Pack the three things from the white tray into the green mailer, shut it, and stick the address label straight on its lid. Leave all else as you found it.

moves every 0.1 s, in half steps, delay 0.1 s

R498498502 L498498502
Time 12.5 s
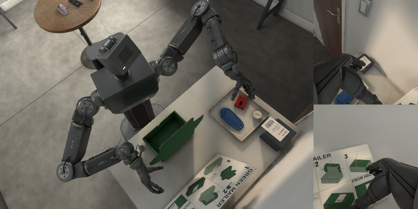C564 R477741274582556489500481402081t513490603i518589604m503590605r489590602l476588586e370742285 L569710352494560421406470484081t513510603i518411604m503411605r489410602l476412586e535687457

R496496498500498504500
R494492492500494510500
R479478474500488520500
R459458455499482528500
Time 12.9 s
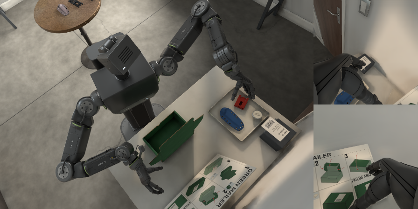C564 R477741273581559491503481402081t513490603i518589604m503590605r489590602l476588586e370741285 L569710352494560421406470484081t513510603i518411604m503411605r489410602l476412586e535687457

R431440446499480532500
R407428454499480530500
R391424471499480528500
R380426489497480526500
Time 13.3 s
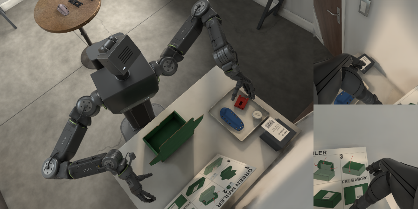C564 R465732265570572499517482403081t513490603i518589604m503590605r489590602l476588586e360729286 L569710352494560421406470484081t513510603i518411604m503411605r489410602l476412586e535687457

R378430507495478526500
R378436519493476524500
R377442533493474524500
R379446541493472526500
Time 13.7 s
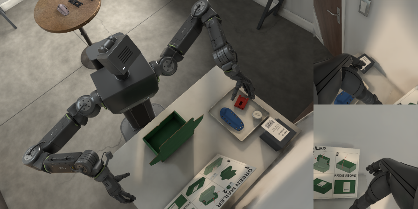C564 R445721266558581504531483407081t513490603i518589604m503590605r489590602l476588586e343718295 L569710352494560421406470484081t513510603i518411604m503411605r489410602l476412586e535687457

R383450549491468528500
R391456556489466528500
R409466550489468526500
R435476541491474522500
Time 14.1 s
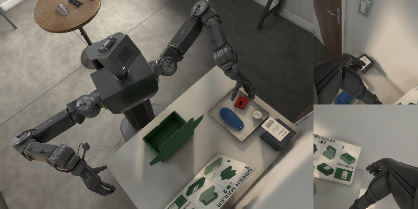C564 R425713274544589508549483415081t513490603i518589604m503590605r489590602l476588586e330711310 L569710352494560421406470484081t513510603i518411604m503411605r489410602l476412586e535687457

R461486525496482518500
R482494512
hold
R498500502500498502500
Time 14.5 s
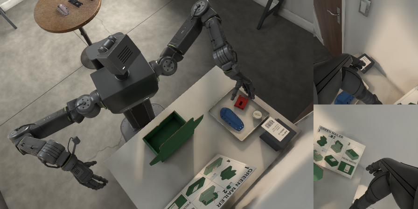C564 R418711278535593509559486421081t513490603i518589604m503590605r489590602l476588586e327709316 L569710352494560421406470484081t513510603i518411604m503411605r489410602l476412586e535687457

hold
hold
B499501501
B494507509
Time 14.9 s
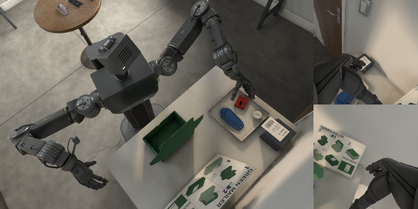C564 R418711278535593510560486421081t513490603i518589604m503590605r489590602l476588586e327709316 L569710352494560421406470484081t513510603i518411604m503411605r489410602l476412586e535687457

B486518523
L502500508 B476530538
B468539549
B462545557
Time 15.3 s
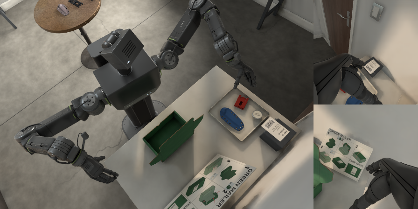C564 R427711283535593512564486424081t513490603i518589604m503590605r489590602l476588586e335709318 L573710366499561421407470478081t513510603i518411604m503411605r489410602l476412586e534687470

B460547560
B462544557
B468538549
B476529538
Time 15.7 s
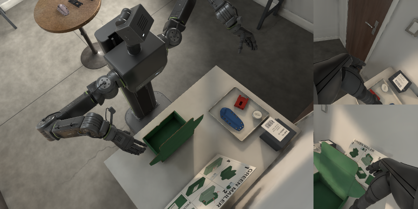C564 R457710312531593517577486437081t513490603i518589604m503590605r489590602l476588586e356709326 L586710420513560421413469462081t513510603i518411604m503411605r489410602l476412586e528687509

B485518524
hold
hold
hold
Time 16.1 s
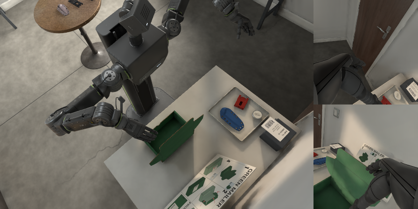C564 R464710322531593519580486442081t513490603i518589604m503590605r489590602l476588586e366709331 L586710437518560422415470457081t513510603i518411604m503411605r489410602l476412586e524687526

hold
hold
hold
hold
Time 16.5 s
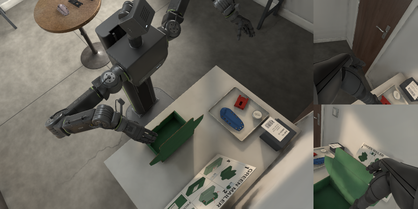C564 R464711320531593519580486442081t513490603i518589604m503590605r489590602l476588586e366709330 L587710435518560422415470457081t513510603i518411604m503411605r489410602l476412586e524687525

hold
hold
hold
hold
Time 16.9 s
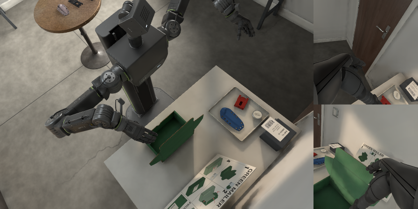C564 R464711320531593519580486442081t513490603i518589604m503590605r489590602l476588586e366709330 L587710435518560422415470457081t513510603i518411604m503411605r489410602l476412586e524687526

hold
Lr500504501
Li501500500m501500500r500524499l501513505
Li502500500r501551481l504539502
Lm502500500r502550460l506553481
Lr503529456l504540462
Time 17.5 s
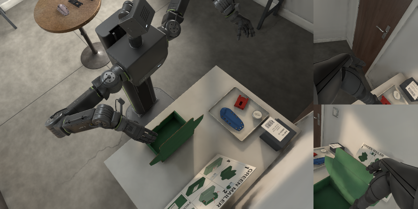C564 R464711320531593519580486442081t513490603i518589604m503590605r489590602l476588586e366709330 L587710435518560422415470457081t513510603i519411604m504411605r488437600l478428591e524687525

Lr502508471l503517464
Ll501502482
Lr500500497l500500494
R496498500498502500500 Ll501500498
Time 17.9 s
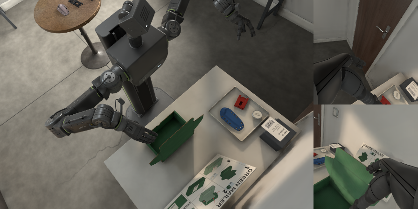C564 R464711320531593519580486442081t513490603i518589604m503590605r489590602l476588586e366709330 L587710435518560422415470457081t513511603i520411604m505411605r492467557l482468553e524687525

R488496494494504502500
R472490485490506502500
R449484469488510504500 Ll500500499
R429478456486510504500
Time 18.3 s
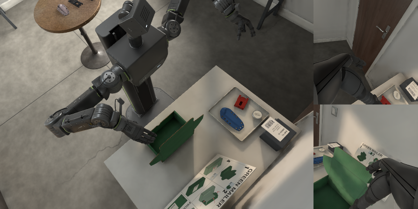C564 R463710319530594516579485441081t513490603i518589604m503590605r489590602l476588586e365709331 L587710435518560422415470457081t513511603i520411604m505411605r492466556l483468551e524687525

R419474448486510502500
R421474448
R437480459492504498500
R455486471
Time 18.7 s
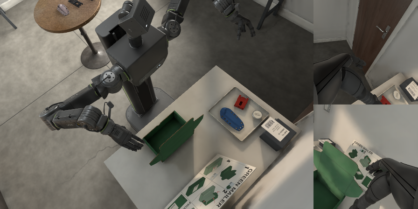C564 R451706311530595508576481438081t513490603i518589604m503590605r489590602l476588586e358708340 L586710435518560422415470457081t513511603i520411604m505411605r492466556l482468550e524687526

hold
R490496494
hold
hold
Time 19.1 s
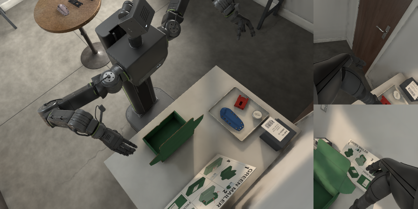C564 R445705307531595506575479438081t513490603i518589604m503590605r489590602l476588586e355707344 L586710435518560422415470457081t513511603i520411604m505411605r492466556l482468550e524687526

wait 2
L502500498502504498500
L508502494504510496500
L516504488508518492500e526520495
L526508483514528490500e540532491
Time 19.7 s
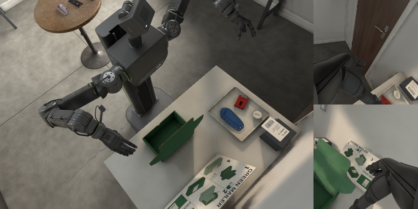C564 R445705307531595506575479438081t513490603i518589604m503590605r489590602l476588586e355707343 L587710435516561423413471459081t513511603i520411604m505411605r492466556l482468550e524688525

L535514475518538484500e552544487
L545520467524548481500e564552479
L551528459527556475500e573562472
L555538451531564471500e579570462
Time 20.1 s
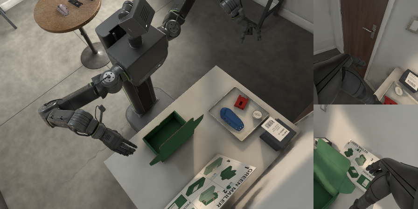C564 R445705307531595506575479438081t513490603i518589604m503590605r489590602l476588586e355707343 L593713430504569428404483478081t513511603i520411604m505411605r492466556l482468550e532694523

L557550443535570465500e583578450
L560562433537574461500
L558574423539578455500
L556582411541582451500
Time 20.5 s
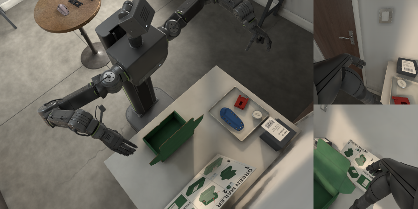C564 R445705307531595506575479438081t513490603i518589604m503590605r489590602l476588586e355707343 L602722421493583444402503517081t513511603i520411604m505411605r492466556l482468550e546706516

L548592401541586449500e574588400
L540598393541588445500
L529600385541588443500
L519598380539588441500
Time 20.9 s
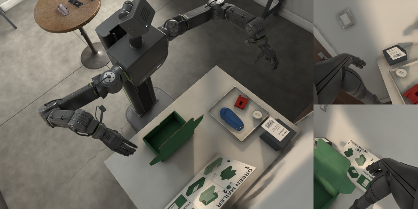C564 R446705307531595506575479438081t513490603i518589604m503590605r489590602l476588586e355707343 L611738405497595469426519565081t513511603i520411604m505411605r492466556l482468550e559721500

L507596376535586443500
L497590378533584445500e523560376
L487584382529580447500e513554384
L481574390525574451500e505548390
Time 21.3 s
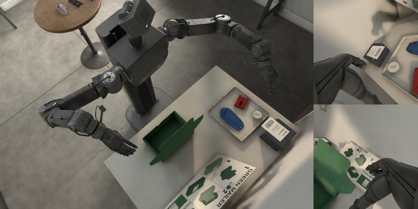C564 R445705307531595506575479438081t513490603i518589604m503590605r489590602l476588586e355707344 L613752388514598485467519593081t513511603i520411604m505411605r492466556l482468550e566732479

L474564399521566454500e500536404
L474550413517558460500e496528416
L476538429513548468500e494520432
L479528448509536476500e493516448
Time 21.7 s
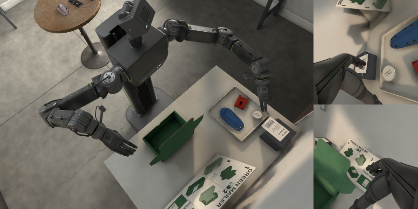C564 R445705307531595506575479438081t513490603i518589604m503590605r489590602l476588586e355707344 L611764370535593488511509599081t513511603i520411604m505411605r492466556l482468550e566739462

L485518466506522484500
L490510484502512490500
hold
hold
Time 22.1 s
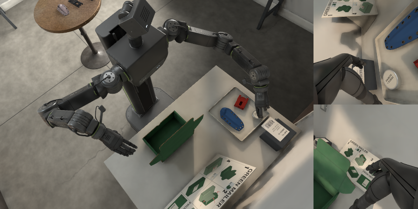C564 R445705307531595506575479438081t513490603i518589604m503590605r489590602l476588586e355707344 L608768363543589486528502596081t513511603i520411604m505411605r492466556l482468550e565741455

L500498502
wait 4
L498498504
hold
hold
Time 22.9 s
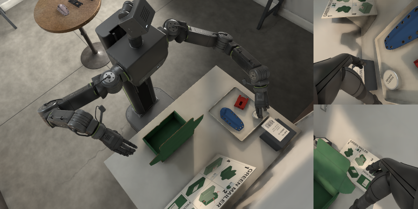C564 R445705307531595506575479438081t513490603i518589604m503590605r489590602l476588586e355707344 L608768362543589485529502596081t513511603i520411604m505411605r492466556l482468550e565741455

L500498504
hold
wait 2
L498524500t500496501i500507501m500504500
L498550500t500495501i500508501m500505500
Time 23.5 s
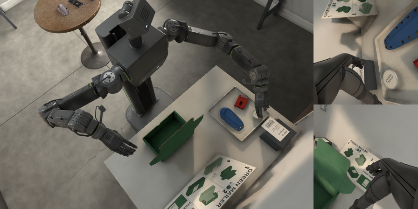C564 R445705307531595506575479438081t513490603i518589604m503590605r489590602l476588586e355707344 L608768363543589485529502596081t513511603i520411604m505411605r492466556l482468550e565741456

L496578500t500496501m500505500
L496590500t500494500i500505500m500505500
L496584500500500500500t500494500i500505500m500505500
L498570500i500505500m500505500
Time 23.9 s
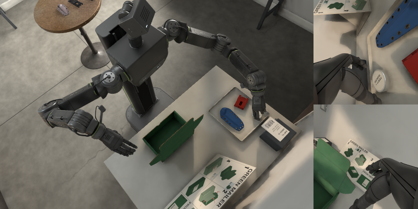C564 R445705307531595506575479438081t513490603i518589604m503590605r489590602l476588586e355707344 L608778362543589485529502596075t513505604i520420605m505416605r492466556l482468550e564745456

L498542502t500495500i500505500m500505500
Lt500494500i500505500m500505500
Lt500494500i500505500m500505500
Lt500494500i500505500m500505500
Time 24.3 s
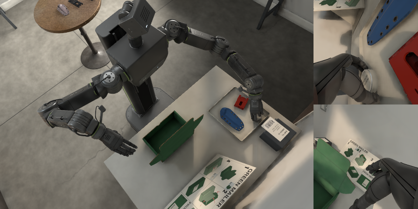C564 R445705307531595506575479438081t513490603i518589604m503590605r489590602l476588586e355707344 L608787362543589486529502596061t513498604i520426605m505423605r492466556l482468550e562749455

L500500502t500495500i500505500m500505500
Lt500495500i501505500m500505500
Lt500495500i501505500m500505500
Lt499500500m500505500
Lt500499500i500501500m500501500
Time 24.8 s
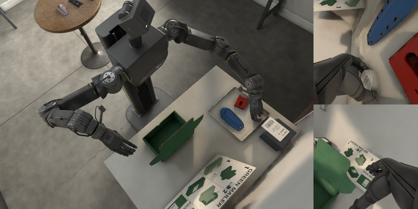C564 R445705307531595506575479438081t513490603i518589604m503590605r489590602l476588586e355707344 L608787362543589485529502596049t513492604i520431605m505429605r492466556l482468550e562749455

Lt500491500i500503500m500503500r500500499l500499499
Lt501483499i499506500m500505499r500500497l501500498
L500498502t501480497i499509499m500508498
L500480502t501482497m500509498l501500498
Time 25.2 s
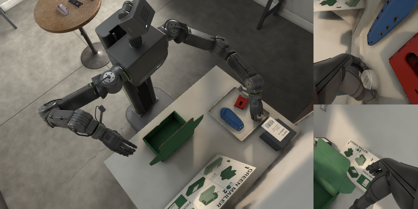C564 R445705307531595506575479438081t513490603i518589604m503590605r489590602l476588586e355707344 L608787362543589485529502596047t513490605i520431605m505430606r492466554l482467549e562749455

L500458502t501482497i500511499m500511498r500500498l500500498
L500438502r500500498
L498434502i499510499r500500498l500500498
L500450502r500500498
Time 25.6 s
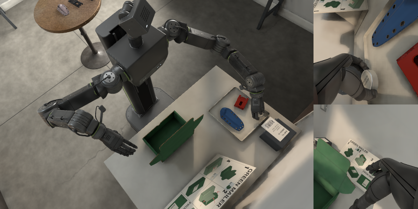C564 R445705307531595506575479438081t513490603i518589604m503590605r489590602l476588586e355707344 L608781362543589486529502596046t513489605i520432605m505430605r492466552l482467547e563747455

hold
Lr500500498l500499498
hold
hold
L490478506496506500500r500499498l500499499
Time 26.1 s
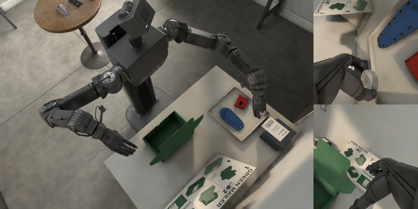C564 R445705307531595506575479438081t513490603i518589604m503590605r489590602l476588586e355707344 L608776362543589486529502596046t513489605i520432605m505430605r492466549l482467544e564745455

L478454509492514502500
L450434517484522502500
L422428520476530501500
L397438524472532501500r499499499l500499499
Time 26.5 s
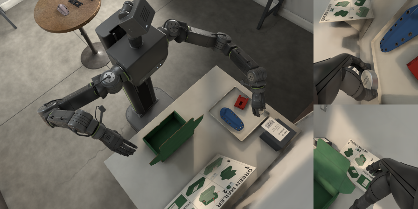C564 R445705307531595506575479438081t513490603i518589604m503590605r489590602l476588586e355707344 L605771363542589480534505594046t513489605i520432605m505430605r492466548l482466544e564744459

L381450523470532501500e490508578
L372466519472528503500e488508572
L366476515474526503500
L364484511476524501500
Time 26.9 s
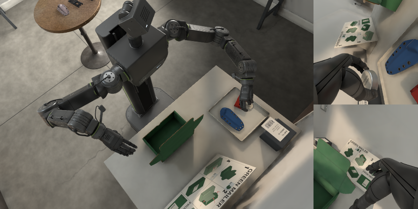C564 R445705307531595506575479438081t513490603i518589604m503590605r489590602l476588586e355707344 L586761366537583459550520584046t513490605i520432605m505430605r491465547l482465543e563745471

L362488507478524499500
L362492501480522500500
L362496497482522500500
L360498491486520500500
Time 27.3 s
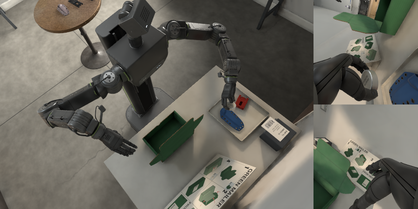C564 R445705307531595506575479438081t513490603i518589604m503590605r489590602l476588586e355707344 L564759366531577444560530574046t513490605i520432605m505430605r491465547l482465543e560747479

L362500485488518498500
L362502479490516498500
L365504475492516496500
L367504471496514496500
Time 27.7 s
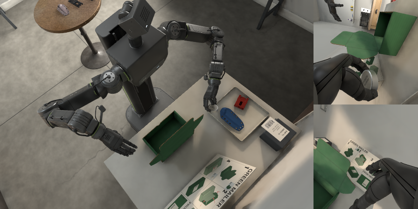C564 R445705307531595506575479438081t513490603i518589604m503590605r489590602l476588586e355707343 L541759364526572436568534565046t513490605i520432605m505430605r491465547l482465543e558754476

L369504465500514494500
L369506459504512494500
L373508453506512494500
L375510447510510494500
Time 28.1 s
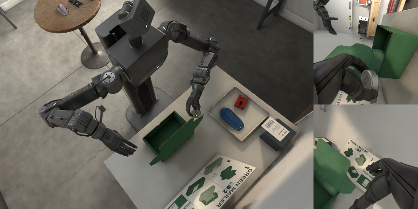C564 R445705307531595506575479438081t513490603i518589604m503590605r489590602l476588586e355707343 L518760358523571433574532559046t513489605i520432605m505430605r491465547l482465543e553763463

L377512441514510494500
L381514433518508492500e435518360
L386516427522508493500e443490357
L394522420528510493500e463454355
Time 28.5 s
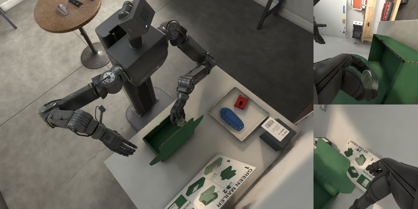C564 R445705307531595506575479438081t513490603i518589604m503590605r489590602l476588586e355707343 L498763347522575438578525557046t513489605i520432605m505430605r491465547l482465543e544769441

L402532416532510493500e479418355
L416550416536512491500e477414371
L434566422536512493500e460434395
L457582445526510495500
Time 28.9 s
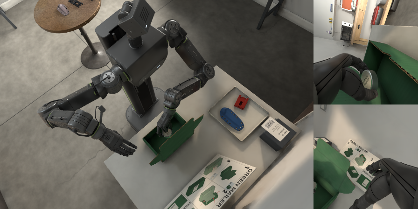C564 R445705307531595506575479438081t513490603i518589604m503590605r489590602l476588586e355707343 L482767335522583449582513556046t513489605i520432605m505430605r491465547l482465543e538760417

L479586472516506498500
L494578492
L502562500
L502538502
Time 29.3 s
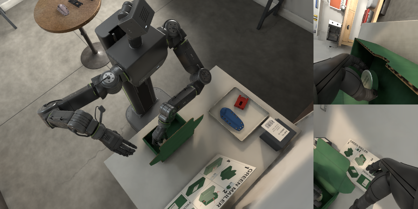C564 R445705307531595506575479438081t513490603i518589604m503590605r489590602l476588586e355707343 L475781326523589461585501553046t513489605i520432605m505430605r491465547l482465543e532758410

hold
hold
hold
hold
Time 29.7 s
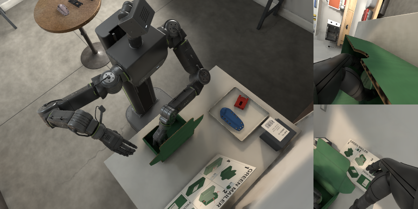C564 R445705307531595506575479438081t513490603i518589604m503590605r489590602l476588586e355707344 L475787326523589461585502553046t513489605i520432605m505430605r491465547l482465543e532760411

R500498504
hold
L500502502t501490499i500505499m500505499
L500506502t500499500i500501500m500501500
L500508504t500501500i500499500m500499500
Lt500501500i500498500m500498500
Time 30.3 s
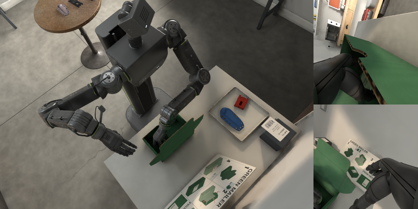C564 R445705307531595506575479438081t513490603i518589604m503590605r489590602l476588586e355707344 L475788326523589461585502553048t513491605i520432605m505430605r491465547l482465543e532760411

Lt500501500i500497500m500497500
Lt500502500i501496500m500497500
L500492500t500509500i501489500m500492500r500500502l500501503
L500468500t500513500i501481500m500488500r500501503
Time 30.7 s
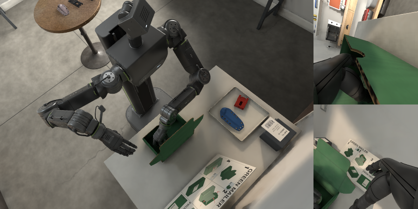C564 R445705307531595506575479438081t513490603i518589604m503590605r489590602l476588586e355707344 L475788327522589460585502553052t513493605i519431605m505427605r491465547l482465543e532760412

L500436502500498502500t500514500i501480499m500487500r500501506l501502505
L502404506498492506500t500508499i500493499m500492499l500500503
L510386514498486514500i500499500m500497500e528456487
L517376524497480524500i500502501r500500502l500500501e544446495
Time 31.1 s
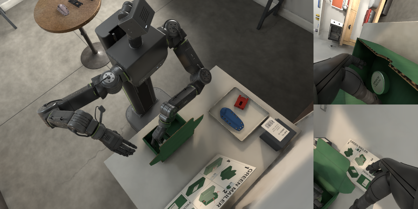C564 R445705307531595506575479438081t513490603i518589604m503590605r489590602l476588586e355707344 L475777327522589461583504555081t513508604i520413605m506413605r491466553l481466547e533757410

L529376537495478532500e566436512
L541378549497480536500r500500502e569448530
L555386557497482538500l501500501e575452546
L569396564501482538500e577456560
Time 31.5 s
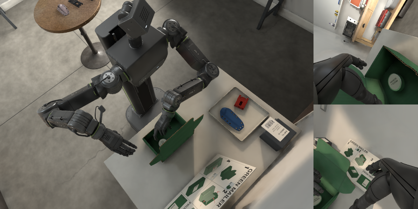C564 R445705307531595506575479438081t513490603i518589604m503590605r489590602l476588586e355707344 L480757332510591461574519564081t513508604i520414605m506413606r491466554l481466548e542748411

L580408568503482536500e574464572
L590418570505480532500l500501501e568474582
L600432570507478530500
L608446571509476526500
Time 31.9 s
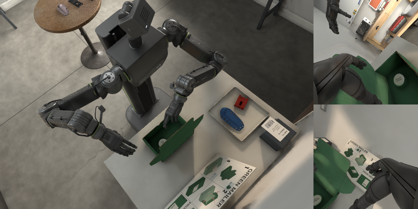C564 R445705307531595506575479438081t513490603i518589604m503590605r489590602l476588586e355707344 L491743342497592462563531571081t513508604i520414605m506413606r491466555l482467549e554742422

L614458569511474524500
L618470569514470520500
L623482565516466516500
L625494563518464514500
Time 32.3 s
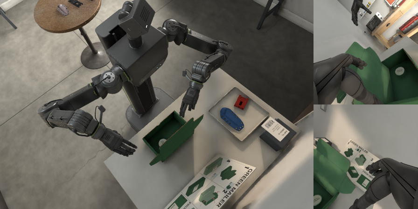C564 R445705307531595506575479438081t513490603i518589604m503590605r489590602l476588586e355707344 L511735355489594466544535583081t513508604i520414605m506413606r491466555l482467550e563740439

L625504559518460510500
L625512555518458508500
L623520551518456506500
L621526549516456504500
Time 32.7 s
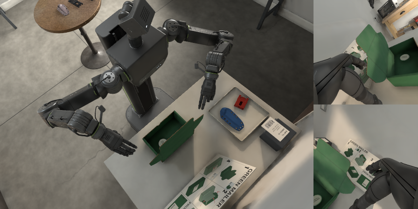C564 R445705307531595506575479438081t513490603i518589604m503590605r489590602l476588586e355707344 L532735364489596473522529593081t513508604i520414605m506413606r491466555l482467550e566738455

L615532545516454502500
L609536541516454500500
L603538536516454500500e499482550
L599542534514454500500e501470552
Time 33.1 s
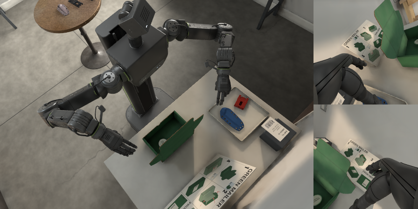C564 R445705307531595506575479438081t513490603i518589604m503590605r489590602l476588586e355707344 L551741371493598480497520598081t513508604i520414605m506413606r491466555l482467550e567736468

L595546532514454498500
L589548530512454498500
L585550528512454498500
L579552524512454498500
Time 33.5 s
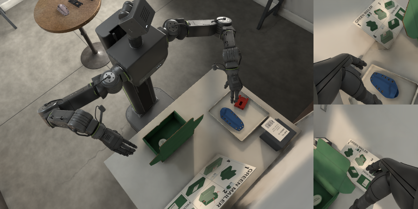C564 R445705307531595506575479438081t513490603i518589604m503590605r489590602l476588586e355708344 L567748376498599486471512595081t513508604i520414605m506413606r491466555l482467550e567732475

L576554522512454498500
L570556520510454498500
L562558517508452498500
L556560515508452498500e498510492
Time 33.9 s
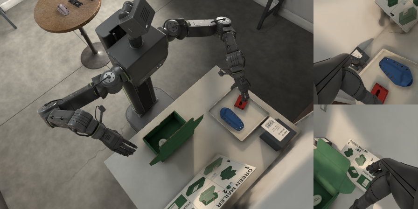C564 R445705307531595506575479438081t513490603i518589604m503590605r489590602l476588586e355708344 L580758380500600492447507584081t513508604i520414605m506413606r491466555l482467550e566734476

L548562513508452498500e500506486
L540564511508454500500e502502482
L530560509506456500500e502504480
L522552505504462500500e504498480
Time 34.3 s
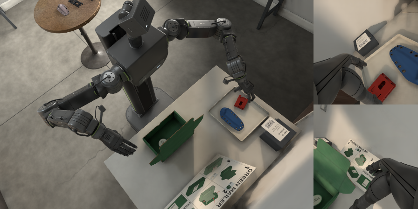C564 R445705307531595506575479438081t513490603i518589604m503590605r489590602l476588586e355707344 L588767382502600497428503569081t513508604i520414605m506413606r491466555l482467550e566735475

L516538504502472500500e504496484
hold
hold
hold
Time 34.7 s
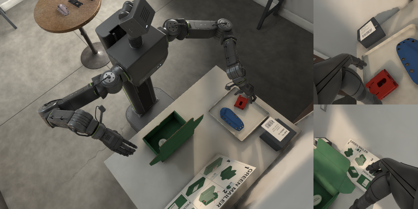C564 R445705307531595506575479438081t513490603i518589604m503590605r489590602l476588586e355707344 L591774383501600499416502555081t513508604i520414605m506413606r491466555l482467550e566735472

hold
L498516500t500493501i500504500m500504500
L498534498
L498554496500498500500i500504500m500504500
L498560496t500496500i500504500m500504500
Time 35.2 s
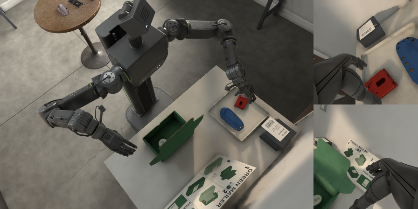C564 R445705307531595506575479438081t513490603i518589604m503590605r489590602l476588586e355707344 L591776383502600499416502555076t513505605i520417606m505415606r491466555l482467550e566736472

L500558500i500504500m500504500
L500548502t500497500i500504500m500504500
L500530502t500497500i500504500m500504500
Lt500496500i500504500m500504500
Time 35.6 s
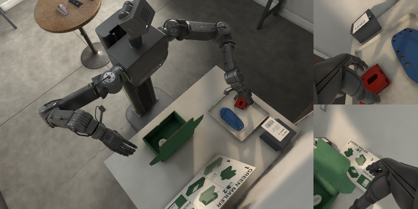C564 R445705307531595506575479438081t513490603i518589604m503590605r489590602l476588586e355707344 L591785382501600499416502554066t513499605i520422606m505420606r491466555l482467550e565740471

Li500504500m500505500
Lt500496500i500504500m500505500
Lt500496500i500504500m500505500
Li500504500m500505500
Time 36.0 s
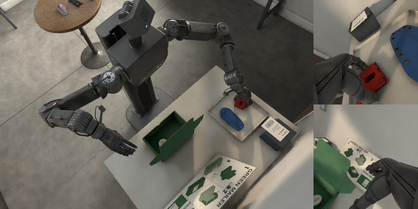C564 R445705307531595506575479438081t513490603i518589604m503590605r489590602l476588586e355707344 L591788382501600499416502554058t513497605i520427606m505426606r491466555l482467550e565740471

Lt500496500i500504500m500505500
Lt500501500i500505500m500505500
Lt500496500i500501500m500502499
Lt500488500i499504500m500504499r500500498l501500499
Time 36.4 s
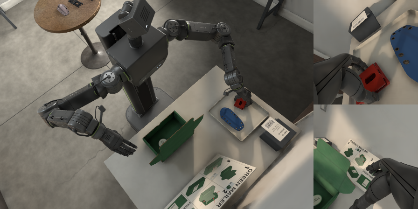C564 R445705307531595506575479438081t513490603i518589604m503590605r489590602l476588586e355707344 L591788382501600499416502554053t513497605i520431606m505431606r491466555l482467550e565740471

Lt501480498i499506499m500506498l501500498
L498498502t501479498i499507499m500507498r500500498
L500480502t501480498i500509499m500510498r500500498l501500498
L500458502i499511499r500500498l501500498
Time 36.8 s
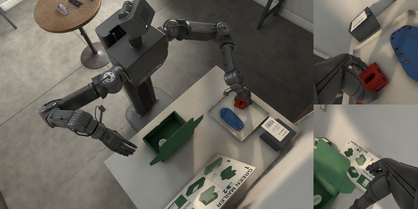C564 R445705307531595506575479438081t513490603i518589604m503590605r489590602l476588586e355707344 L591788382501600499416501554050t513493604i520430605m506430605r491466553l482467548e565741471

L500438502r500500498
L498434502r500500498l500500498
L498452502
L500474502i500510499r500500498l500500498
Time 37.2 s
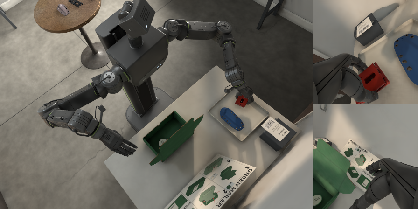C564 R445705307531595506575479438081t513490603i518589604m503590605r489590602l476588586e355707344 L591779382502600499416502554050t513493604i520431605m506431605r492466551l482467546e566738471

hold
Lr500499498l500499498
hold
hold
L494492502498508500500
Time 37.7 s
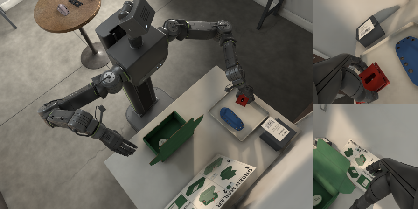C564 R445705307531595506575479438081t513490603i518589604m503590605r489590602l476588586e355707344 L591777382501600499416502554050t513493604i520431605m506431605r492465548l482466543e566737471

L488482502494518500500r500499499l500499500e502484516
L474474499490530500500
L462468499486538500500
L450468497482542500500
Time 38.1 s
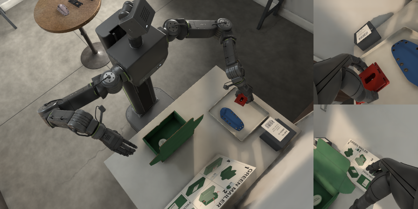C564 R445705307531595506575479438081t513490603i518589604m503590605r489590602l476588586e355707344 L589775382501600497420503561050t513493604i520431605m506431605r492465548l482466543e566735474

L440470495480544500500
L430474492480544500500
L422476490480544500500
L414476488480544500500
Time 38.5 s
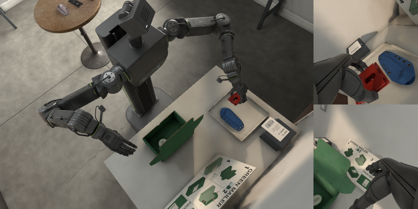C564 R445705307531595506575479438081t513490603i518589604m503590605r489590602l476588586e355707344 L578770380500599485440512579050t513493604i520431605m506431605r492464548l482465543e565733480

L408476484478544497500
L400478480478544497500
L394480478480544496500
L385482471480544496500t502481498m499510498r500499499
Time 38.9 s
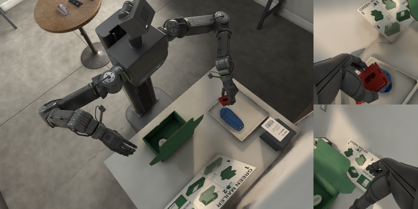C564 R445705307531595506575479438081t513490603i518589604m503590605r489590602l476588586e355707344 L563766377497596474462523590050t513493604i520431605m506431605r492464548l482465543e564733484

L377482467482544496500
L371484463484544494500e505522456
L369484459486540492500e507526440
L369484455490538492500
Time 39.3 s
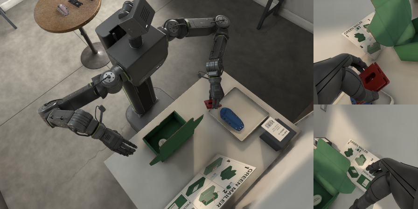C564 R445705307531595506575479438081t513490603i518589604m503590605r489590602l476588586e355707344 L543763371493594466486533593050t513493605i520431605m505431605r492464547l482465543e564736480

L369488449494534492500
L371490445500530490500
L373494439504524488500
L375498433510520488500
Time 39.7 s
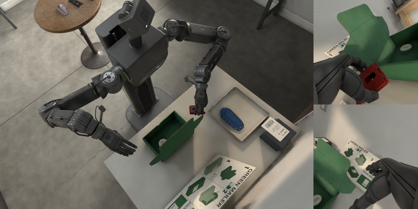C564 R445705307531595506575479438081t513490603i518589604m503590605r489590602l476588586e355707344 L524761363491593465504536593050t513493605i520431605m505431605r492464547l482465543e565742465

L380506427518516486500
L388518421526514487500e454494327
L398534422534512487500
L420558428538516489500
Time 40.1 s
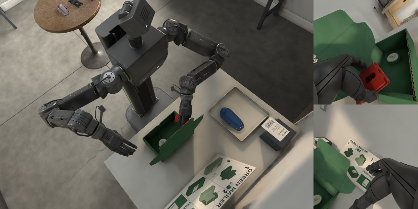C564 R445705307531595506575479438081t513490603i518589604m503590605r489590602l476588586e355707344 L504763351495597474516526595050t513493605i520431605m505431605r492464547l482465543e560745438

L441580441536518491500
L467596461526516495500
L484598482516512498500
L496584496
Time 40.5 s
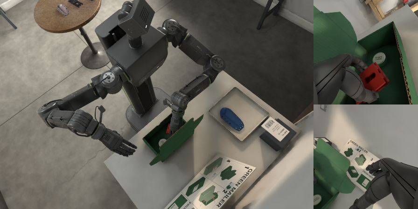C564 R445705307531595506575479438081t513490603i518589604m503590605r489590602l476588586e355707344 L492777340500600497527503596050t513493605i520431605m505431605r492464547l482465543e551744418

L500566502
L502538502
hold
L502504502t500481498m500509499
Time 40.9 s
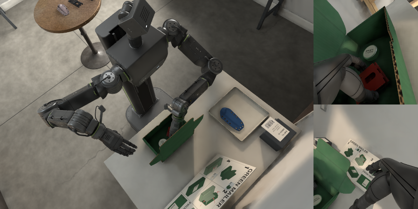C564 R445705307531595506575479438081t513490603i518589604m503590605r489590602l476588586e355707344 L491787339499600499529501596050t513493605i520431605m505431605r492464547l482465543e548749419

hold
hold
L500504504t500486499i499507500m499507499
L500508504t500495500i500502500m500503500
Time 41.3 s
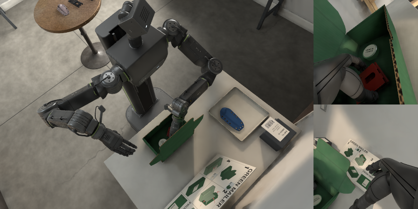C564 R445705307531595506575479438081t513490603i518589604m503590605r489590602l476588586e355707344 L492788339499600499529501596050t513493604i520431605m506431606r492464547l482465543e548750419

L500508504t500501500i500499500m500499500
L500506502t500501500i500499500
Lt501502500i500498500m500498500
L500502502t501503500i500498500m500498500
L500482504t501506500i500494500m500492500r500501501l500500501
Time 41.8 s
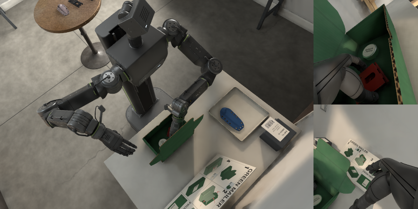C564 R445705307531595506575479438081t513490603i518589604m503590605r489590602l476588586e355707344 L491788339499600499529502596053t513495604i520429605m506430605r492464547l482465543e548750419

L502454504t500513500i500489500m500485500r500500503l500501503e510474492
L504418506496504500500t500516498i500486499m500482499r500501504e518454488
L508394510494508498500t500510498i500489499m500488499r500503504l501502503
L519386526490518496500t500504499m500495500r500502504l501501503
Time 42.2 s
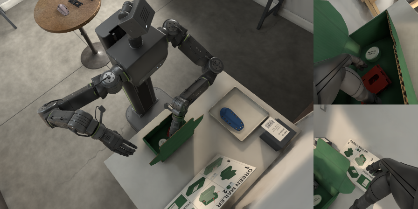C564 R445705307531595506575479438081t513490603i518589604m503590605r489590602l476588586e355707344 L492783339499600498529502596078t513507604i520418605m506416605r492464550l482466545e549747419

L537392545484526496500i500497499r500501504
L563420565478532493500
L584454580474534491500l500500502
L600488586474532491500r500500501
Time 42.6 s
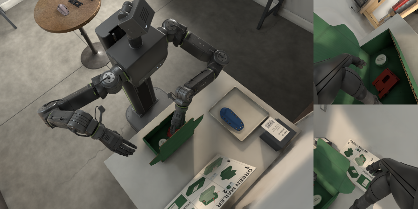C564 R445705307531595506575479438081t513490603i518589604m503590605r489590602l476588586e355707344 L497765345501599490541509591081t513511603i520411604m506410605r492466554l482467548e557738424

L608510584478530491500
L614524577482528492500
L618530569486526492500
L625532557490522494500
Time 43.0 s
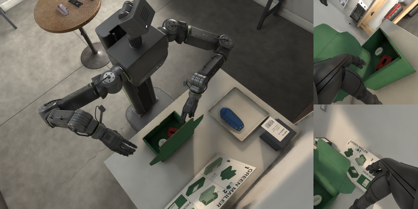C564 R445705307531595506575479438081t513490603i518589604m503590605r489590602l476588586e355707344 L514764358503597476558518580081t513511603i520411604m506410605r492466555l482467550e566737449

L629530549496520494500
L633526537502518496500
L635520525508518496500
L636512507514516496500
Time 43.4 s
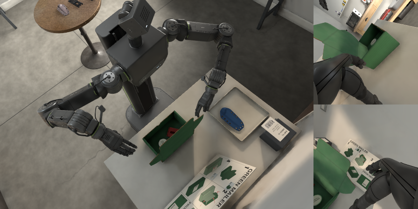C564 R445705307531595506575479438081t513490603i518589604m503590605r489590602l476588586e355707344 L535770366503596472568519571081t513511603i520411604m506410605r492466555l482467550e567735466

L636504491520516498500
L633500475528516501500e506480412
L623502463534516503500e503466380
L593512462532514503500e497464380
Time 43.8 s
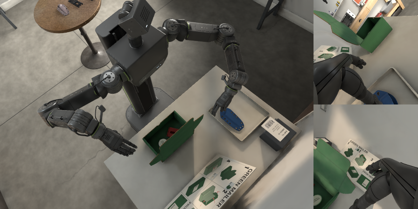C564 R445705307531595506575479438081t513490603i518589604m503590605r489590602l476588586e355707344 L559772366501598481574512566081t513511603i520411604m506410605r492466555l482467550e568734461

L561520467528512501500e490468394
L530518483518508498500e492480430
L512510492e495486462
Le498494484
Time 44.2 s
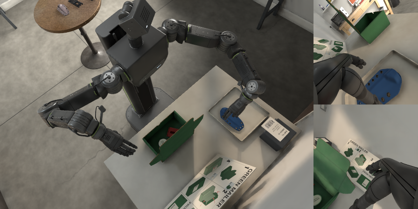C564 R445705307531595506575479438081t513490603i518589604m503590605r489590602l476588586e355707344 L571774361497600496579504562081t513511603i520411604m506410605r492466555l482467550e567729443

hold
hold
hold
L500518502
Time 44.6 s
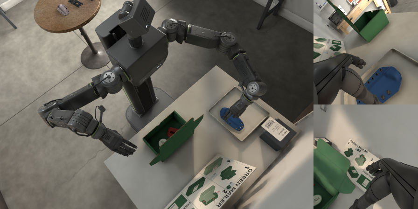C564 R445705307531595506575479438081t513490603i518589604m503590605r489590602l476588586e355707344 L572775361499600499579502561081t513511603i520411604m506410605r492466555l482467550e567728442

L500538502e498504492
L500554502
L500558502
L500554502
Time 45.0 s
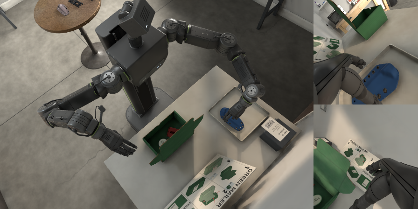C564 R445705307531595506575479438081t513490603i518589604m503590605r489590602l476588586e355707344 L572781360499600499579501561081t513511603i520411604m506410605r492466555l482467550e566729441

L498546504
L500528502
L500514504
hold
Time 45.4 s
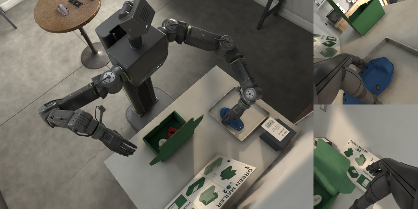C564 R445705307531595506575479438081t513490603i518589604m503590605r489590602l476588586e355707344 L572788361499600499579502561081t513511603i520411604m506410605r492466555l482467550e565733440

hold
hold
Lt500497501i500507502m500503500
Lt500495501i500510501m500505500
hold
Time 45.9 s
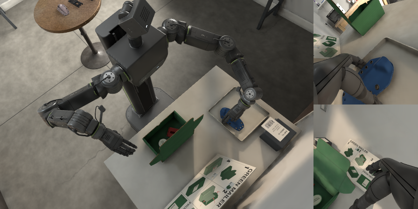C564 R445705307531595506575479438081t513490603i518589604m503590605r489590602l476588586e355707344 L572788361499600499579502561081t513510603i520412604m505410605r492466555l482467550e565733440

Lt500496501i500505500m500506500
Lt500493500i500506500m500506500
Lt500498500i500502500m500506500
Lm500506500
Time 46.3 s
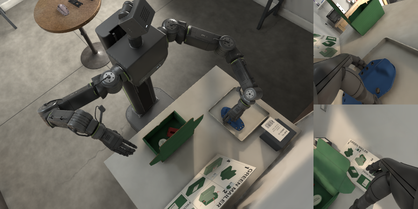C564 R445705307531595506575479438081t513490603i518589604m503590605r489590602l476588586e355707344 L572788361499600499579502561077t513507604i520421605m505415605r492466555l482467550e565733440

Lt500499501m500506501
Lm500506501
L500500502m500506501
hold
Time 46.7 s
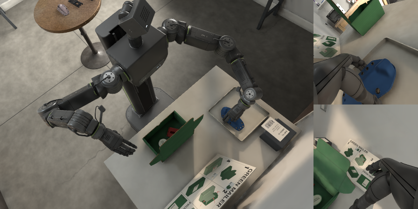C564 R445705307531595506575479438081t513490603i518589604m503590605r489590602l476588586e355707344 L572788361499600499579502561075t513507604i520421605m505419605r492466555l482467550e565733440

Lm500505500
Lt500497501i499503501m500501500
Lt500491502i499506501m500503500r500500499l500500499
Lt500485503i499509501m500506500r500500498l500500498
Lt500482503i500510501m500508500l501500498
L500498502r500500497l501500498
L500484502l501499498
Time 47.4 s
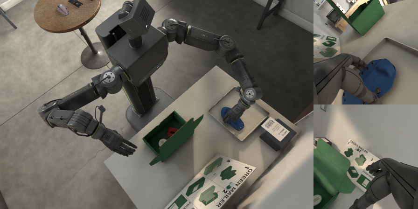C564 R445705307531595506575479438081t513490603i518589604m503590605r489590602l476588586e355707344 L572788361499600499579502561072t512506605i520422605m505422605r492466553l482467548e565733440

L500466502i499510500r500500498
L500448502r500500498l500500498
L498440502
L498454502t501483502r500500498l500500498
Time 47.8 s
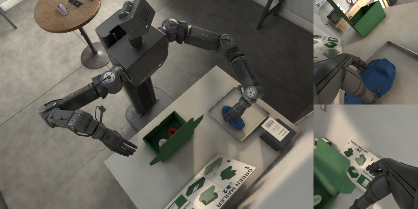C564 R445705307531595506575479438081t513490603i518589604m503590605r489590602l476588586e355707344 L572783361499600499579501561071t512506605i520422605m506422605r492466551l483467546e566731441

hold
Lr500499498l500499498
hold
hold
hold
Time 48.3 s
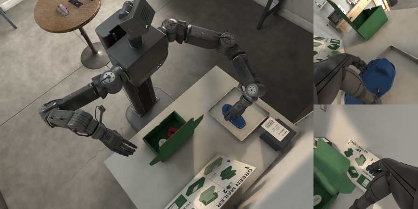C564 R445705307531595506575479438081t513490603i518589604m503590605r489590602l476588586e355707344 L572779360499600499579501561071t512505605i520422605m505422605r492466548l482466543e566729441

L498490518494494504500r499499499l500499499e507494528
L495482536488488506500
L492478566478480509500
L488480592472474513500
L481490616468472517500
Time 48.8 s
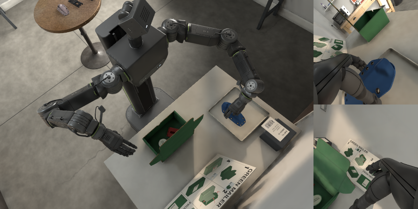C564 R445705307531595506575479438081t513490603i518589604m503590605r489590602l476588586e355707344 L571777365497600493576507565071t512505605i520422605m506422605r491465547l482465543e568728450

L475496629468470517500
L471500639470472517500
L467496641474472517500
L463488639480474518500
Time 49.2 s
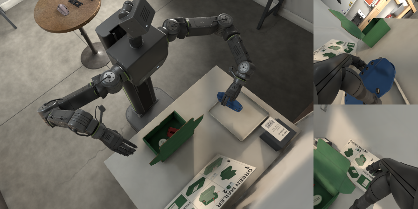C564 R445705307531595506575479438081t513490603i518589604m503590605r489590602l476588586e355707344 L568775381492597476564523573071t512505605i520422605m506422605r491465547l482465542e566730480

L459474633486476516500
L453452619498478510500
L450428601510482506500
L448402569526488501500
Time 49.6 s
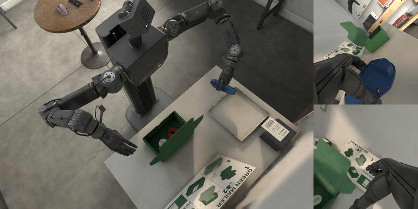C564 R445705307531595506575479438081t513490603i518589604m503590605r489590602l476588586e355707344 L562773403488592463550537578071t512505605i520422605m506422605r491465547l482465542e555721506

L451386537536492495500
L460384507542494491500
L468394489544492487500
L480416482538490489500
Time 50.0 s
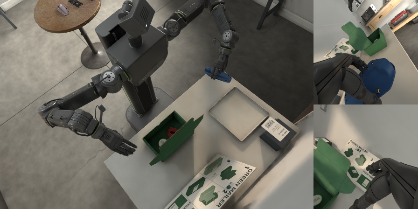C564 R445705307531595506575479438081t513490603i518589604m503590605r489590602l476588586e355707344 L553755415492597479544522587071t513505605i520422605m506422605r491465547l482465542e549711514

L488440484528488489500
L494466490516492492500
L496484496508496496500
hold
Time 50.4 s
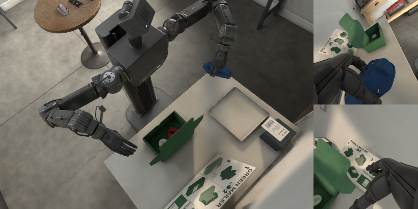C564 R445705307531595506575479438081t513490603i518589604m503590605r489590602l476588586e355707344 L551743413499600497540503592071t513505605i520422605m506422605r491465547l482465542e555715506

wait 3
L498498502
hold
L496498502
hold
hold
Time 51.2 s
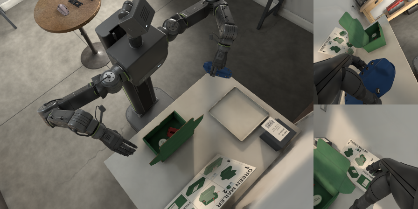C564 R445705307531595506575479438081t513490603i518589604m503590605r489590602l476588586e355707344 L550743412499600499539501592071t513505605i520422605m506422605r491465547l482465542e556716505

hold
hold
B495497499
B485493497
B474487494
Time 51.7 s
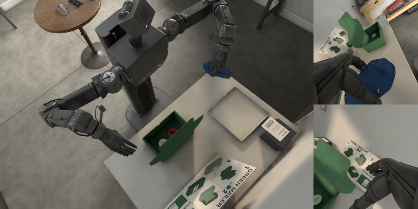C564 R445705307531595506575480438081t513490603i518589604m503590605r489590602l476588586e354707344 L550743412499600499539502592071t513505605i520422605m505422605r491465547l482465542e555716505

B464482492
B455477490
B447474489
B442472488
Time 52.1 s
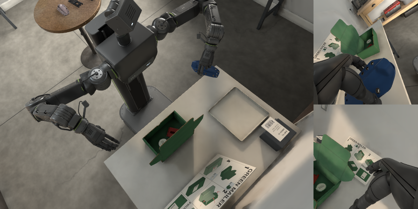C564 R427705312531595505574479436081t513490603i518589604m503590605r489590602l476588586e337707351 L535743415499600498541502591071t513505605i520422605m506422605r491465547l482465542e542715508

Lt501484502i500510501m499508500r500499499 B439470487
B438469486
B439470487
B442472488
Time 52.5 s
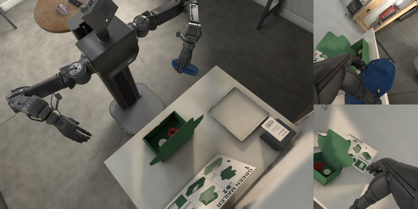C564 R393705323531595504571479433081t513490603i518589604m503590605r489590602l476588586e309707364 L504742421499600499545502589071t513505605i521422605m505422606r491464547l482465542e519716513

B447474489
B454477490
B462481492
B472486494
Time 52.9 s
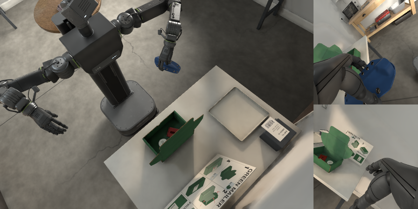C564 R367705332531595503569479431081t513490603i518589604m503590605r489590602l476588586e283707376 L481742427500600499548501588071t513505605i521422605m505422606r491464547l482465542e498716518

B483491496
hold
hold
hold
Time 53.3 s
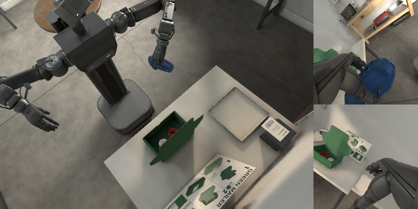C564 R359705335532595502568479430081t513490603i518589604m503590605r489590602l476588586e274707381 L475742429500600498549501587071t513505605i521422605m505422606r491464547l482465542e490716520

hold
hold
L498500498498494496500
L504504488494486494500
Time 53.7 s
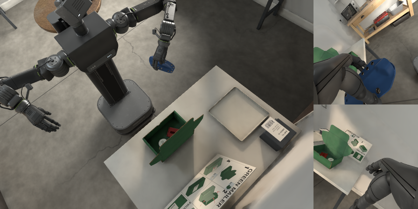C564 R360705335531595503569479430081t513490603i518589604m503590605r489590602l476588586e274707380 L475743429499600499549502587071t513505605i521422605m505422606r491464547l482465542e490716520

L513512470486478490500
L521518450480472484500
L528526429474470479500
L532532411473470477500
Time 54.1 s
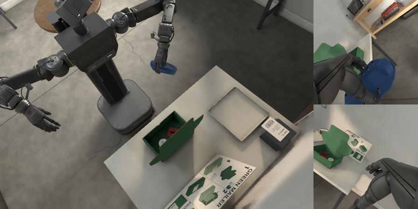C564 R360705335531595503569479430081t513490603i518589604m503590605r489590602l476588586e274707380 L478745423507599492537505593071t513505605i521422605m505422606r491464547l482465542e491716520

L536534395470472479500
L537534385470474479500
L533534379472474483500
L529532377474476485500t499484502i499509500
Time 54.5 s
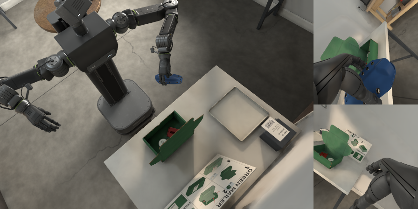C564 R360705334531595503569479430081t513490603i518589604m503590605r489590602l476588586e274707380 L485751404520596479523516596071t513505605i521422605m505422606r491464547l482465542e495723510

L525528375476476489500
L523526372478476491500
L517524370482476496500
L513522368486474500500e487550372
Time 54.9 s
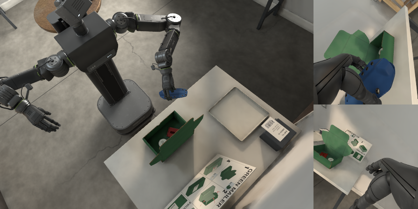C564 R360705335531595503569479430081t513490603i518589604m503590605r489590602l476588586e274707380 L490756383528591471511527596071t512505605i520422605m505422606r491464547l482465542e497735492

L507518368492474506500e479538365
L501516366496472512500e471526359
L491514368502472518500
L485512372505470522500
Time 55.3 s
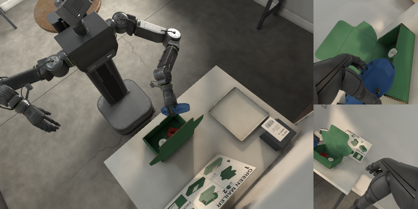C564 R360705334531595503569479430081t513490603i518589604m503590605r489590602l476588586e274707381 L491759360528592472495530595071t512505605i520422605m505422606r491464547l482465542e494742470

L479510385509468526500
L474512399513468528500
L472516417517470528500
L472524431519470528500
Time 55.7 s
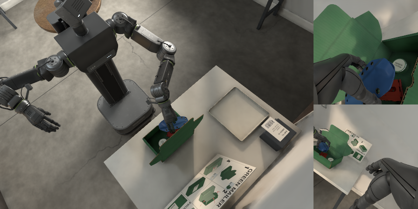C564 R360705334531595503569479430081t513490603i518589604m503590605r489590602l476588586e274707381 L488762341517597483474522594071t512505605i520422605m505422606r491464547l482465542e486742447

L473540447519468526500
L477556461517468524500
L485572478514474516500
L492582490508484510500
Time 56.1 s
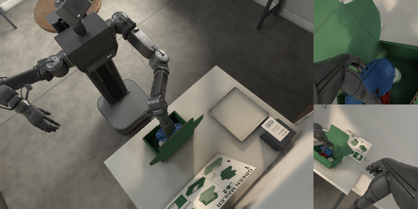C564 R360705334531595503569479430081t513490603i518589604m503590605r489590602l476588586e274707381 L484768333505600494458507590071t512505605i520422605m505422606r491464547l482465542e476739431

L496576498
L500560502
L500534502
L500516504
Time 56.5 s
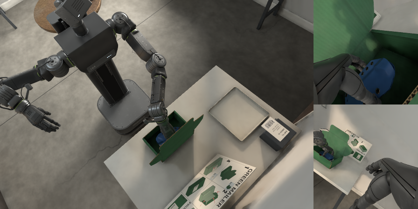C564 R360705334531595503569479430081t513490603i518589604m503590605r489590602l476588586e274707381 L482782332501600498451502587071t512505605i520422605m505422606r491464547l482465542e471743429

hold
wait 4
L502496502
hold
hold
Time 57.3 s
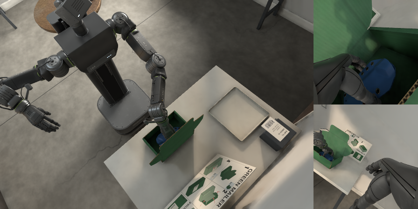C564 R360705334531595503569479430081t513490603i518589604m503590605r489590602l476588586e274707381 L482783332501600498451502587071t512505605i520422605m505422606r491464547l482465542e470744429

L502498504
hold
hold
L500504502t501492502i500505501m500504500
L500508502t501500500i500500501m500501500
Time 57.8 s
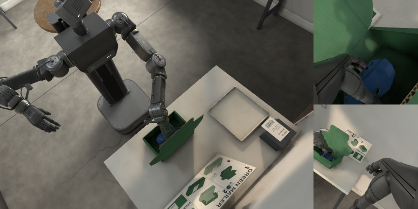C564 R360705334531595503569479430081t513490603i518589604m503590605r489590602l476588586e274707381 L483783332501600498451502587071t512505605i520422605m505422606r491464547l482465542e471744429

Lt500501500i500499500m500499500
Lt499501500i500498500m500498500
L500500504t499501500i500498500m500497500
L500498504t500501500i500497500m500497500
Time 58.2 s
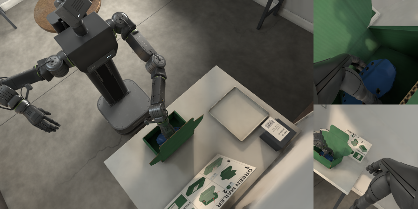C564 R360705334531595503569479430081t513490603i518589604m503590605r489590602l476588586e274707381 L483784331501600498451502587075t513508604i520421605m505421606r491464547l482465542e470744429

L500482504t500502500i500493500m500491500r500501503l500502502
L500464504l500502504
L500438502i500495499r500502506l500501503
L500424502i500497499m500497499r500501503l501501505e514462492
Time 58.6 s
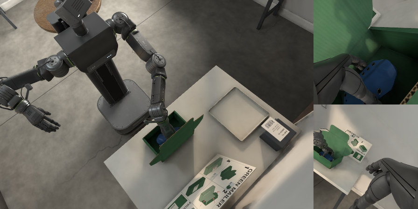C564 R360705334531595503569479430081t513490603i518589604m503590605r489590602l476588586e274707381 L483782332501600498451502587081t512510603i520413605m505413606r491465549l482467544e471744429

L500424502e516454492
L500436504r500500502e518452492
L500458504
Ll500500501
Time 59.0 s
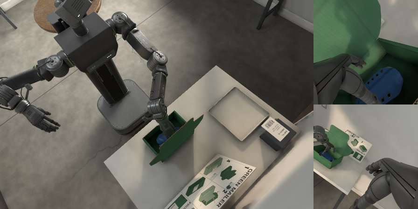C564 R360705334531595503569479430081t513490603i518589604m503590605r489590602l476588586e274707381 L483770332501600498451502587081t512510603i520411604m505410605r492466552l482468549e474737428

Lr500500502
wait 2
Li499500500
Lr500500503l500500501
Li498500500r499498523l501503510
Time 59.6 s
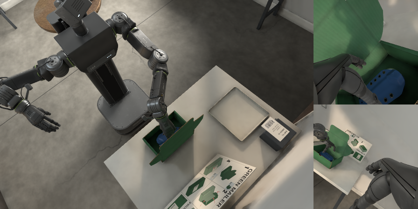C564 R360705334531595503569479430081t513490603i518589604m503590605r489590602l476588586e274707381 L483768332501600498451502587081t512510603i520410604m505410605r492466555l482468550e474735428

Lm499500500r498477543l499491533
Lr498455543l495465540
Lr499447524l493447526
Lr500468506l495456506
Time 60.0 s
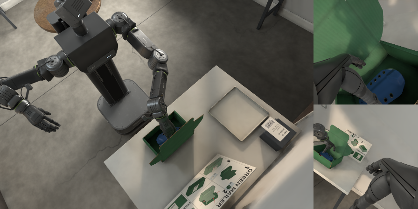C564 R360705334531595503569479430081t513490603i518589604m503590605r489590602l476588586e274707381 L483768332501600498451502587081t512510603i518410604m504410605r490448597l481461582e474735428

Lr500485498
Lr500493499l500491496
R506502500502502498500t500505501i500495501m500494500r500494500l500496502 L502486508496498502500t500494501i499510501m499506500r500503499l501509503
R518508496508504496500t500511501i500489501m500489500r500489500l500492504 L504468516490496508500t500488501i499515501m499512500r500511500l501508503e526488521
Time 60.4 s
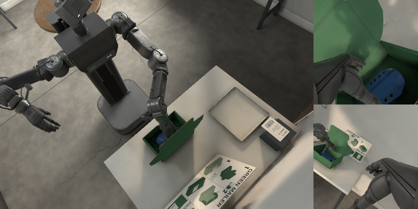C564 R360705334531595503569479430081t513490603i518589604m503590605r489590602l476588586e274707381 L483768332501600498451502587081t512510603i518410604m504410605r490414603l476417589e474735428

R544520487516510494500t500511501i500488501m500488500r500488500l500492504 L511456536482494516500t500485501i500515501m500513500r500511500e549492551
R577534474520514494500t500512500i500488500m500488500r500488500l500494503 L521456564472494521500t500487500i500512500m500513500r500511500l500507501
R603544460522516495500t500512500i500489500m500488500r500488500l501493503 L534468593465494527500t500489500i500513500m500512500r500511500l500511501
R617550451520516494500t500512500i500489500m500488500r500488500l501491502 L549484611461494529500t500487500i500512500m500512500r500511500l500513500
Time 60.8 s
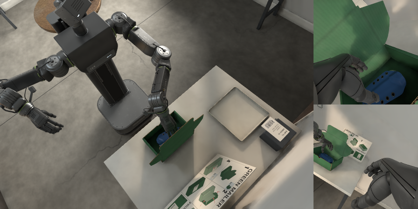C564 R366708332534594508565483426062t513502605i518576606m503577605r490577602l476580590e277707375 L484762336495599489449507586057t512495605i518427605m503424605r490424603l477426591e481735435

R619550445518516494500t500512500i500489500m500488500r500488500l500489501 L565496618461494531500t500489500i500505500m500512500r500511500l500504500
R617548441516514492500t500502500i500499500m500499500r500495500l500491500 L581500616463494531500t500496500i500505500m500505500r500505500l500504500
R615546437514512490500t501512498i500494499m500497499r500495500l500492500 L596496604465492533500t500497500m500505500r500505500
R616546435512510488500t500501500i500496500m500496500r500497500l500499500 L612488589467492535500t501499500m500501500
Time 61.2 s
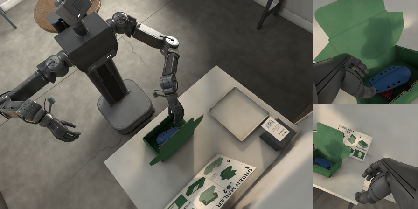C564 R385716323538591516558491419037t513514605i518564606m503564605r490563602l477567592e291712358 L493760353480592467444517581033t512483605i518438605m503438605r490437603l477436592e491743460

R616544431512508486500t500503500m500495500l500496500 L625474565471492539500t501492499i500504500m500502500
R614544429512506484500i500499500m500500501e603534446 L633460539475492541500t500499500i500501500
R614542425514504482500t501514497i500493498m500498499 L632448511479490542500t500494499i500503500m500502500
R612542423514504480500t500501500i500499500m500499500 L624438485483488542500t500502500i500498500m500501500
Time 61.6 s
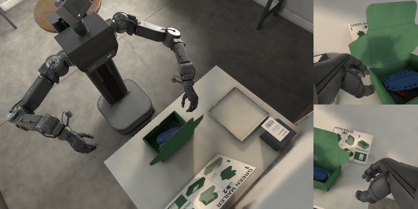C564 R402723313544587522554494416030t513518604i518560606m503561605r490560602l477563592e308719346 L509758364465581453438518576027t513479604i518442605m503439605r490440603l477438592e494744474

R610540422515502478500t500505499i500497499m500497499 L603438466483488542500
R610540422515502476500t499494501i500503501m500499500 L579444452483488544500
R610540424517500474500 L551462451483488540500
R612542429519500470500 L525478457485488534500
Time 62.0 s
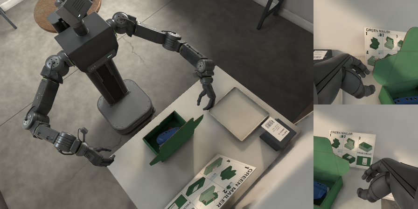C564 R424730299554579530553496415023t513523604i518557605m503559605r490560602l477562592e327725341 L531746360448562441429507570027t513480604i518440605m503440605r490440603l477438592e494738462

R615546437521498468500 L507492470489490522500
R617550449525498465500 L498498484494494512500
R609550468525498467500
R592548490523500471500
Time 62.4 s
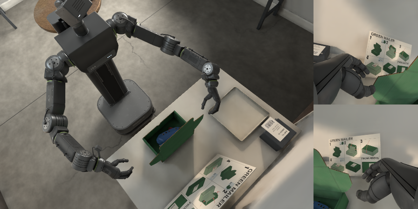C564 R441736288564566540554498416027t512519604i518559605m503559605r490560602l477562592e350729340 L534743354443550435425501566028t513481604i518440605m503440605r490440603l477438592e492735453

R564536505515502478500
R534520509508502488500
hold
hold
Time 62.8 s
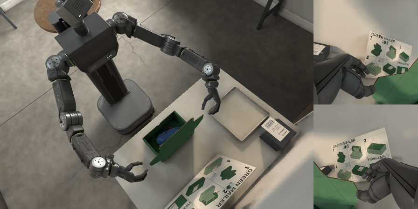C564 R457743286573549548555500416027t512519604i518559605m503559605r490560602l477562592e365731344 L534744353443548434425500566028t513481604i518440605m503440605r490440603l477438592e492735453

hold
hold
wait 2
R494496506 L494498502
hold
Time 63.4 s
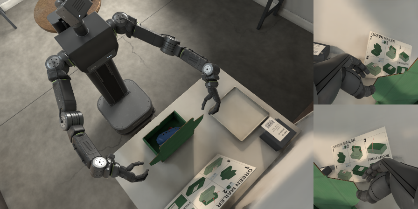C564 R457744286573549548555500416027t512519604i518559605m503559605r490560602l477562592e366731344 L534743353443548434425500566028t513481604i518440605m503440605r490440603l477438592e492735453

hold
hold
hold
R508504512t500504500i500495500m500496500r500495500l500496500 L488504494t500496500i500505500m500504500r500505500l500504500
R518512520 L480512486r500506500
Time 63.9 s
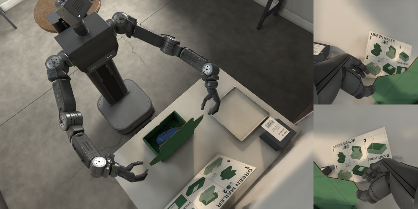C564 R457744287573549548555500416027t512519604i518559605m503559605r490560602l477562592e365731344 L534744353443548434425500566028t513481604i518440605m503440605r490440603l477438592e492736453

R525518527t500504500i500495500m500496500r500495500l500495500 L473518477t500496500i500505500m500505500r500506500l500505500
R527520525t500504500i500494500m500496500r500495500l500495500 L473520475t500497500i500505500m500505500r500506500l500505500
R527518525i500495500m500496500r500495500l500495500 L473518475t500497500i500505500m500505500r500506500l500505500
R526516521t500503501i500494500m500496501r500495500l500494500 L477516477t500497500i500506500m500505500r500506500l500506500
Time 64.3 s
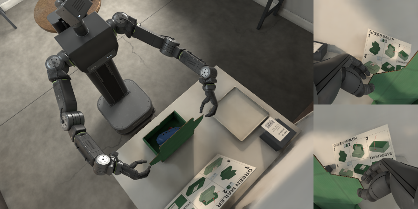C564 R460746289573549548555500416019t513523604i518554605m503555605r490555602l477557592e366734345 L531746351443548434425500566019t513477604i518445605m503445605r490446603l477443592e490737452

R518510516t500503500i500494499m500496500r500494500l500495500 L480510486t500497500i500506500m500505500r500506499l500506500
Rt500504500i500494500m500495500r500494500l500494500 Lt500496500i500506500m500505500r500506499l500506500
Rt500506500i500494500m500494500r500494500l500494500 Li500506500m500505500r500506500l500506500
Rm500495500r500498500l500494500 Lt499496500i500505499m500505500r500504500l500505500
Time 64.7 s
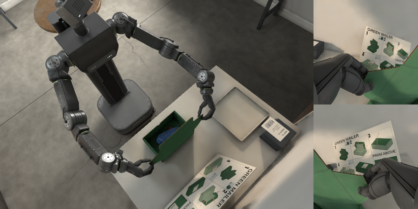C564 R464749292573549548555500416009t513527605i518547605m503550605r489548602l477550592e368735346 L528748347443548434425500566009t513473604i518452606m503451605r490453602l477450592e489739450

Rt500505500i500497499m500495500r500501500 L498498502t499496500i500504499m500505500r500499500
R496498504500502500500t500504499i500496499m500499500r500498499l500495500 L498498502500498500500t500497499i500503499m500500499r500502499l500505500
R494498506500512500500t501511496i499493497m500498498 L496498506500488500500t501490496i499505498m500501498
R492498510500524500500t502517493i499489496m500496497e450516489 L492500510502478500500t502483493i499509496m500502497r500503499
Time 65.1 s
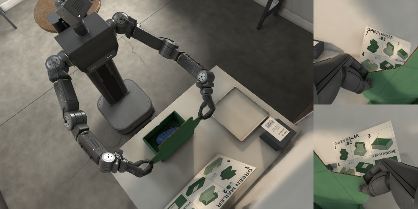C564 R464749292573549548555500416001t513531605i518543606m503545606r489546603l477544592e368735346 L528749347443548434425501566001t513471605i518458605m503457606r490455602l477456592e489739450

R488498516500536500500t502519492i499489495r501497499 L486500514500466500500t502482493i499509496m500503498r501504498
R486498520500542500500t502519492i499488495m500495498l500499500 L484498516500458500500i499510496m500504499
R485500524500544498500r501496498 L480498516500454500500
R487500528500546498500 L478498515500454500500
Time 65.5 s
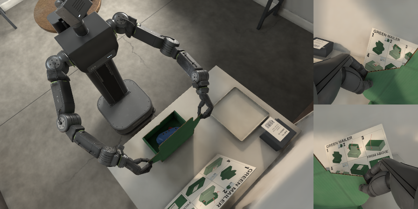C564 R464749293579549537542500409000t513532604i519542605m503545605r489546603l477541592e358737343 L527749347452549427416500555000t513469604i517459605m503456604r489456603l476459592e491743458

R491498530500546498500 L474500513498452500500
R493498530500548498500 L474500511498452500500
R495496530500548498500 L472498511496452500500
R495498530500550496500 L470498509496452502500
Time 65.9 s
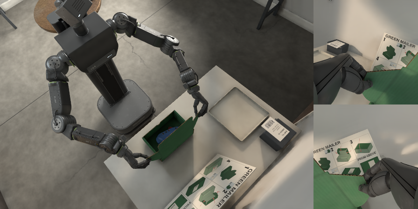C564 R461749296586549512514500401000t513532604i522541605m503544605r490546602l476540592e351741343 L524749350477549416404501527000t512469604i516459605m503456605r490455603l476459592e490748463

R497496534500550494500t503519492i494488495m501495497 L468498507494450502500
R497498536500550492500 L464500507494450502500
R501498540498548488500 L460500505490452500500e459538461
R503502544496546484500 L456502503484454498500e455538461
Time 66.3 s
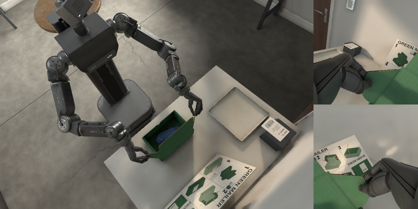C564 R461749300587548490489499401000t513532604i521541605m503544605r490545602l476540592e355748347 L521749351498547412400500503000t512469604i516459605m503456605r490455603l476459592e485756460

R509504548492544480500 L450502499478456495500e451538459
R513506554491542476500 L444506495476458495500e441542455
R521508558491536474500i496487494m500497499r500499500e559548553 L438508487474466493500e431546452
R527514563489526474500e557554563 L434512482474474493500t502485494i501511495m501503498r500501499e423548456
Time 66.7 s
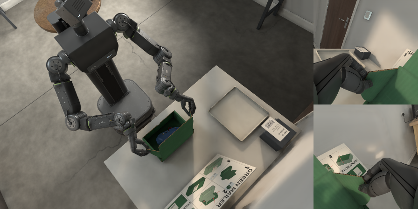C564 R461749307585537463461499408000t513532604i521541605m503543604r490543601l476540592e362755353 L514749352524537410403501474000t512468604i516458605m503457604r490457602l476459592e477762454

R521522560490516482500e543556565 L434522488478484493500
R509534556494508488500t504520491i500488495r500499500e523558563 L442534499
R491546548e501558558 L454542515
R479554538e483556552 L467550527t498483494i497510496m500501500e467538529
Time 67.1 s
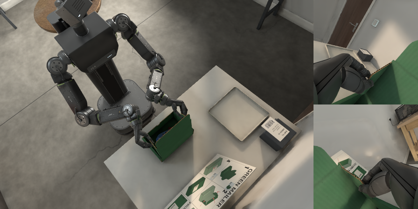C564 R464751316584524451450499413000t513532604i516543606m503543604r490543602l476540592e368764363 L504751350536525410407500463000t515469604i520457606m504458603r490458601l476459592e467770450

R471556523t502519492i498484493e471546539 L481554534e465542535
R470552513502498502500e469538531 L491552532e471536537
R478540505e478526521 L499540522t499485494i498514494m500503498e483522526
hold
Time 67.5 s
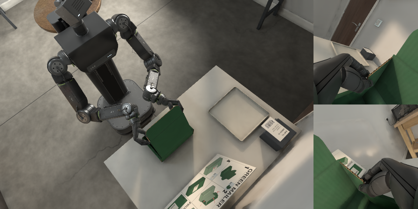C564 R460758321584523451449500414000t513532604i518545606m503544605r490542601l476540592e364773370 L500758355537523410407500462000t513468604i518455606m503456605r490458601l476459592e462776456

R498512500i500486494m501496498r500499500
hold
hold
hold
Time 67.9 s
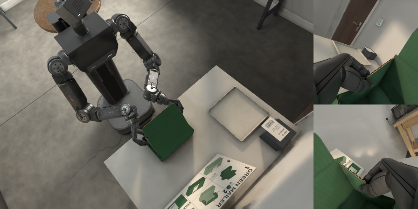C564 R458761321584523451450500414000t512532604i514544606m504544605r490542602l476540592e363774372 L500761357537523410407500462000t513468604i519457606m503457604r490458601l476459592e461777458

R502504500504500506500t503514495i502489496m500497499 Lt501481492i497514493m501504498
R502504500506500508500t501505499i501497499m500499500 Lt502475488i497518491m501506497r500501500
R502502500508500510500t500499500i499500500m500501500r500501500 Lt503475487
R502502500508498510500t500499500i499501500m500501500r500502500l500502500 Lt503473486i497520490m500507497l500501500
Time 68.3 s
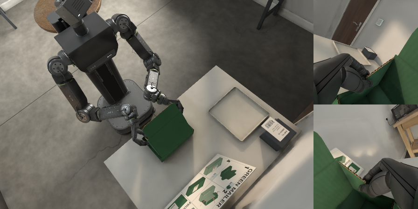C564 R458761321583525451449500414000t512532604i515545606m504545606r490541601l476540592e363774371 L500761357537523410407500462000t512468604i518457605m504457604r490458601l476459592e461777458

R502502500508498510500t500498500i499503500m500502500r500503500l500503500 Lt503474487r500501500
R502500500506500510500t500498499i499502499m500502499r500503500l499503500
R500500500506500510500t500495500i499508500m500506500r500507500l500507500
R496498504506500510500t500489500i501514498m500508500r500511500l500517500
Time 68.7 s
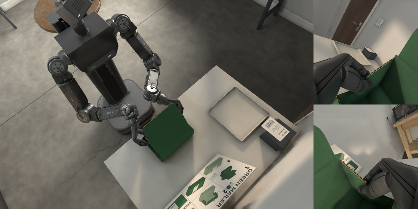C564 R458762321582531452450500413003t512530604i514545606m504546605r490544601l476542592e364774371 L501761357537523410407500462000t513468604i519457606m504457604r490459601l476460592e461777458

R479496524i502516497m500507500
R461490543500498506500t500494500i502510499m500508500r500509501l500509500e475528529
R445478539486484510500i502503501r500506501l501505499e449538531
R442462521474470515500e430532520
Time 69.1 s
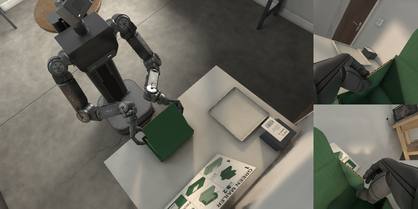C564 R455761325581536454451499413026t512520604i515561604m504556605r490556602l476558592e363775372 L501761357537523410407500462000t513468604i519457606m504457604r490459601l476460592e461777458

R444438485464456519500i502498500e412506480
R451416461460450519500i501499500l500501500e405470440
R465396445458446517500e408436408
R479382444456446517500e418410396
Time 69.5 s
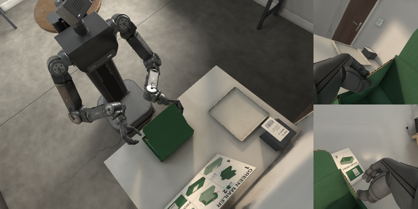C564 R447751323587538467474477406027t512520604i517559605m504559605r490559602l477561591e350777371 L501761357537523410407500462000t513468604i519457606m504457604r490459601l476460592e461777457

R497374450454448515500e442398399
R517370460450454513500e468394411 L498502500
R540374481448460513500
R562382501444468513500
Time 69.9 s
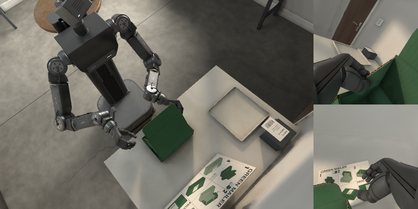C564 R447731315590539482504451413027t512520604i517559605m504559605r490559602l477561592e340762354 L500761357537524410407500462000t513468604i519457606m504457604r490459601l476460592e461777457

R581402528442478513500
R597420550440484515500 Lt504474487i497521489r500501500
R604442568440492517500e594464492
R608458579440496517500e598468500
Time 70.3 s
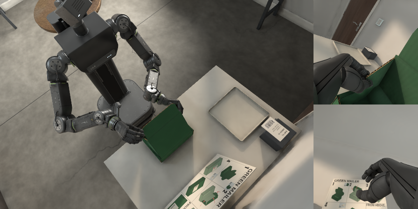C564 R461715320589541481520427435027t512520604i517559605m504559605r490559602l477561592e348749347 L500761356537524410407500462000t513468604i518458606m504457604r490460601l476460592e461777457

R606480584440500519500e596474508
R600498586437500523500
R578520574441498525500
R551534557449494523500
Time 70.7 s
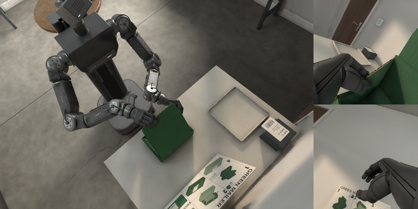C564 R478712333585542467530412464027t512520604i517559605m504559605r490559602l477561592e363745348 L500761357537524410407500462000t513468604i518458606m504457604r490460601l476460592e461777457

R521544538468494515500
R499546526
R487542524494498502500
R481536524
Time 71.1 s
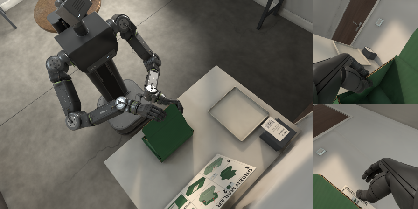C564 R482719339582542461538409482027t512520604i517559605m504559605r490559602l477561592e367745349 L500761357537524410407500462000t513468604i518458606m504458604r490460601l476460592e461777457

R479536524
R482540522502500502500
R486544518504500506500
R492546514506500512500e488504500
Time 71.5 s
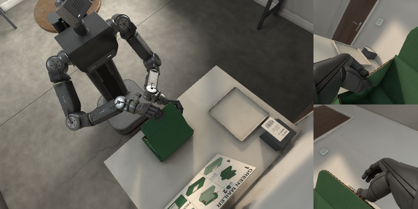C564 R479725343582542461538409482023t513523604i517559605m504559605r490559602l477561592e364751351 L500762357537524410407500462000t512468604i518458606m504458604r490460601l476460592e461777457

R496546508508500518500t500495501e492488492
R500542506510500520500
R500530502508500516500t500494501
hold
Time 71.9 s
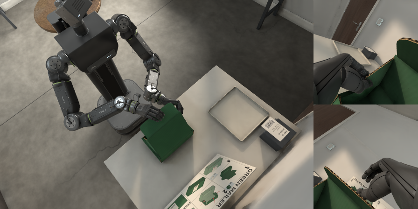C564 R478732344577552463547414478024t513523604i517559605m504559605r490559602l477561592e362750350 L500762356537524410407500462000t512468604i518458605m504457604r490460601l476460592e461777457

Rt500494501
Rt500494500
Rt500493500
hold
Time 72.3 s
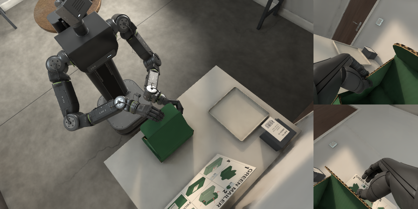C564 R478734344576554464549416477025t513521605i517559605m504559605r490559602l477561592e362749349 L500762356537524410407500462000t512468604i518458605m504458604r490460601l476460592e461777457

hold
hold
L500498500
Rt499494501
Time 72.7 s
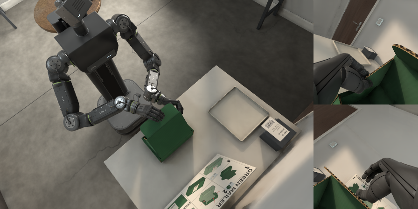C564 R478734344576554464549416477026t513520604i517559605m504559605r490559602l477561592e362749349 L500762356537524410407500462000t512468604i518458605m504458604r490460601l476460592e461777457

hold
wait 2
R496500500506506508500t499488500i500505500m500505500r500506500l500506500
R492500500510512518500t499481499i500511500m500511500r500510500l500509500
R490502500515516528500t499479499r500510500
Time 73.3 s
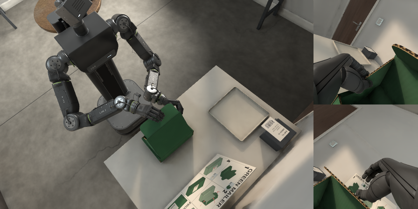C564 R478734344574556464550417475029t513519605i517561605m504561605r490562602l477564592e362749349 L500762356537524410407500462000t512469604i518458605m504458604r490460601l476460592e461777457

R492506500519518534500t498479499
R496512498521518538500t498481498l500503500 L500498502
R502520496523518539500t498483498
R506524492525518539500t498484498
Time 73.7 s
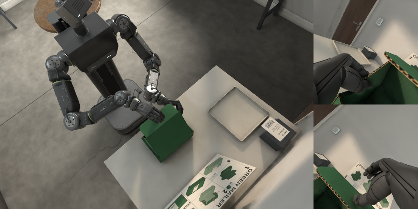C564 R476735343558573464562431461049t513508604i517569605m504570605r490570602l477571592e366742347 L500762356537524410407500462000t512469604i517459605m504458604r490460601l477461592e461777457

R510526492527518539500t498489499e550462507
R510528488527520537500t499493499e554462511
R510530486527518537500t499497500 Lt506473487r500501500
R514534482525518533500t500501500
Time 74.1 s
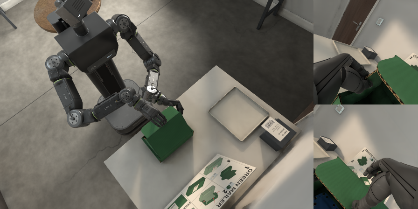C564 R477740342537588472569453445058t512499603i517570605m504570605r490570602l477571592e373736348 L501762356537524410407500462000t512469604i517459605m504458604r490460601l477461592e461777457

R516538478521514528500t500503500e544470515
R521538474516510520500t501505500e534468511
R521534472510506512500t501507500e524470507
R515522478t502507501i500497500m500499500r500496500l500496500e514482504
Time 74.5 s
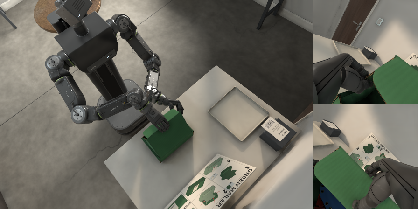C564 R480747338520596481571472435056t511501603i517570605m504570605r490570602l477571592e381731351 L501762356537524410407500462000t513469604i517459605m504458604r490461601l477461592e461777457

Rt501512502i500494500m500497500r500494500l500494500e506492502
Rt501508501i500495500m500498500
Rt501509501i500497500
hold
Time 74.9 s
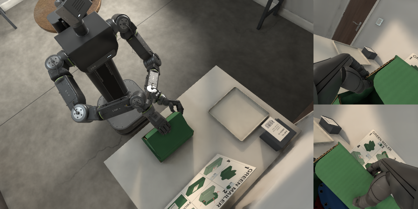C564 R481749336518597482571474434051t512504604i517568605m504568605r490565602l477566592e382728351 L501762356537524410407500462000t513469604i517458605m504458604r490461601l477461592e461777457

hold
R500502500502502500500 L498500502500504500500t503486495i499511495m500503498
R500504500e504492500 L498500504500508500500t500499500i500501500m500501500
Re504492500 L498500504500510500500t500501500i500499500m500499500r500499500l500499500
Rt501507500 L500500504502510500500t500501500i500498500m500498500r500498500l500498500
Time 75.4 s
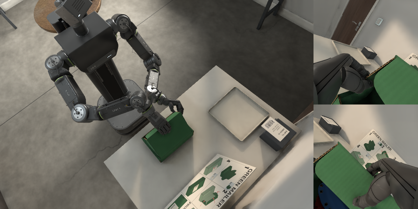C564 R481749336518597483570475433051t512504605i517568605m504568605r490564602l477566592e383728351 L501762356536524410407500463000t513470605i518458606m504458604r490461601l477461592e461777458

L500500502502510500500t500502499m500498499r500497500l500497500
Rt501508500i500496500m500498500r500499500l500499500 L500500500500510500500i500495501m500497500r500496500l499496500
L498500502500510500500t500508500i499487499m500490501r500487501l498487501
L494500508500510500500t500509500i500483499m500489501l500487500
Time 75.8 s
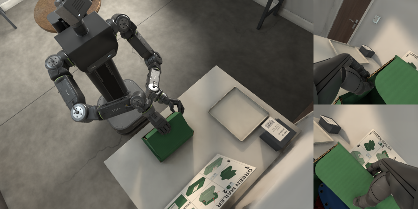C564 R481749336518597483570475433050t511505605i517568605m504568605r490564602l477565592e382727351 L501762356530524408405500469004t513472604i518457606m504455604r490459601l477458592e463777460

R494508506494500494500e490502494 L481496532t500506500i500486498l500489500
R490514514488500488500e478510489 L469492555t500501500i500494499m500495500r500493501
R484526520480500480500e464524485 L478486580i500501500l501495499
R480532522477500475500e462540489 L496482590
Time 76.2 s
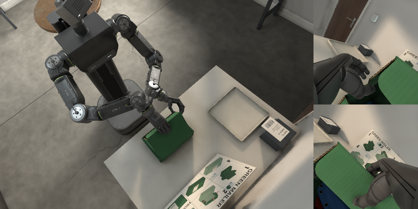C564 R481750337521596480569471434050t511505605i517568605m504567605r490564602l477565592e381727350 L498761360526525407404500473025t513480604i518441605m504444605r490446602l476444592e464778465

R477540523475500473500 L514482586t500499500
R479546524473500471500 L518484574l500499500
R479552524475500471500 L513490546
R480554522475500473500e470572511 L505494524
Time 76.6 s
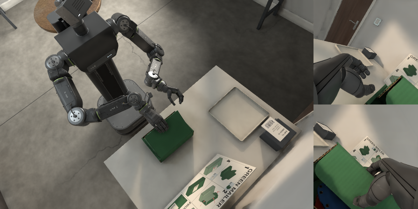C564 R478755340534588467564452439049t511506605i518568605m504567605r490565602l477565592e375734348 L499759375526525407404500473023t513478604i518444605m504443605r490443602l477441591e466778478

R484550518479500478500e474564513
R486544514482498482500e480552514
R492530510488498488500
R494516506494500492500
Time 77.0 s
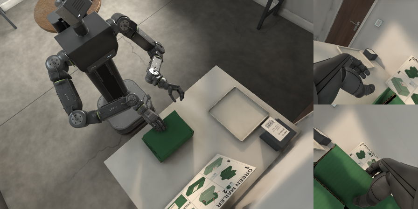C564 R476763343545577456556437447049t512506605i518568605m504567605r490565602l477565592e370745350 L500758378526524407404500473022t513478604i518444605m504443605r490443602l477441592e467778481

hold
Rt501508500i500495500m500497500r500498500l500498500
R498502500
hold
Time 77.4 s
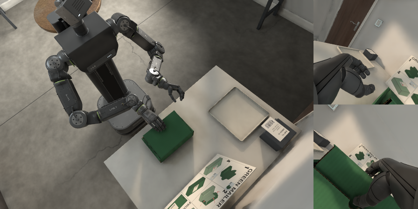C564 R476765343548575454554433449049t512506605i518567606m504567606r490565602l477564592e369747351 L500758378526524407404500473022t513478604i518444605m504443605r490443602l477441592e466778481

R498500500504500504500t500504500i500498500m500499500r500499500l500501500
R498496502510500510500t500499500i500501500m500501500r500501500
R496494506516500516500l500502500
R494496508520500520500t500499500i500502500m500502500r500502500l500503500
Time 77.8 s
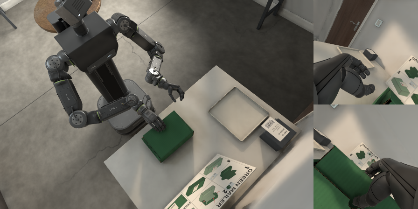C564 R475765343546577456556437447051t512504605i518568606m504568606r490565603l477564592e370746351 L500758378526524407404500473022t513478604i518444605m504443605r490443602l477441592e466778481

R492502512520500518500t500498500i500502500m500502500r500503500l500503500
R490510514514500514500t500497500i500502500m500503500r500503500l500504500
R490520516510498508500t500492500i500510499m500511499r500512499l500509500
R490528514i500511499m500512499r500515499l500512498e498506502
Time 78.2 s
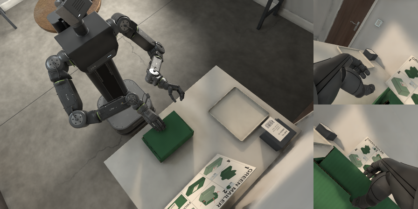C564 R474766345537585464562448441058t512502605i518573606m504573606r490570603l477568592e371744350 L500758377526524407404500473022t513478604i518444605m504443605r490443602l477441592e466778481

R490534514502500502500t501497500i500510499m500511499r500513499
R492538510i500506500m500506499l500506498
R494540508i500502500r500500501
R496538504i500499501m500499500r500498500
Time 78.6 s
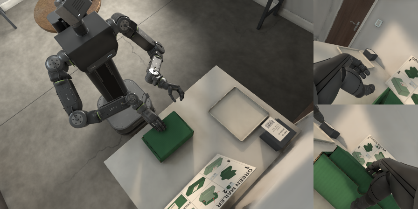C564 R473770347537586465562449440075t512498605i517586604m503585604r490584602l477577591e370746351 L500758378526524407404500473022t513478604i518444605m504443605r490443602l477441592e466778481

R496530502i500497501m500498501
R498520500i500496501m500497501r500498500
R498508500i500495501m500496501
Ri500495501m500496501
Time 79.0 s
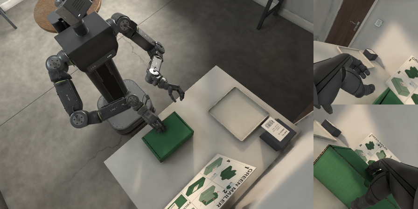C564 R472775348537586465562449440074t513498605i517585605m503585605r490582602l476580590e369748352 L500758378526524407404500473022t513478604i518444605m504443605r490443602l477441592e466778481

Ri500495501m500495501
Ri500494500m500495501
R496488504m500494500
R492466508i500495500
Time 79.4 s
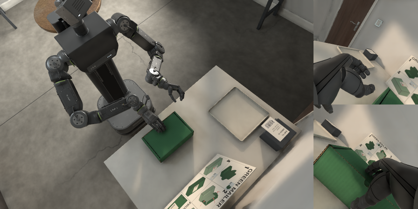C564 R472776347537586465562449440072t513498605i517582605m503583605r490581602l476580590e369749352 L500758377526524407404500473022t513478604i518444605m504443605r490443602l477441592e466778481

R486440514500496500500m500495500e494472484
R480416516502488496500i500501500m500501500e483460474
R472416515502478494500i500502500
R462432513506466492500
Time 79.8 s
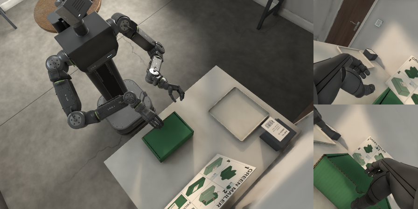C564 R470766350538586467564449442068t513498605i517579605m503579605r490581602l476580590e368745350 L500758378526524407404500473022t513478604i518444605m504443605r490443602l477441592e466778481

R448460513508458492500i500501500
R432482514510454492500i500501500m500501500
R414500518510452490500
R395514522510454486500
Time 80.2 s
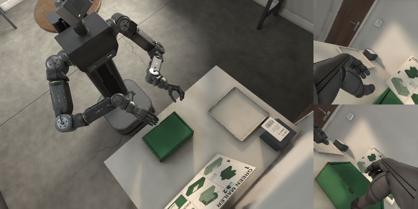C564 R464759352547586478573449454069t513498605i517580605m503580605r490581602l476580590e355741344 L500758377526524407404500473022t513478604i518444605m504443605r490443602l477441592e466778481

R379520521508456482500e340492504
R367522521505462476500e327492520
R366516519499468470500e329500540
R370508517495476464500
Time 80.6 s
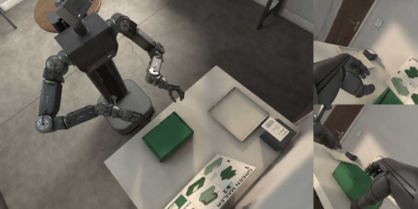C564 R446762355558581495577443471070t513498605i517581605m503581605r490581602l476580590e329740344 L500758377526524407404500473022t513478604i518444605m504443605r490443602l477441592e466778481

R394500514491480464500
R426498510491484470500
R458500505492488480500
R480504502
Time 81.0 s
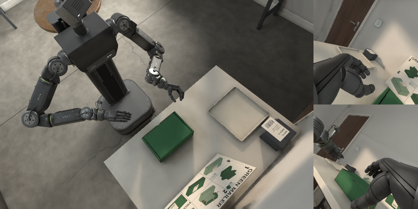C564 R427761358575566500565426483070t513498605i517581605m503581605r490581602l476580590e306743354 L499758377526524407404501473022t513478604i518444605m504443605r490443602l477441592e466778481

hold
hold
hold
hold
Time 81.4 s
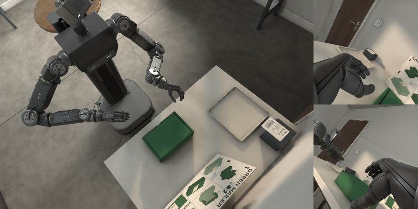C564 R425762358577564501564424485070t513498605i517581605m503581605r490581602l476580590e303746357 L499758377526525407404500473022t513478604i518444605m504443605r490443602l477441592e466778481

hold
R500498502
R502500502
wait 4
B505505494
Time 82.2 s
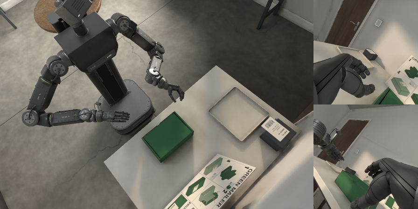C564 R425762358577564501564424485070t513498605i517581605m503581605r490581602l476580590e303746357 L499758377526525407404500473022t513478604i518444605m504443605r490443602l477441592e466778481

B515514485
B526525474
B535533465
B542539458
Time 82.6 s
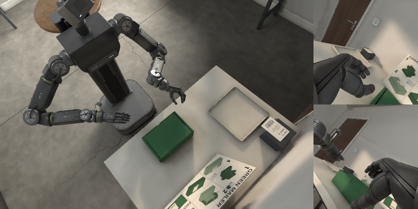C564 R427762355577564498563424483070t513498605i517581605m503581605r490581602l476580590e306746359 L502758372523524406403501477022t513478604i518444605m504443605r490443602l477441592e474778476

B546542455
B546542454
B544540456
B539536461
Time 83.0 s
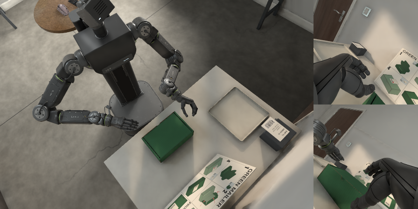C564 R439762345576564489561424475070t513498605i517581605m503581605r490581602l476580590e318746364 L516758352511525404401500489022t513478604i518444605m504443605r490443602l477441592e500778459

B531529468
B521520478
B510510489
hold
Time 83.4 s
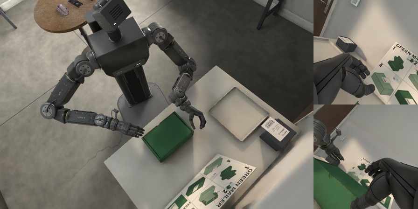C564 R447762336574565482558425469070t513498605i517581605m503581605r490581602l476580590e327746367 L523759336501525403400500499022t513478604i518444605m504443605r490443602l477441592e517778445

hold
hold
R502500498
hold
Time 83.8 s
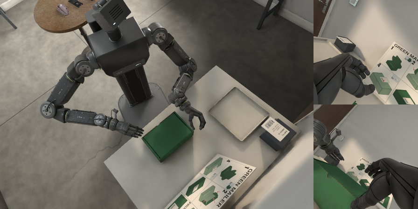C564 R445762336574564481557424469070t513498605i517581605m503581605r490581602l476580590e327746367 L522758336501524403400501499022t513478604i518444605m504443605r490443602l477441592e517778444

hold
hold
hold
hold
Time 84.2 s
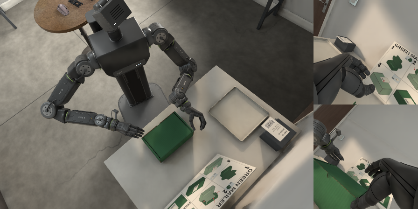C564 R446762336574564481558424469070t513498605i517581605m503581605r490581602l476580590e327746367 L523758336501524403400500499022t513478604i518444605m504443605r490443602l477441592e517778444

hold
L504498502504500492500t500502500i500498500m500498500r500498500l500498500
L510498502506498484500
L522500501513498474500
L532500501515498466500
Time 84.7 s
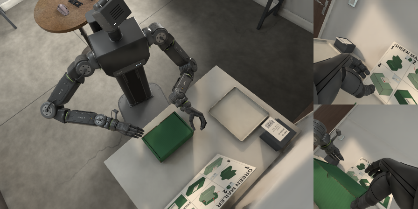C564 R446762336574564481558424469070t513498605i517581605m503581605r490581602l476580590e327746367 L523758336502526403400502499024t513479604i518443605m504442605r490442602l477440592e518778444

L546502499519498462500
L558504501519496460500e540472507
L572504502519496458500e544466511
L582506504519496458500e546464515
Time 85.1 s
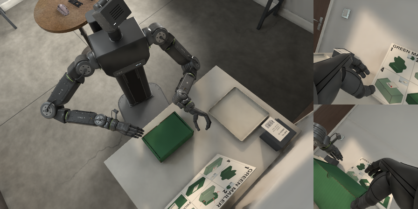C564 R446762336574564481558424469070t513498605i517581605m503581605r490581602l476580590e327746367 L530759335510534407403524499026t513480604i518442605m503441605r490441602l477439592e523775444

L592506506521496458500e544462519
L598506510521494460500e544462519
L604506512519494460500e542462521
L610508517519494460500e539462523
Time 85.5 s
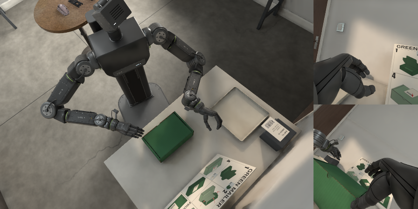C564 R446762336574564481558424469070t513498605i517581605m503581605r490581602l476580590e327746367 L545760336521541411412547501026t513480604i518442605m503441605r490441602l477439592e530768447

L614508521519496460500e535462525
L617508527521496460500e533460527
L617508533521496460500e531462529
L617508539521496458500e529462529
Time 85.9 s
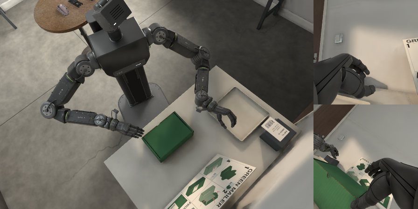C564 R446762336574564481558424469070t513498605i517581605m503581605r490581602l476580590e327746367 L564762339533545417425566505026t513480604i518442605m503441605r490441602l477439592e537762452

L615508549521498460500
L613508555523498461500
L605510564523500461500
L597512566523500461500
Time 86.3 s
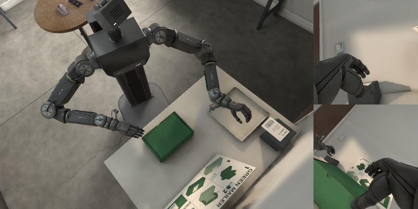C564 R446762336574564481558424469070t513498605i517581605m503581605r490581602l476580590e327746367 L582764345544545422440579512026t513480604i518442605m503441605r490441602l477439592e541756457

L583518558523502461500
L573526542523502463500
L558530515519502468500
L546530493515502474500
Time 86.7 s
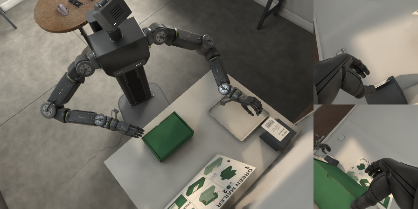C564 R446762336574564481558424469070t513498605i517581605m503581605r490581602l476580590e327746367 L598766355553544428459588524026t513480604i518442605m503441605r490441602l477439592e543752462

L526520487510500484500
hold
L500500498
hold
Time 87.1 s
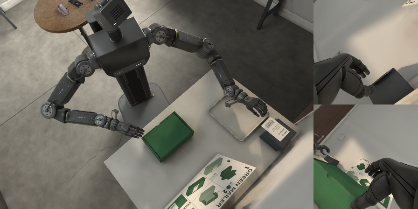C564 R446762336574564481558424469070t513498605i517581605m503581605r490581602l476580590e327746367 L606771354559542431472591532026t513480604i518442605m503441605r490441602l477439592e543753457

hold
hold
Rt504502501i500503500
Rt527518500i501509498m500507500r500503500
Rt546541489i503526488m500522498r499510498l498506497
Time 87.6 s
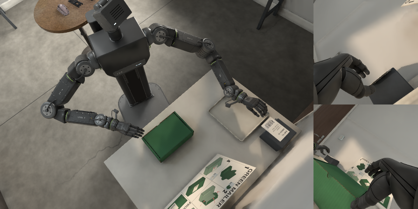C564 R446762336574564481558424469070t513498605i518581605m503581605r490581602l476580590e327746367 L606771354559543432472591532026t513480604i518442605m503441605r490441602l477439592e543754457

Rt544562473i504533480m500534492r497526491l495513492
Rt515569461m500538482r496531486l492519487
Rt489554466m500526483r497525486l492517485
Rt485529481i501507493l494511490
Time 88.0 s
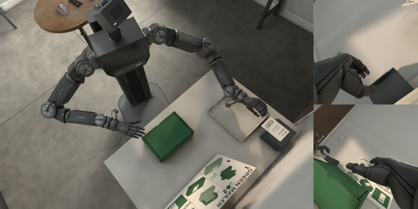C564 R446762336574564481558424469052t564544589i521610592m503608601r488599598l474588586e327746367 L606771354559542432472591532026t513480604i518442605m503441605r490441602l477439592e543754457

Rt487512493m500505495r499508493
Rt494504498r499505495l499503497
Rl500500499 L504500494t500495500i500504500m500505500r500505500l500505500
Rl500500499 L510504482
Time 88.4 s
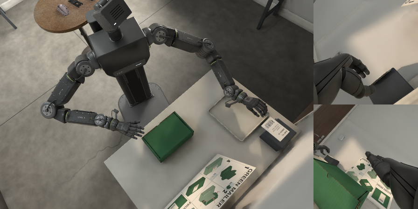C564 R446762336574564481558424469025t549586563i522620582m503629586r485621583l467601574e327746367 L606771354559542432472591532026t513480604i518442605m503441605r490441602l477439592e543754457

Rr500501499 L519506470t500495500r500506500l500505500
Rl499503496 L523506463t500496500i500504500m500505500r500506500l500505500
L525504463t500497500m500505500r500506500l500505500
L527500467t500496500i500504500m500505500r500506500l500505500
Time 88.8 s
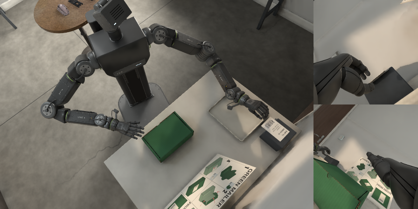C564 R446762336574564481558424469025t547587563i522620582m503629586r485622582l467600576e327746367 L609772350559542431472591532016t513475604i518446605m504447605r490448602l477445592e542754450

L521498474t500496500i500504500m500505500r500506500l500505500
Lt500496500i500504500m500505500r500506500l500505500
Lt500496500i500504500m500505500l500505500
Lt500496500i500504500m500505500l500505500
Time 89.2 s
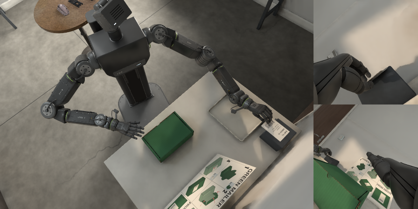C564 R446762336574564481558424469025t547587563i522620582m503629586r485622582l467601574e327746367 L613772345559542431472591532007t513471604i518450605m504452605r490454603l477450592e541753442

Lt500496500i500504500
Lt500501500i500504500m500500499
Lt500497499i500501500m500502499r500501499l500503500
Lt500492498i500501499m500503499r500502499l500503500
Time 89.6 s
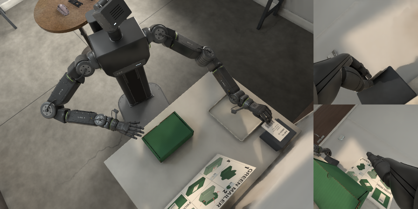C564 R446762336574564481558424469025t547587563i522620582m503629586r485622582l467601574e327746367 L613772345559542432472591532001t513469605i518455605m503456606r490457603l477456592e541753442

Lt501487496i500503498m500504499
Lt501487495i499504498m500505498
L500492502i499505498m501506497r500502499l500501500
L498480504t501489496r500503499
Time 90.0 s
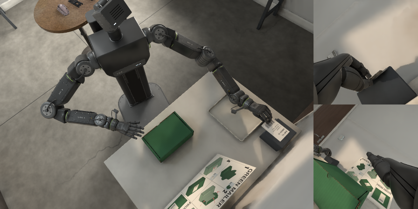C564 R446762336574564481558424469025t547587563i522620582m503629586r485622582l467601574e327746367 L613772345559542432472591532000t513466604i518456605m503455606r489457602l477459592e541753442

L496462506
L492444510
L488428514
L486418516e515480542
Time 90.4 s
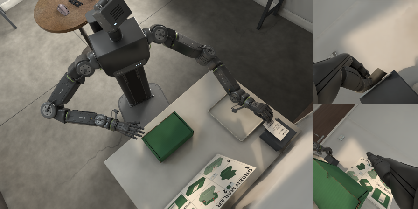C564 R446762336574564481558424469025t547587563i522620582m503629586r485622582l467601574e327746367 L613768346559543432472590532000t513465604i517456605m504457605r489459602l477459592e542752445

L486420516
L486428514
L488448510
L492468506
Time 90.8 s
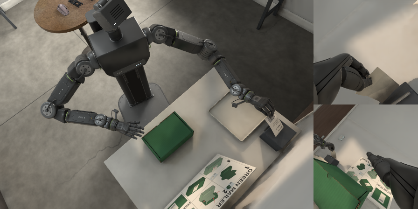C564 R446762336574564481558424469025t547587563i522620582m503629586r485622582l467601574e327746367 L611755348559543432472590532000t513465604i517455605m504457605r489460602l477459592e545749452

hold
hold
hold
R506492498506506502500 L480490504494502498500t500492497i500506498
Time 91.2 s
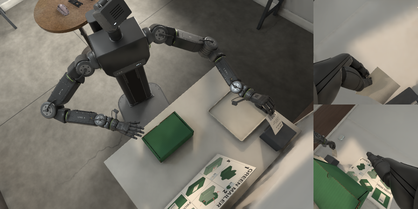C564 R446762336574564481558424469025t547587563i522620582m503629586r485622582l467601574e327746367 L610751348559543432472590532000t513465604i517455605m504457605r489460602l477459592e546748453

R514484496514512502500 L458484503486506498500t500493498i500505498
R528474491522520505500 L420480502480508498500t500494498
R536468487530524507500 L392484502476510497500
R546462483534528509500 L370488499476510497500t500494498i500504499m499504499e489522530
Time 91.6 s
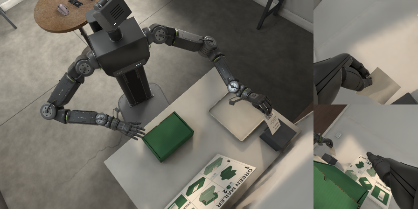C564 R448760335572566481556427461025t547587563i522620582m503629586r485622582l467601574e329744364 L605749349558538428474592527000t513465604i517456605m504457605r489460602l477459592e545749456

R550458479536528511500 L362492497476510495500e485526522
R553456477536528513500 L358494495478510495500t500495498m500503498e484530514
R555452473536526513500 L358498495480508498500e478536505
R555450469538526513500 L356498495484508498500e474540497
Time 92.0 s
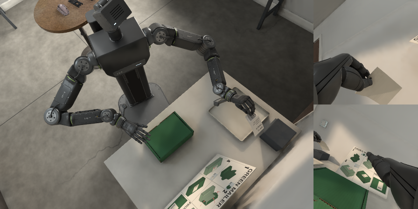C564 R456754331566574484552441439025t547587563i522620582m503629586r485622582l467601574e340741353 L583747348555527421477596516000t513466604i518456605m503458606r489460602l477459592e543752461

R555450465538524511500 L356498493486506498500e470544489
R555450457540522511500 L356498491488506498500e468548483
R549452447540514511500 L358498491490504500500e465550475
R527464437532498511500 L358498489492504500500
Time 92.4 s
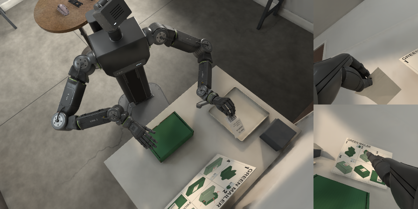C564 R466746325559581493546460420025t547587563i522620582m503629586r485622582l467601574e355736344 L559747347552520417478597509000t513466604i518456605m504457605r489460602l477459592e539759460

R502480432518478508500 L358496489m500502499
R473498439504464504500 L356496487498502498500
R457512453492458500500 L354496485502502498500e443552451
R449522465484458498500 L356496485504500498500e439550445
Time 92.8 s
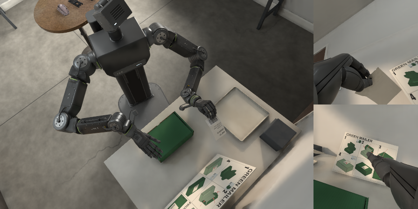C564 R469743316553584509554475420025t547587563i522620582m503629586r485622582l467601574e359730341 L536747344551517416478597506000t513466604i518456605m504457605r489460602l477459592e531768455

R447528473480458498500 L358498483508500500500e431548440
R446530479478458497500 L360498483510498502500e421548434
R448530483478458497500 L360498481514496502500e410546432
R450530487476458499500 L358498479518496502500e383550435
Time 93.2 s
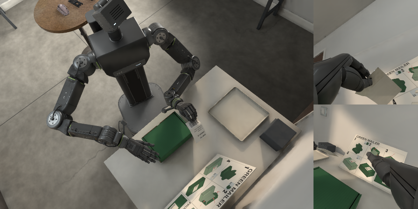C564 R460747310550585514572468438025t547587563i522620582m503629586r485622582l467601574e351729343 L512747341552520417478597510000t513466604i518456605m504457605r489460602l477459592e520777446

R450530489476460501500 L360500477522494503500e371544437
R452530491476460501500 L365508475530492503500
R454528491476458503500 L373516475534490503500e363522445
R456528495476458503500 L404536484528492503500e384518477
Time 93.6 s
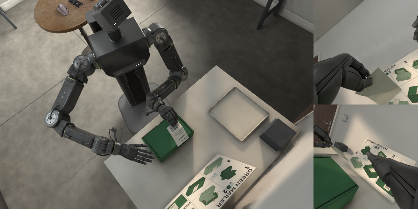C564 R451752308547587514584461462025t547587563i522620582m503629586r485622582l467601574e347732346 L489748337555531422476595521000t513466604i518456605m504457605r489460602l477459592e500785435

R458528497476458505500 L440554497518496502500
R462524499476458505500 L470560511
R468522499476458509500 L484552518504500502500
R470520499478458511500 L490532516
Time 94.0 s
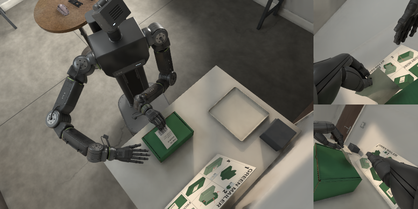C564 R445757307543590513590459485025t547587563i522620582m503629586r485622582l467601574e347735347 L476754335557541429474591532000t513466604i518456605m504457605r489460602l477459592e485787433

R472520497478460511500
R476514499480464512500
R482512502484470510500 L502500502
R490506502490480508500
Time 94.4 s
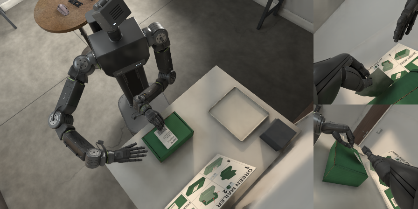C564 R439760306535593510592464512025t547587563i522620582m503629586r485622582l467601574e350736346 L474760337557542430473591533000t513466604i518456605m504457605r489460602l477459592e484788435

hold
hold
hold
hold
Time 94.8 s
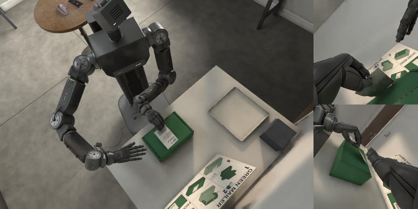C564 R437762306530595508592469525025t547587563i522620582m503629586r485622582l467601574e351736345 L474760337557542430473591533000t513466604i518456605m504457605r489460602l477459592e484788435

hold
hold
L502500504
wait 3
R522508511498498502500e512498494 L504498504500506500500
R546518519498494504500e530502489 L504500506500510500500
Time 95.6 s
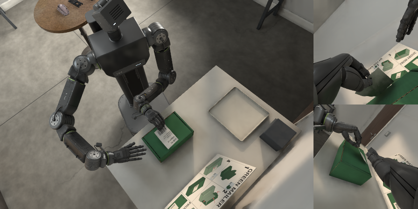C564 R437762306530595508592469525025t547587563i522620582m503629586r485622582l467601574e351736345 L474760337557542430473591533000t513466604i518456605m504457605r489460602l477459592e484788436

R581532532498490506500e556508481 L506500508500514500500
R603544540498488508500 L506502508500516500500
R613550545496488510500 L506508508500514500500
R607552546496488508500 L502512510500510500500
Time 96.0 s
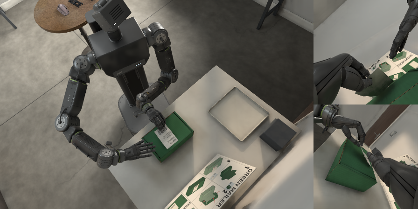C564 R448767309527596509591472529025t547587563i522620582m503629586r485622582l467601574e359737343 L475760338552542426476591535000t513466604i518456605m504457605r489460602l477459592e488788438

R587550544 L498516510
R563550539 L496518510498502500500
R537546529 L496512508
R518540516
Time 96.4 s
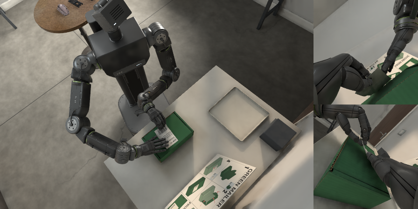C564 R464777317523597509591476535025t547587563i522620582m503629586r485622582l467601574e371741341 L475763339549542424477591536000t513466604i518456605m504457605r489460602l477459592e490789441

R506524508
hold
R500504502m500499501
hold
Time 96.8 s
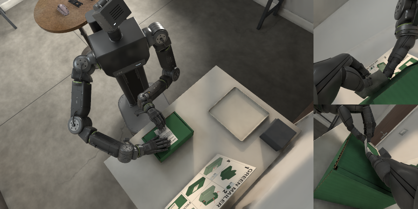C564 R466780318523597509590475535026t547587562i522621581m503630584r485622581l467601574e372744342 L474764339549542424477591535000t513466604i518456605m503457605r489460602l477459592e490789441

Rt499500500r500500499
Ri501499501m500498502
Rm500498503r500499500
Rt500500501
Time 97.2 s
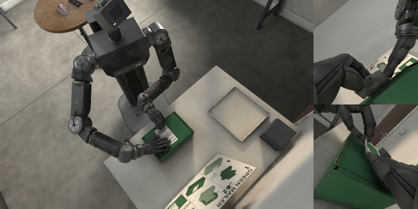C564 R466781318524597509590475535026t547587562i522621581m504630584r485622581l467601574e372744342 L474764340549542424477591535000t513466604i518456605m503457605r489460602l477459592e490789441

Rt501500501m500497503r500500501 Lt500497499i500502499m500501499
R500506502t499500501m500496504r500499501 Lt501500500i500501500m500501500
Rt498500501r500500501 Lt500501500i500499500m500499500r500499500l500499500
Ri500499502m500497503 Lt500502500i500498500m500498500r500498500l500498500
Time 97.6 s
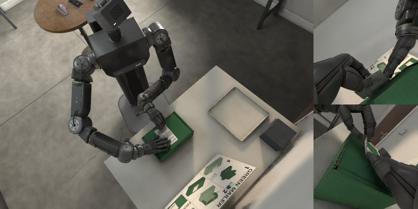C564 R466781318524597509590475535026t548587562i523621581m504630584r485622581l467601574e372744342 L474764340549542424477591535000t513467604i518456605m503457605r489460602l477459592e490789441

Rr500499501 Lt500502500i500497500m500497500r500497500l500497500
Rm500496504r500499501l500499500 Lt500502500i500496500m500496500r500496500l500496500
Ri499497503 Lt500508499i500491500m500490500r500486501l499488500
Ri499496504r500499502l500502497 Lt500516499i500486500m500487500r500483501l499483500
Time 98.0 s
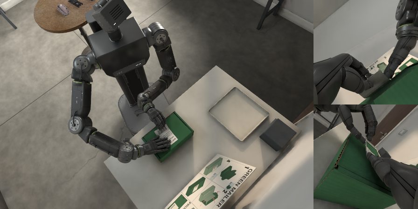C564 R466781318524597509590474534026t546587563i523621581m504630584r485622581l467601574e372744342 L474764340549542424477591535004t513470605i518453605m503454605r489457601l477457592e490789441

Rt501500499 Lt500517499m500489500l499487500
Ri500498501m499497504 Lt499514499m500493500r500492500l500492500
L500500504t499508499l500495500
Rm499496505 L496500506m500498500
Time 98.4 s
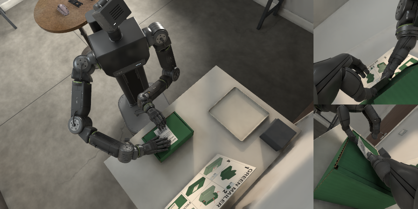C564 R466781318524597509590474534025t547587562i523620581m504630584r485622581l467601574e372744342 L474764340549542424477591535036t513488604i518440605m503441605r489440602l476440592e490789441

R498504502i499499501m499495506 L494500510t499500500
Ri499500500 L492498514t499499500
Rm499494506 L490498516t499498501
Ri500500501m498494507l500499500 L488498520t499497501
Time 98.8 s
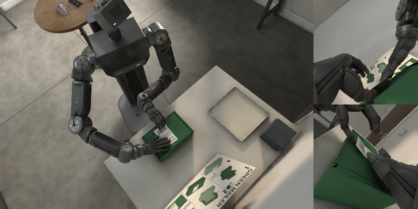C564 R466781318525597509590474535026t547587562i522620580m504630584r485623581l467602574e372744342 L474764340549542424477591535037t513489604i518440605m503439605r489439602l476438592e490789442

Rr500498501l499501498 L484498522t500496501
Rm497494507 L481498524t500496500
Ri500498503r500499500l499503496 L477498529t500496500
Rm496495506r499498501 L471498537t500497500
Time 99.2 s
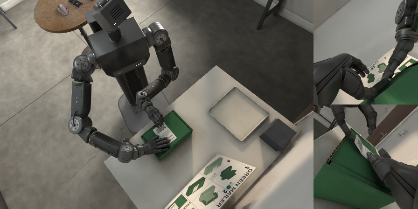C564 R466781318525597509590474535026t547587562i523621581m505630584r486622581l467601575e372744342 L471764344549542423477591535033t512485605i518439605m503439605r489439602l476438592e489789443

Rm496494506r499499500 L473502535
Ri500497503m496495506r499500500 Lt501499500
Rm496494506r499501499
Rr500499502
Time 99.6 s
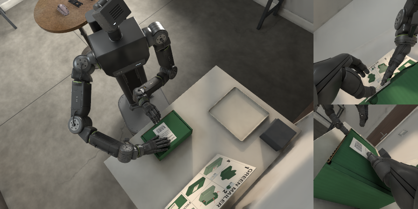C564 R466781319525597509590474535026t547587562i522621582m505630584r485622581l467601574e372744342 L467764349549542423477591535031t512483605i518439605m503439605r489439602l476438592e486790447

Ri500498501m495494506r500500501
Rm495493507r500499502
Rm495492507r501500500
Ri500497503m495492508r500500501l500499500
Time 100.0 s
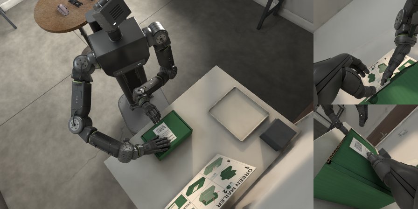C564 R466781319525597509590474535025t547587562i522620581m504630584r485622581l467602574e372744342 L467764349549542424477591535031t513482605i518439605m503439605r489439602l476438592e486790447

Ri500498502
Rm495492508r500499501l500502497 L500500500
Rr501500500
Rr501500500
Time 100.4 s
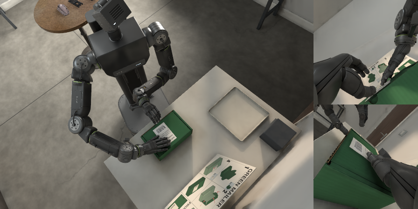C564 R466781319525597509590474535025t547587562i522620581m504629585r485622582l467600576e372744342 L467764349549542424477591535031t513482605i518439605m503439605r489439602l476438592e486790447

Rm495491508
Ri500499502m495491509r500499501
hold
R496506500m495491509r499501499 L502498502
R484508514500506502500r499500500l500499500 L512488512
R471508529502510500500i500499501l500502498e450500509 L525478525
R457510545502512498500 L551466535e529498535
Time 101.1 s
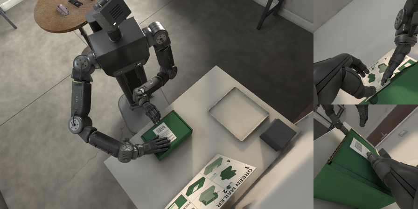C564 R466781319525596509590474535025t547587562i522620582m504629585r485623581l467602574e371744343 L467764348549542424477591535031t513482605i518439605m503439605r489439602l476438592e486790447

R447510553502514496500m498491510r501500499 L573460542e537496549
R443510559502514494500i501499502m500491510r501500500l500500499 L595458542e551492553
R445510561502514494500m502491510r501499501l500500499 L607460538e569484550
R453510563504512494500m504491509 L611462535e581476544
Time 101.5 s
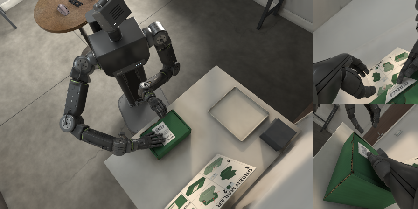C564 R458782326530595507591470527025t547587562i522621581m496629585r485622581l467603572e358745346 L478758355548542423477591536031t513482605i518439605m503439605r489439602l476438592e492790454

R467510563504510496500m505491509 L607464532e583470540
R497508558504506498500m506491509 L591470528
R529506547i501499501m506492508 L569476524
R552506511m507492508 L542486513
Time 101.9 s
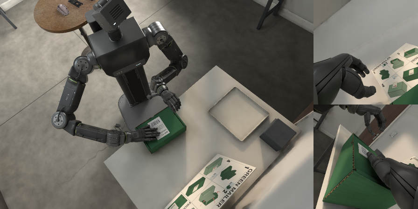C564 R452782335534594507592465520024t547587562i522621582m496628586r485622582l467603571e347745351 L494752359548542423477591536031t513482605i518439605m503439605r489439602l476438592e506785462

R563506473m507493507 L522494507
R563506443i499500500m507493507
R560502433m505493506
R540480435i498500499m502494506
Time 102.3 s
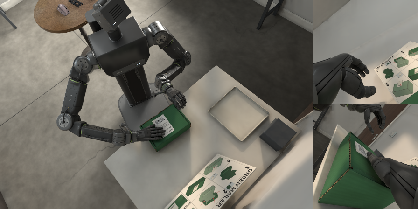C564 R461782334536593508591464520024t547587562i524620583m506628587r486622582l467603571e356747348 L501750362549542423477591535031t513482605i518439605m503439605r489439602l476438592e510783464

R515454440m501494506
R471430449498502504500i499502497m497494506
R431420460m496501499e454454493
R397428468i501503497m495506494e422452506
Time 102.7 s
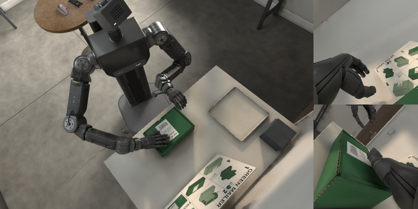C564 R466779325534594508592465520020t547587562i522618585m509623592r486622582l467603571e363745345 L502750361549542424477591535031t513482605i518439605m503439605r489439602l476438592e510783464

R379440471m497507493e414462518
R373448471i501502497e413466526
R373454473i500502497e419470530
R391460475i500500499e433470526
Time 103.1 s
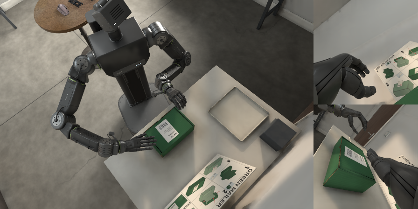C564 R447766318534594507592466519025t547587562i523620582m504628586r486622582l467603571e349739347 L501750362549542423477591535031t513482605i518439605m503439605r489439602l476438592e510783464

R412468482
R446480489i500499501
hold
R492496500
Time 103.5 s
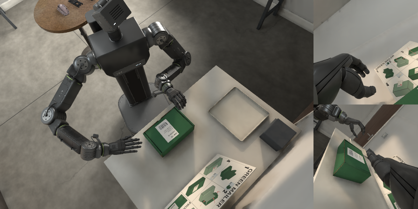C564 R431760314534594507592465520025t547587562i523621581m504629586r486622582l467603571e339734351 L501750361549542424477591535031t513482605i518439605m503439605r489439602l476438592e510783464

hold
hold
hold
hold
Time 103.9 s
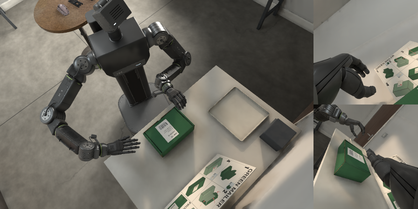C564 R430760314534594507592466520025t547587562i523620581m504629586r486622582l467603571e339734351 L501750361549542424477591535031t513482605i518439605m503439605r489439602l476438592e510783464

hold
hold
hold
hold
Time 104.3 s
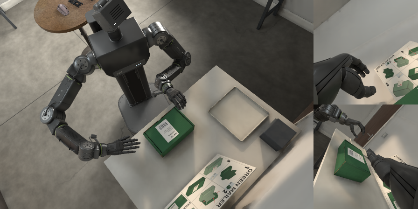C564 R430760314533594507592466520025t547587562i523620581m504629586r486622582l467603571e339734351 L501750361549542424477591535031t513482605i518439605m503439605r489439602l476438592e510783464

hold
hold
hold
hold
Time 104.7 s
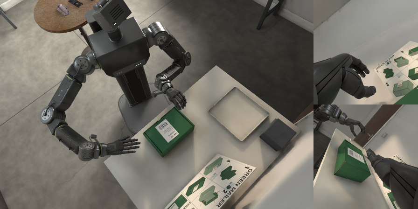C564 R430760314533594507592466520025t547587562i523620581m504629586r486622582l467603571e339734351 L501750361549542424477591535031t513482605i518439605m503439605r489439602l476438592e510783464

done
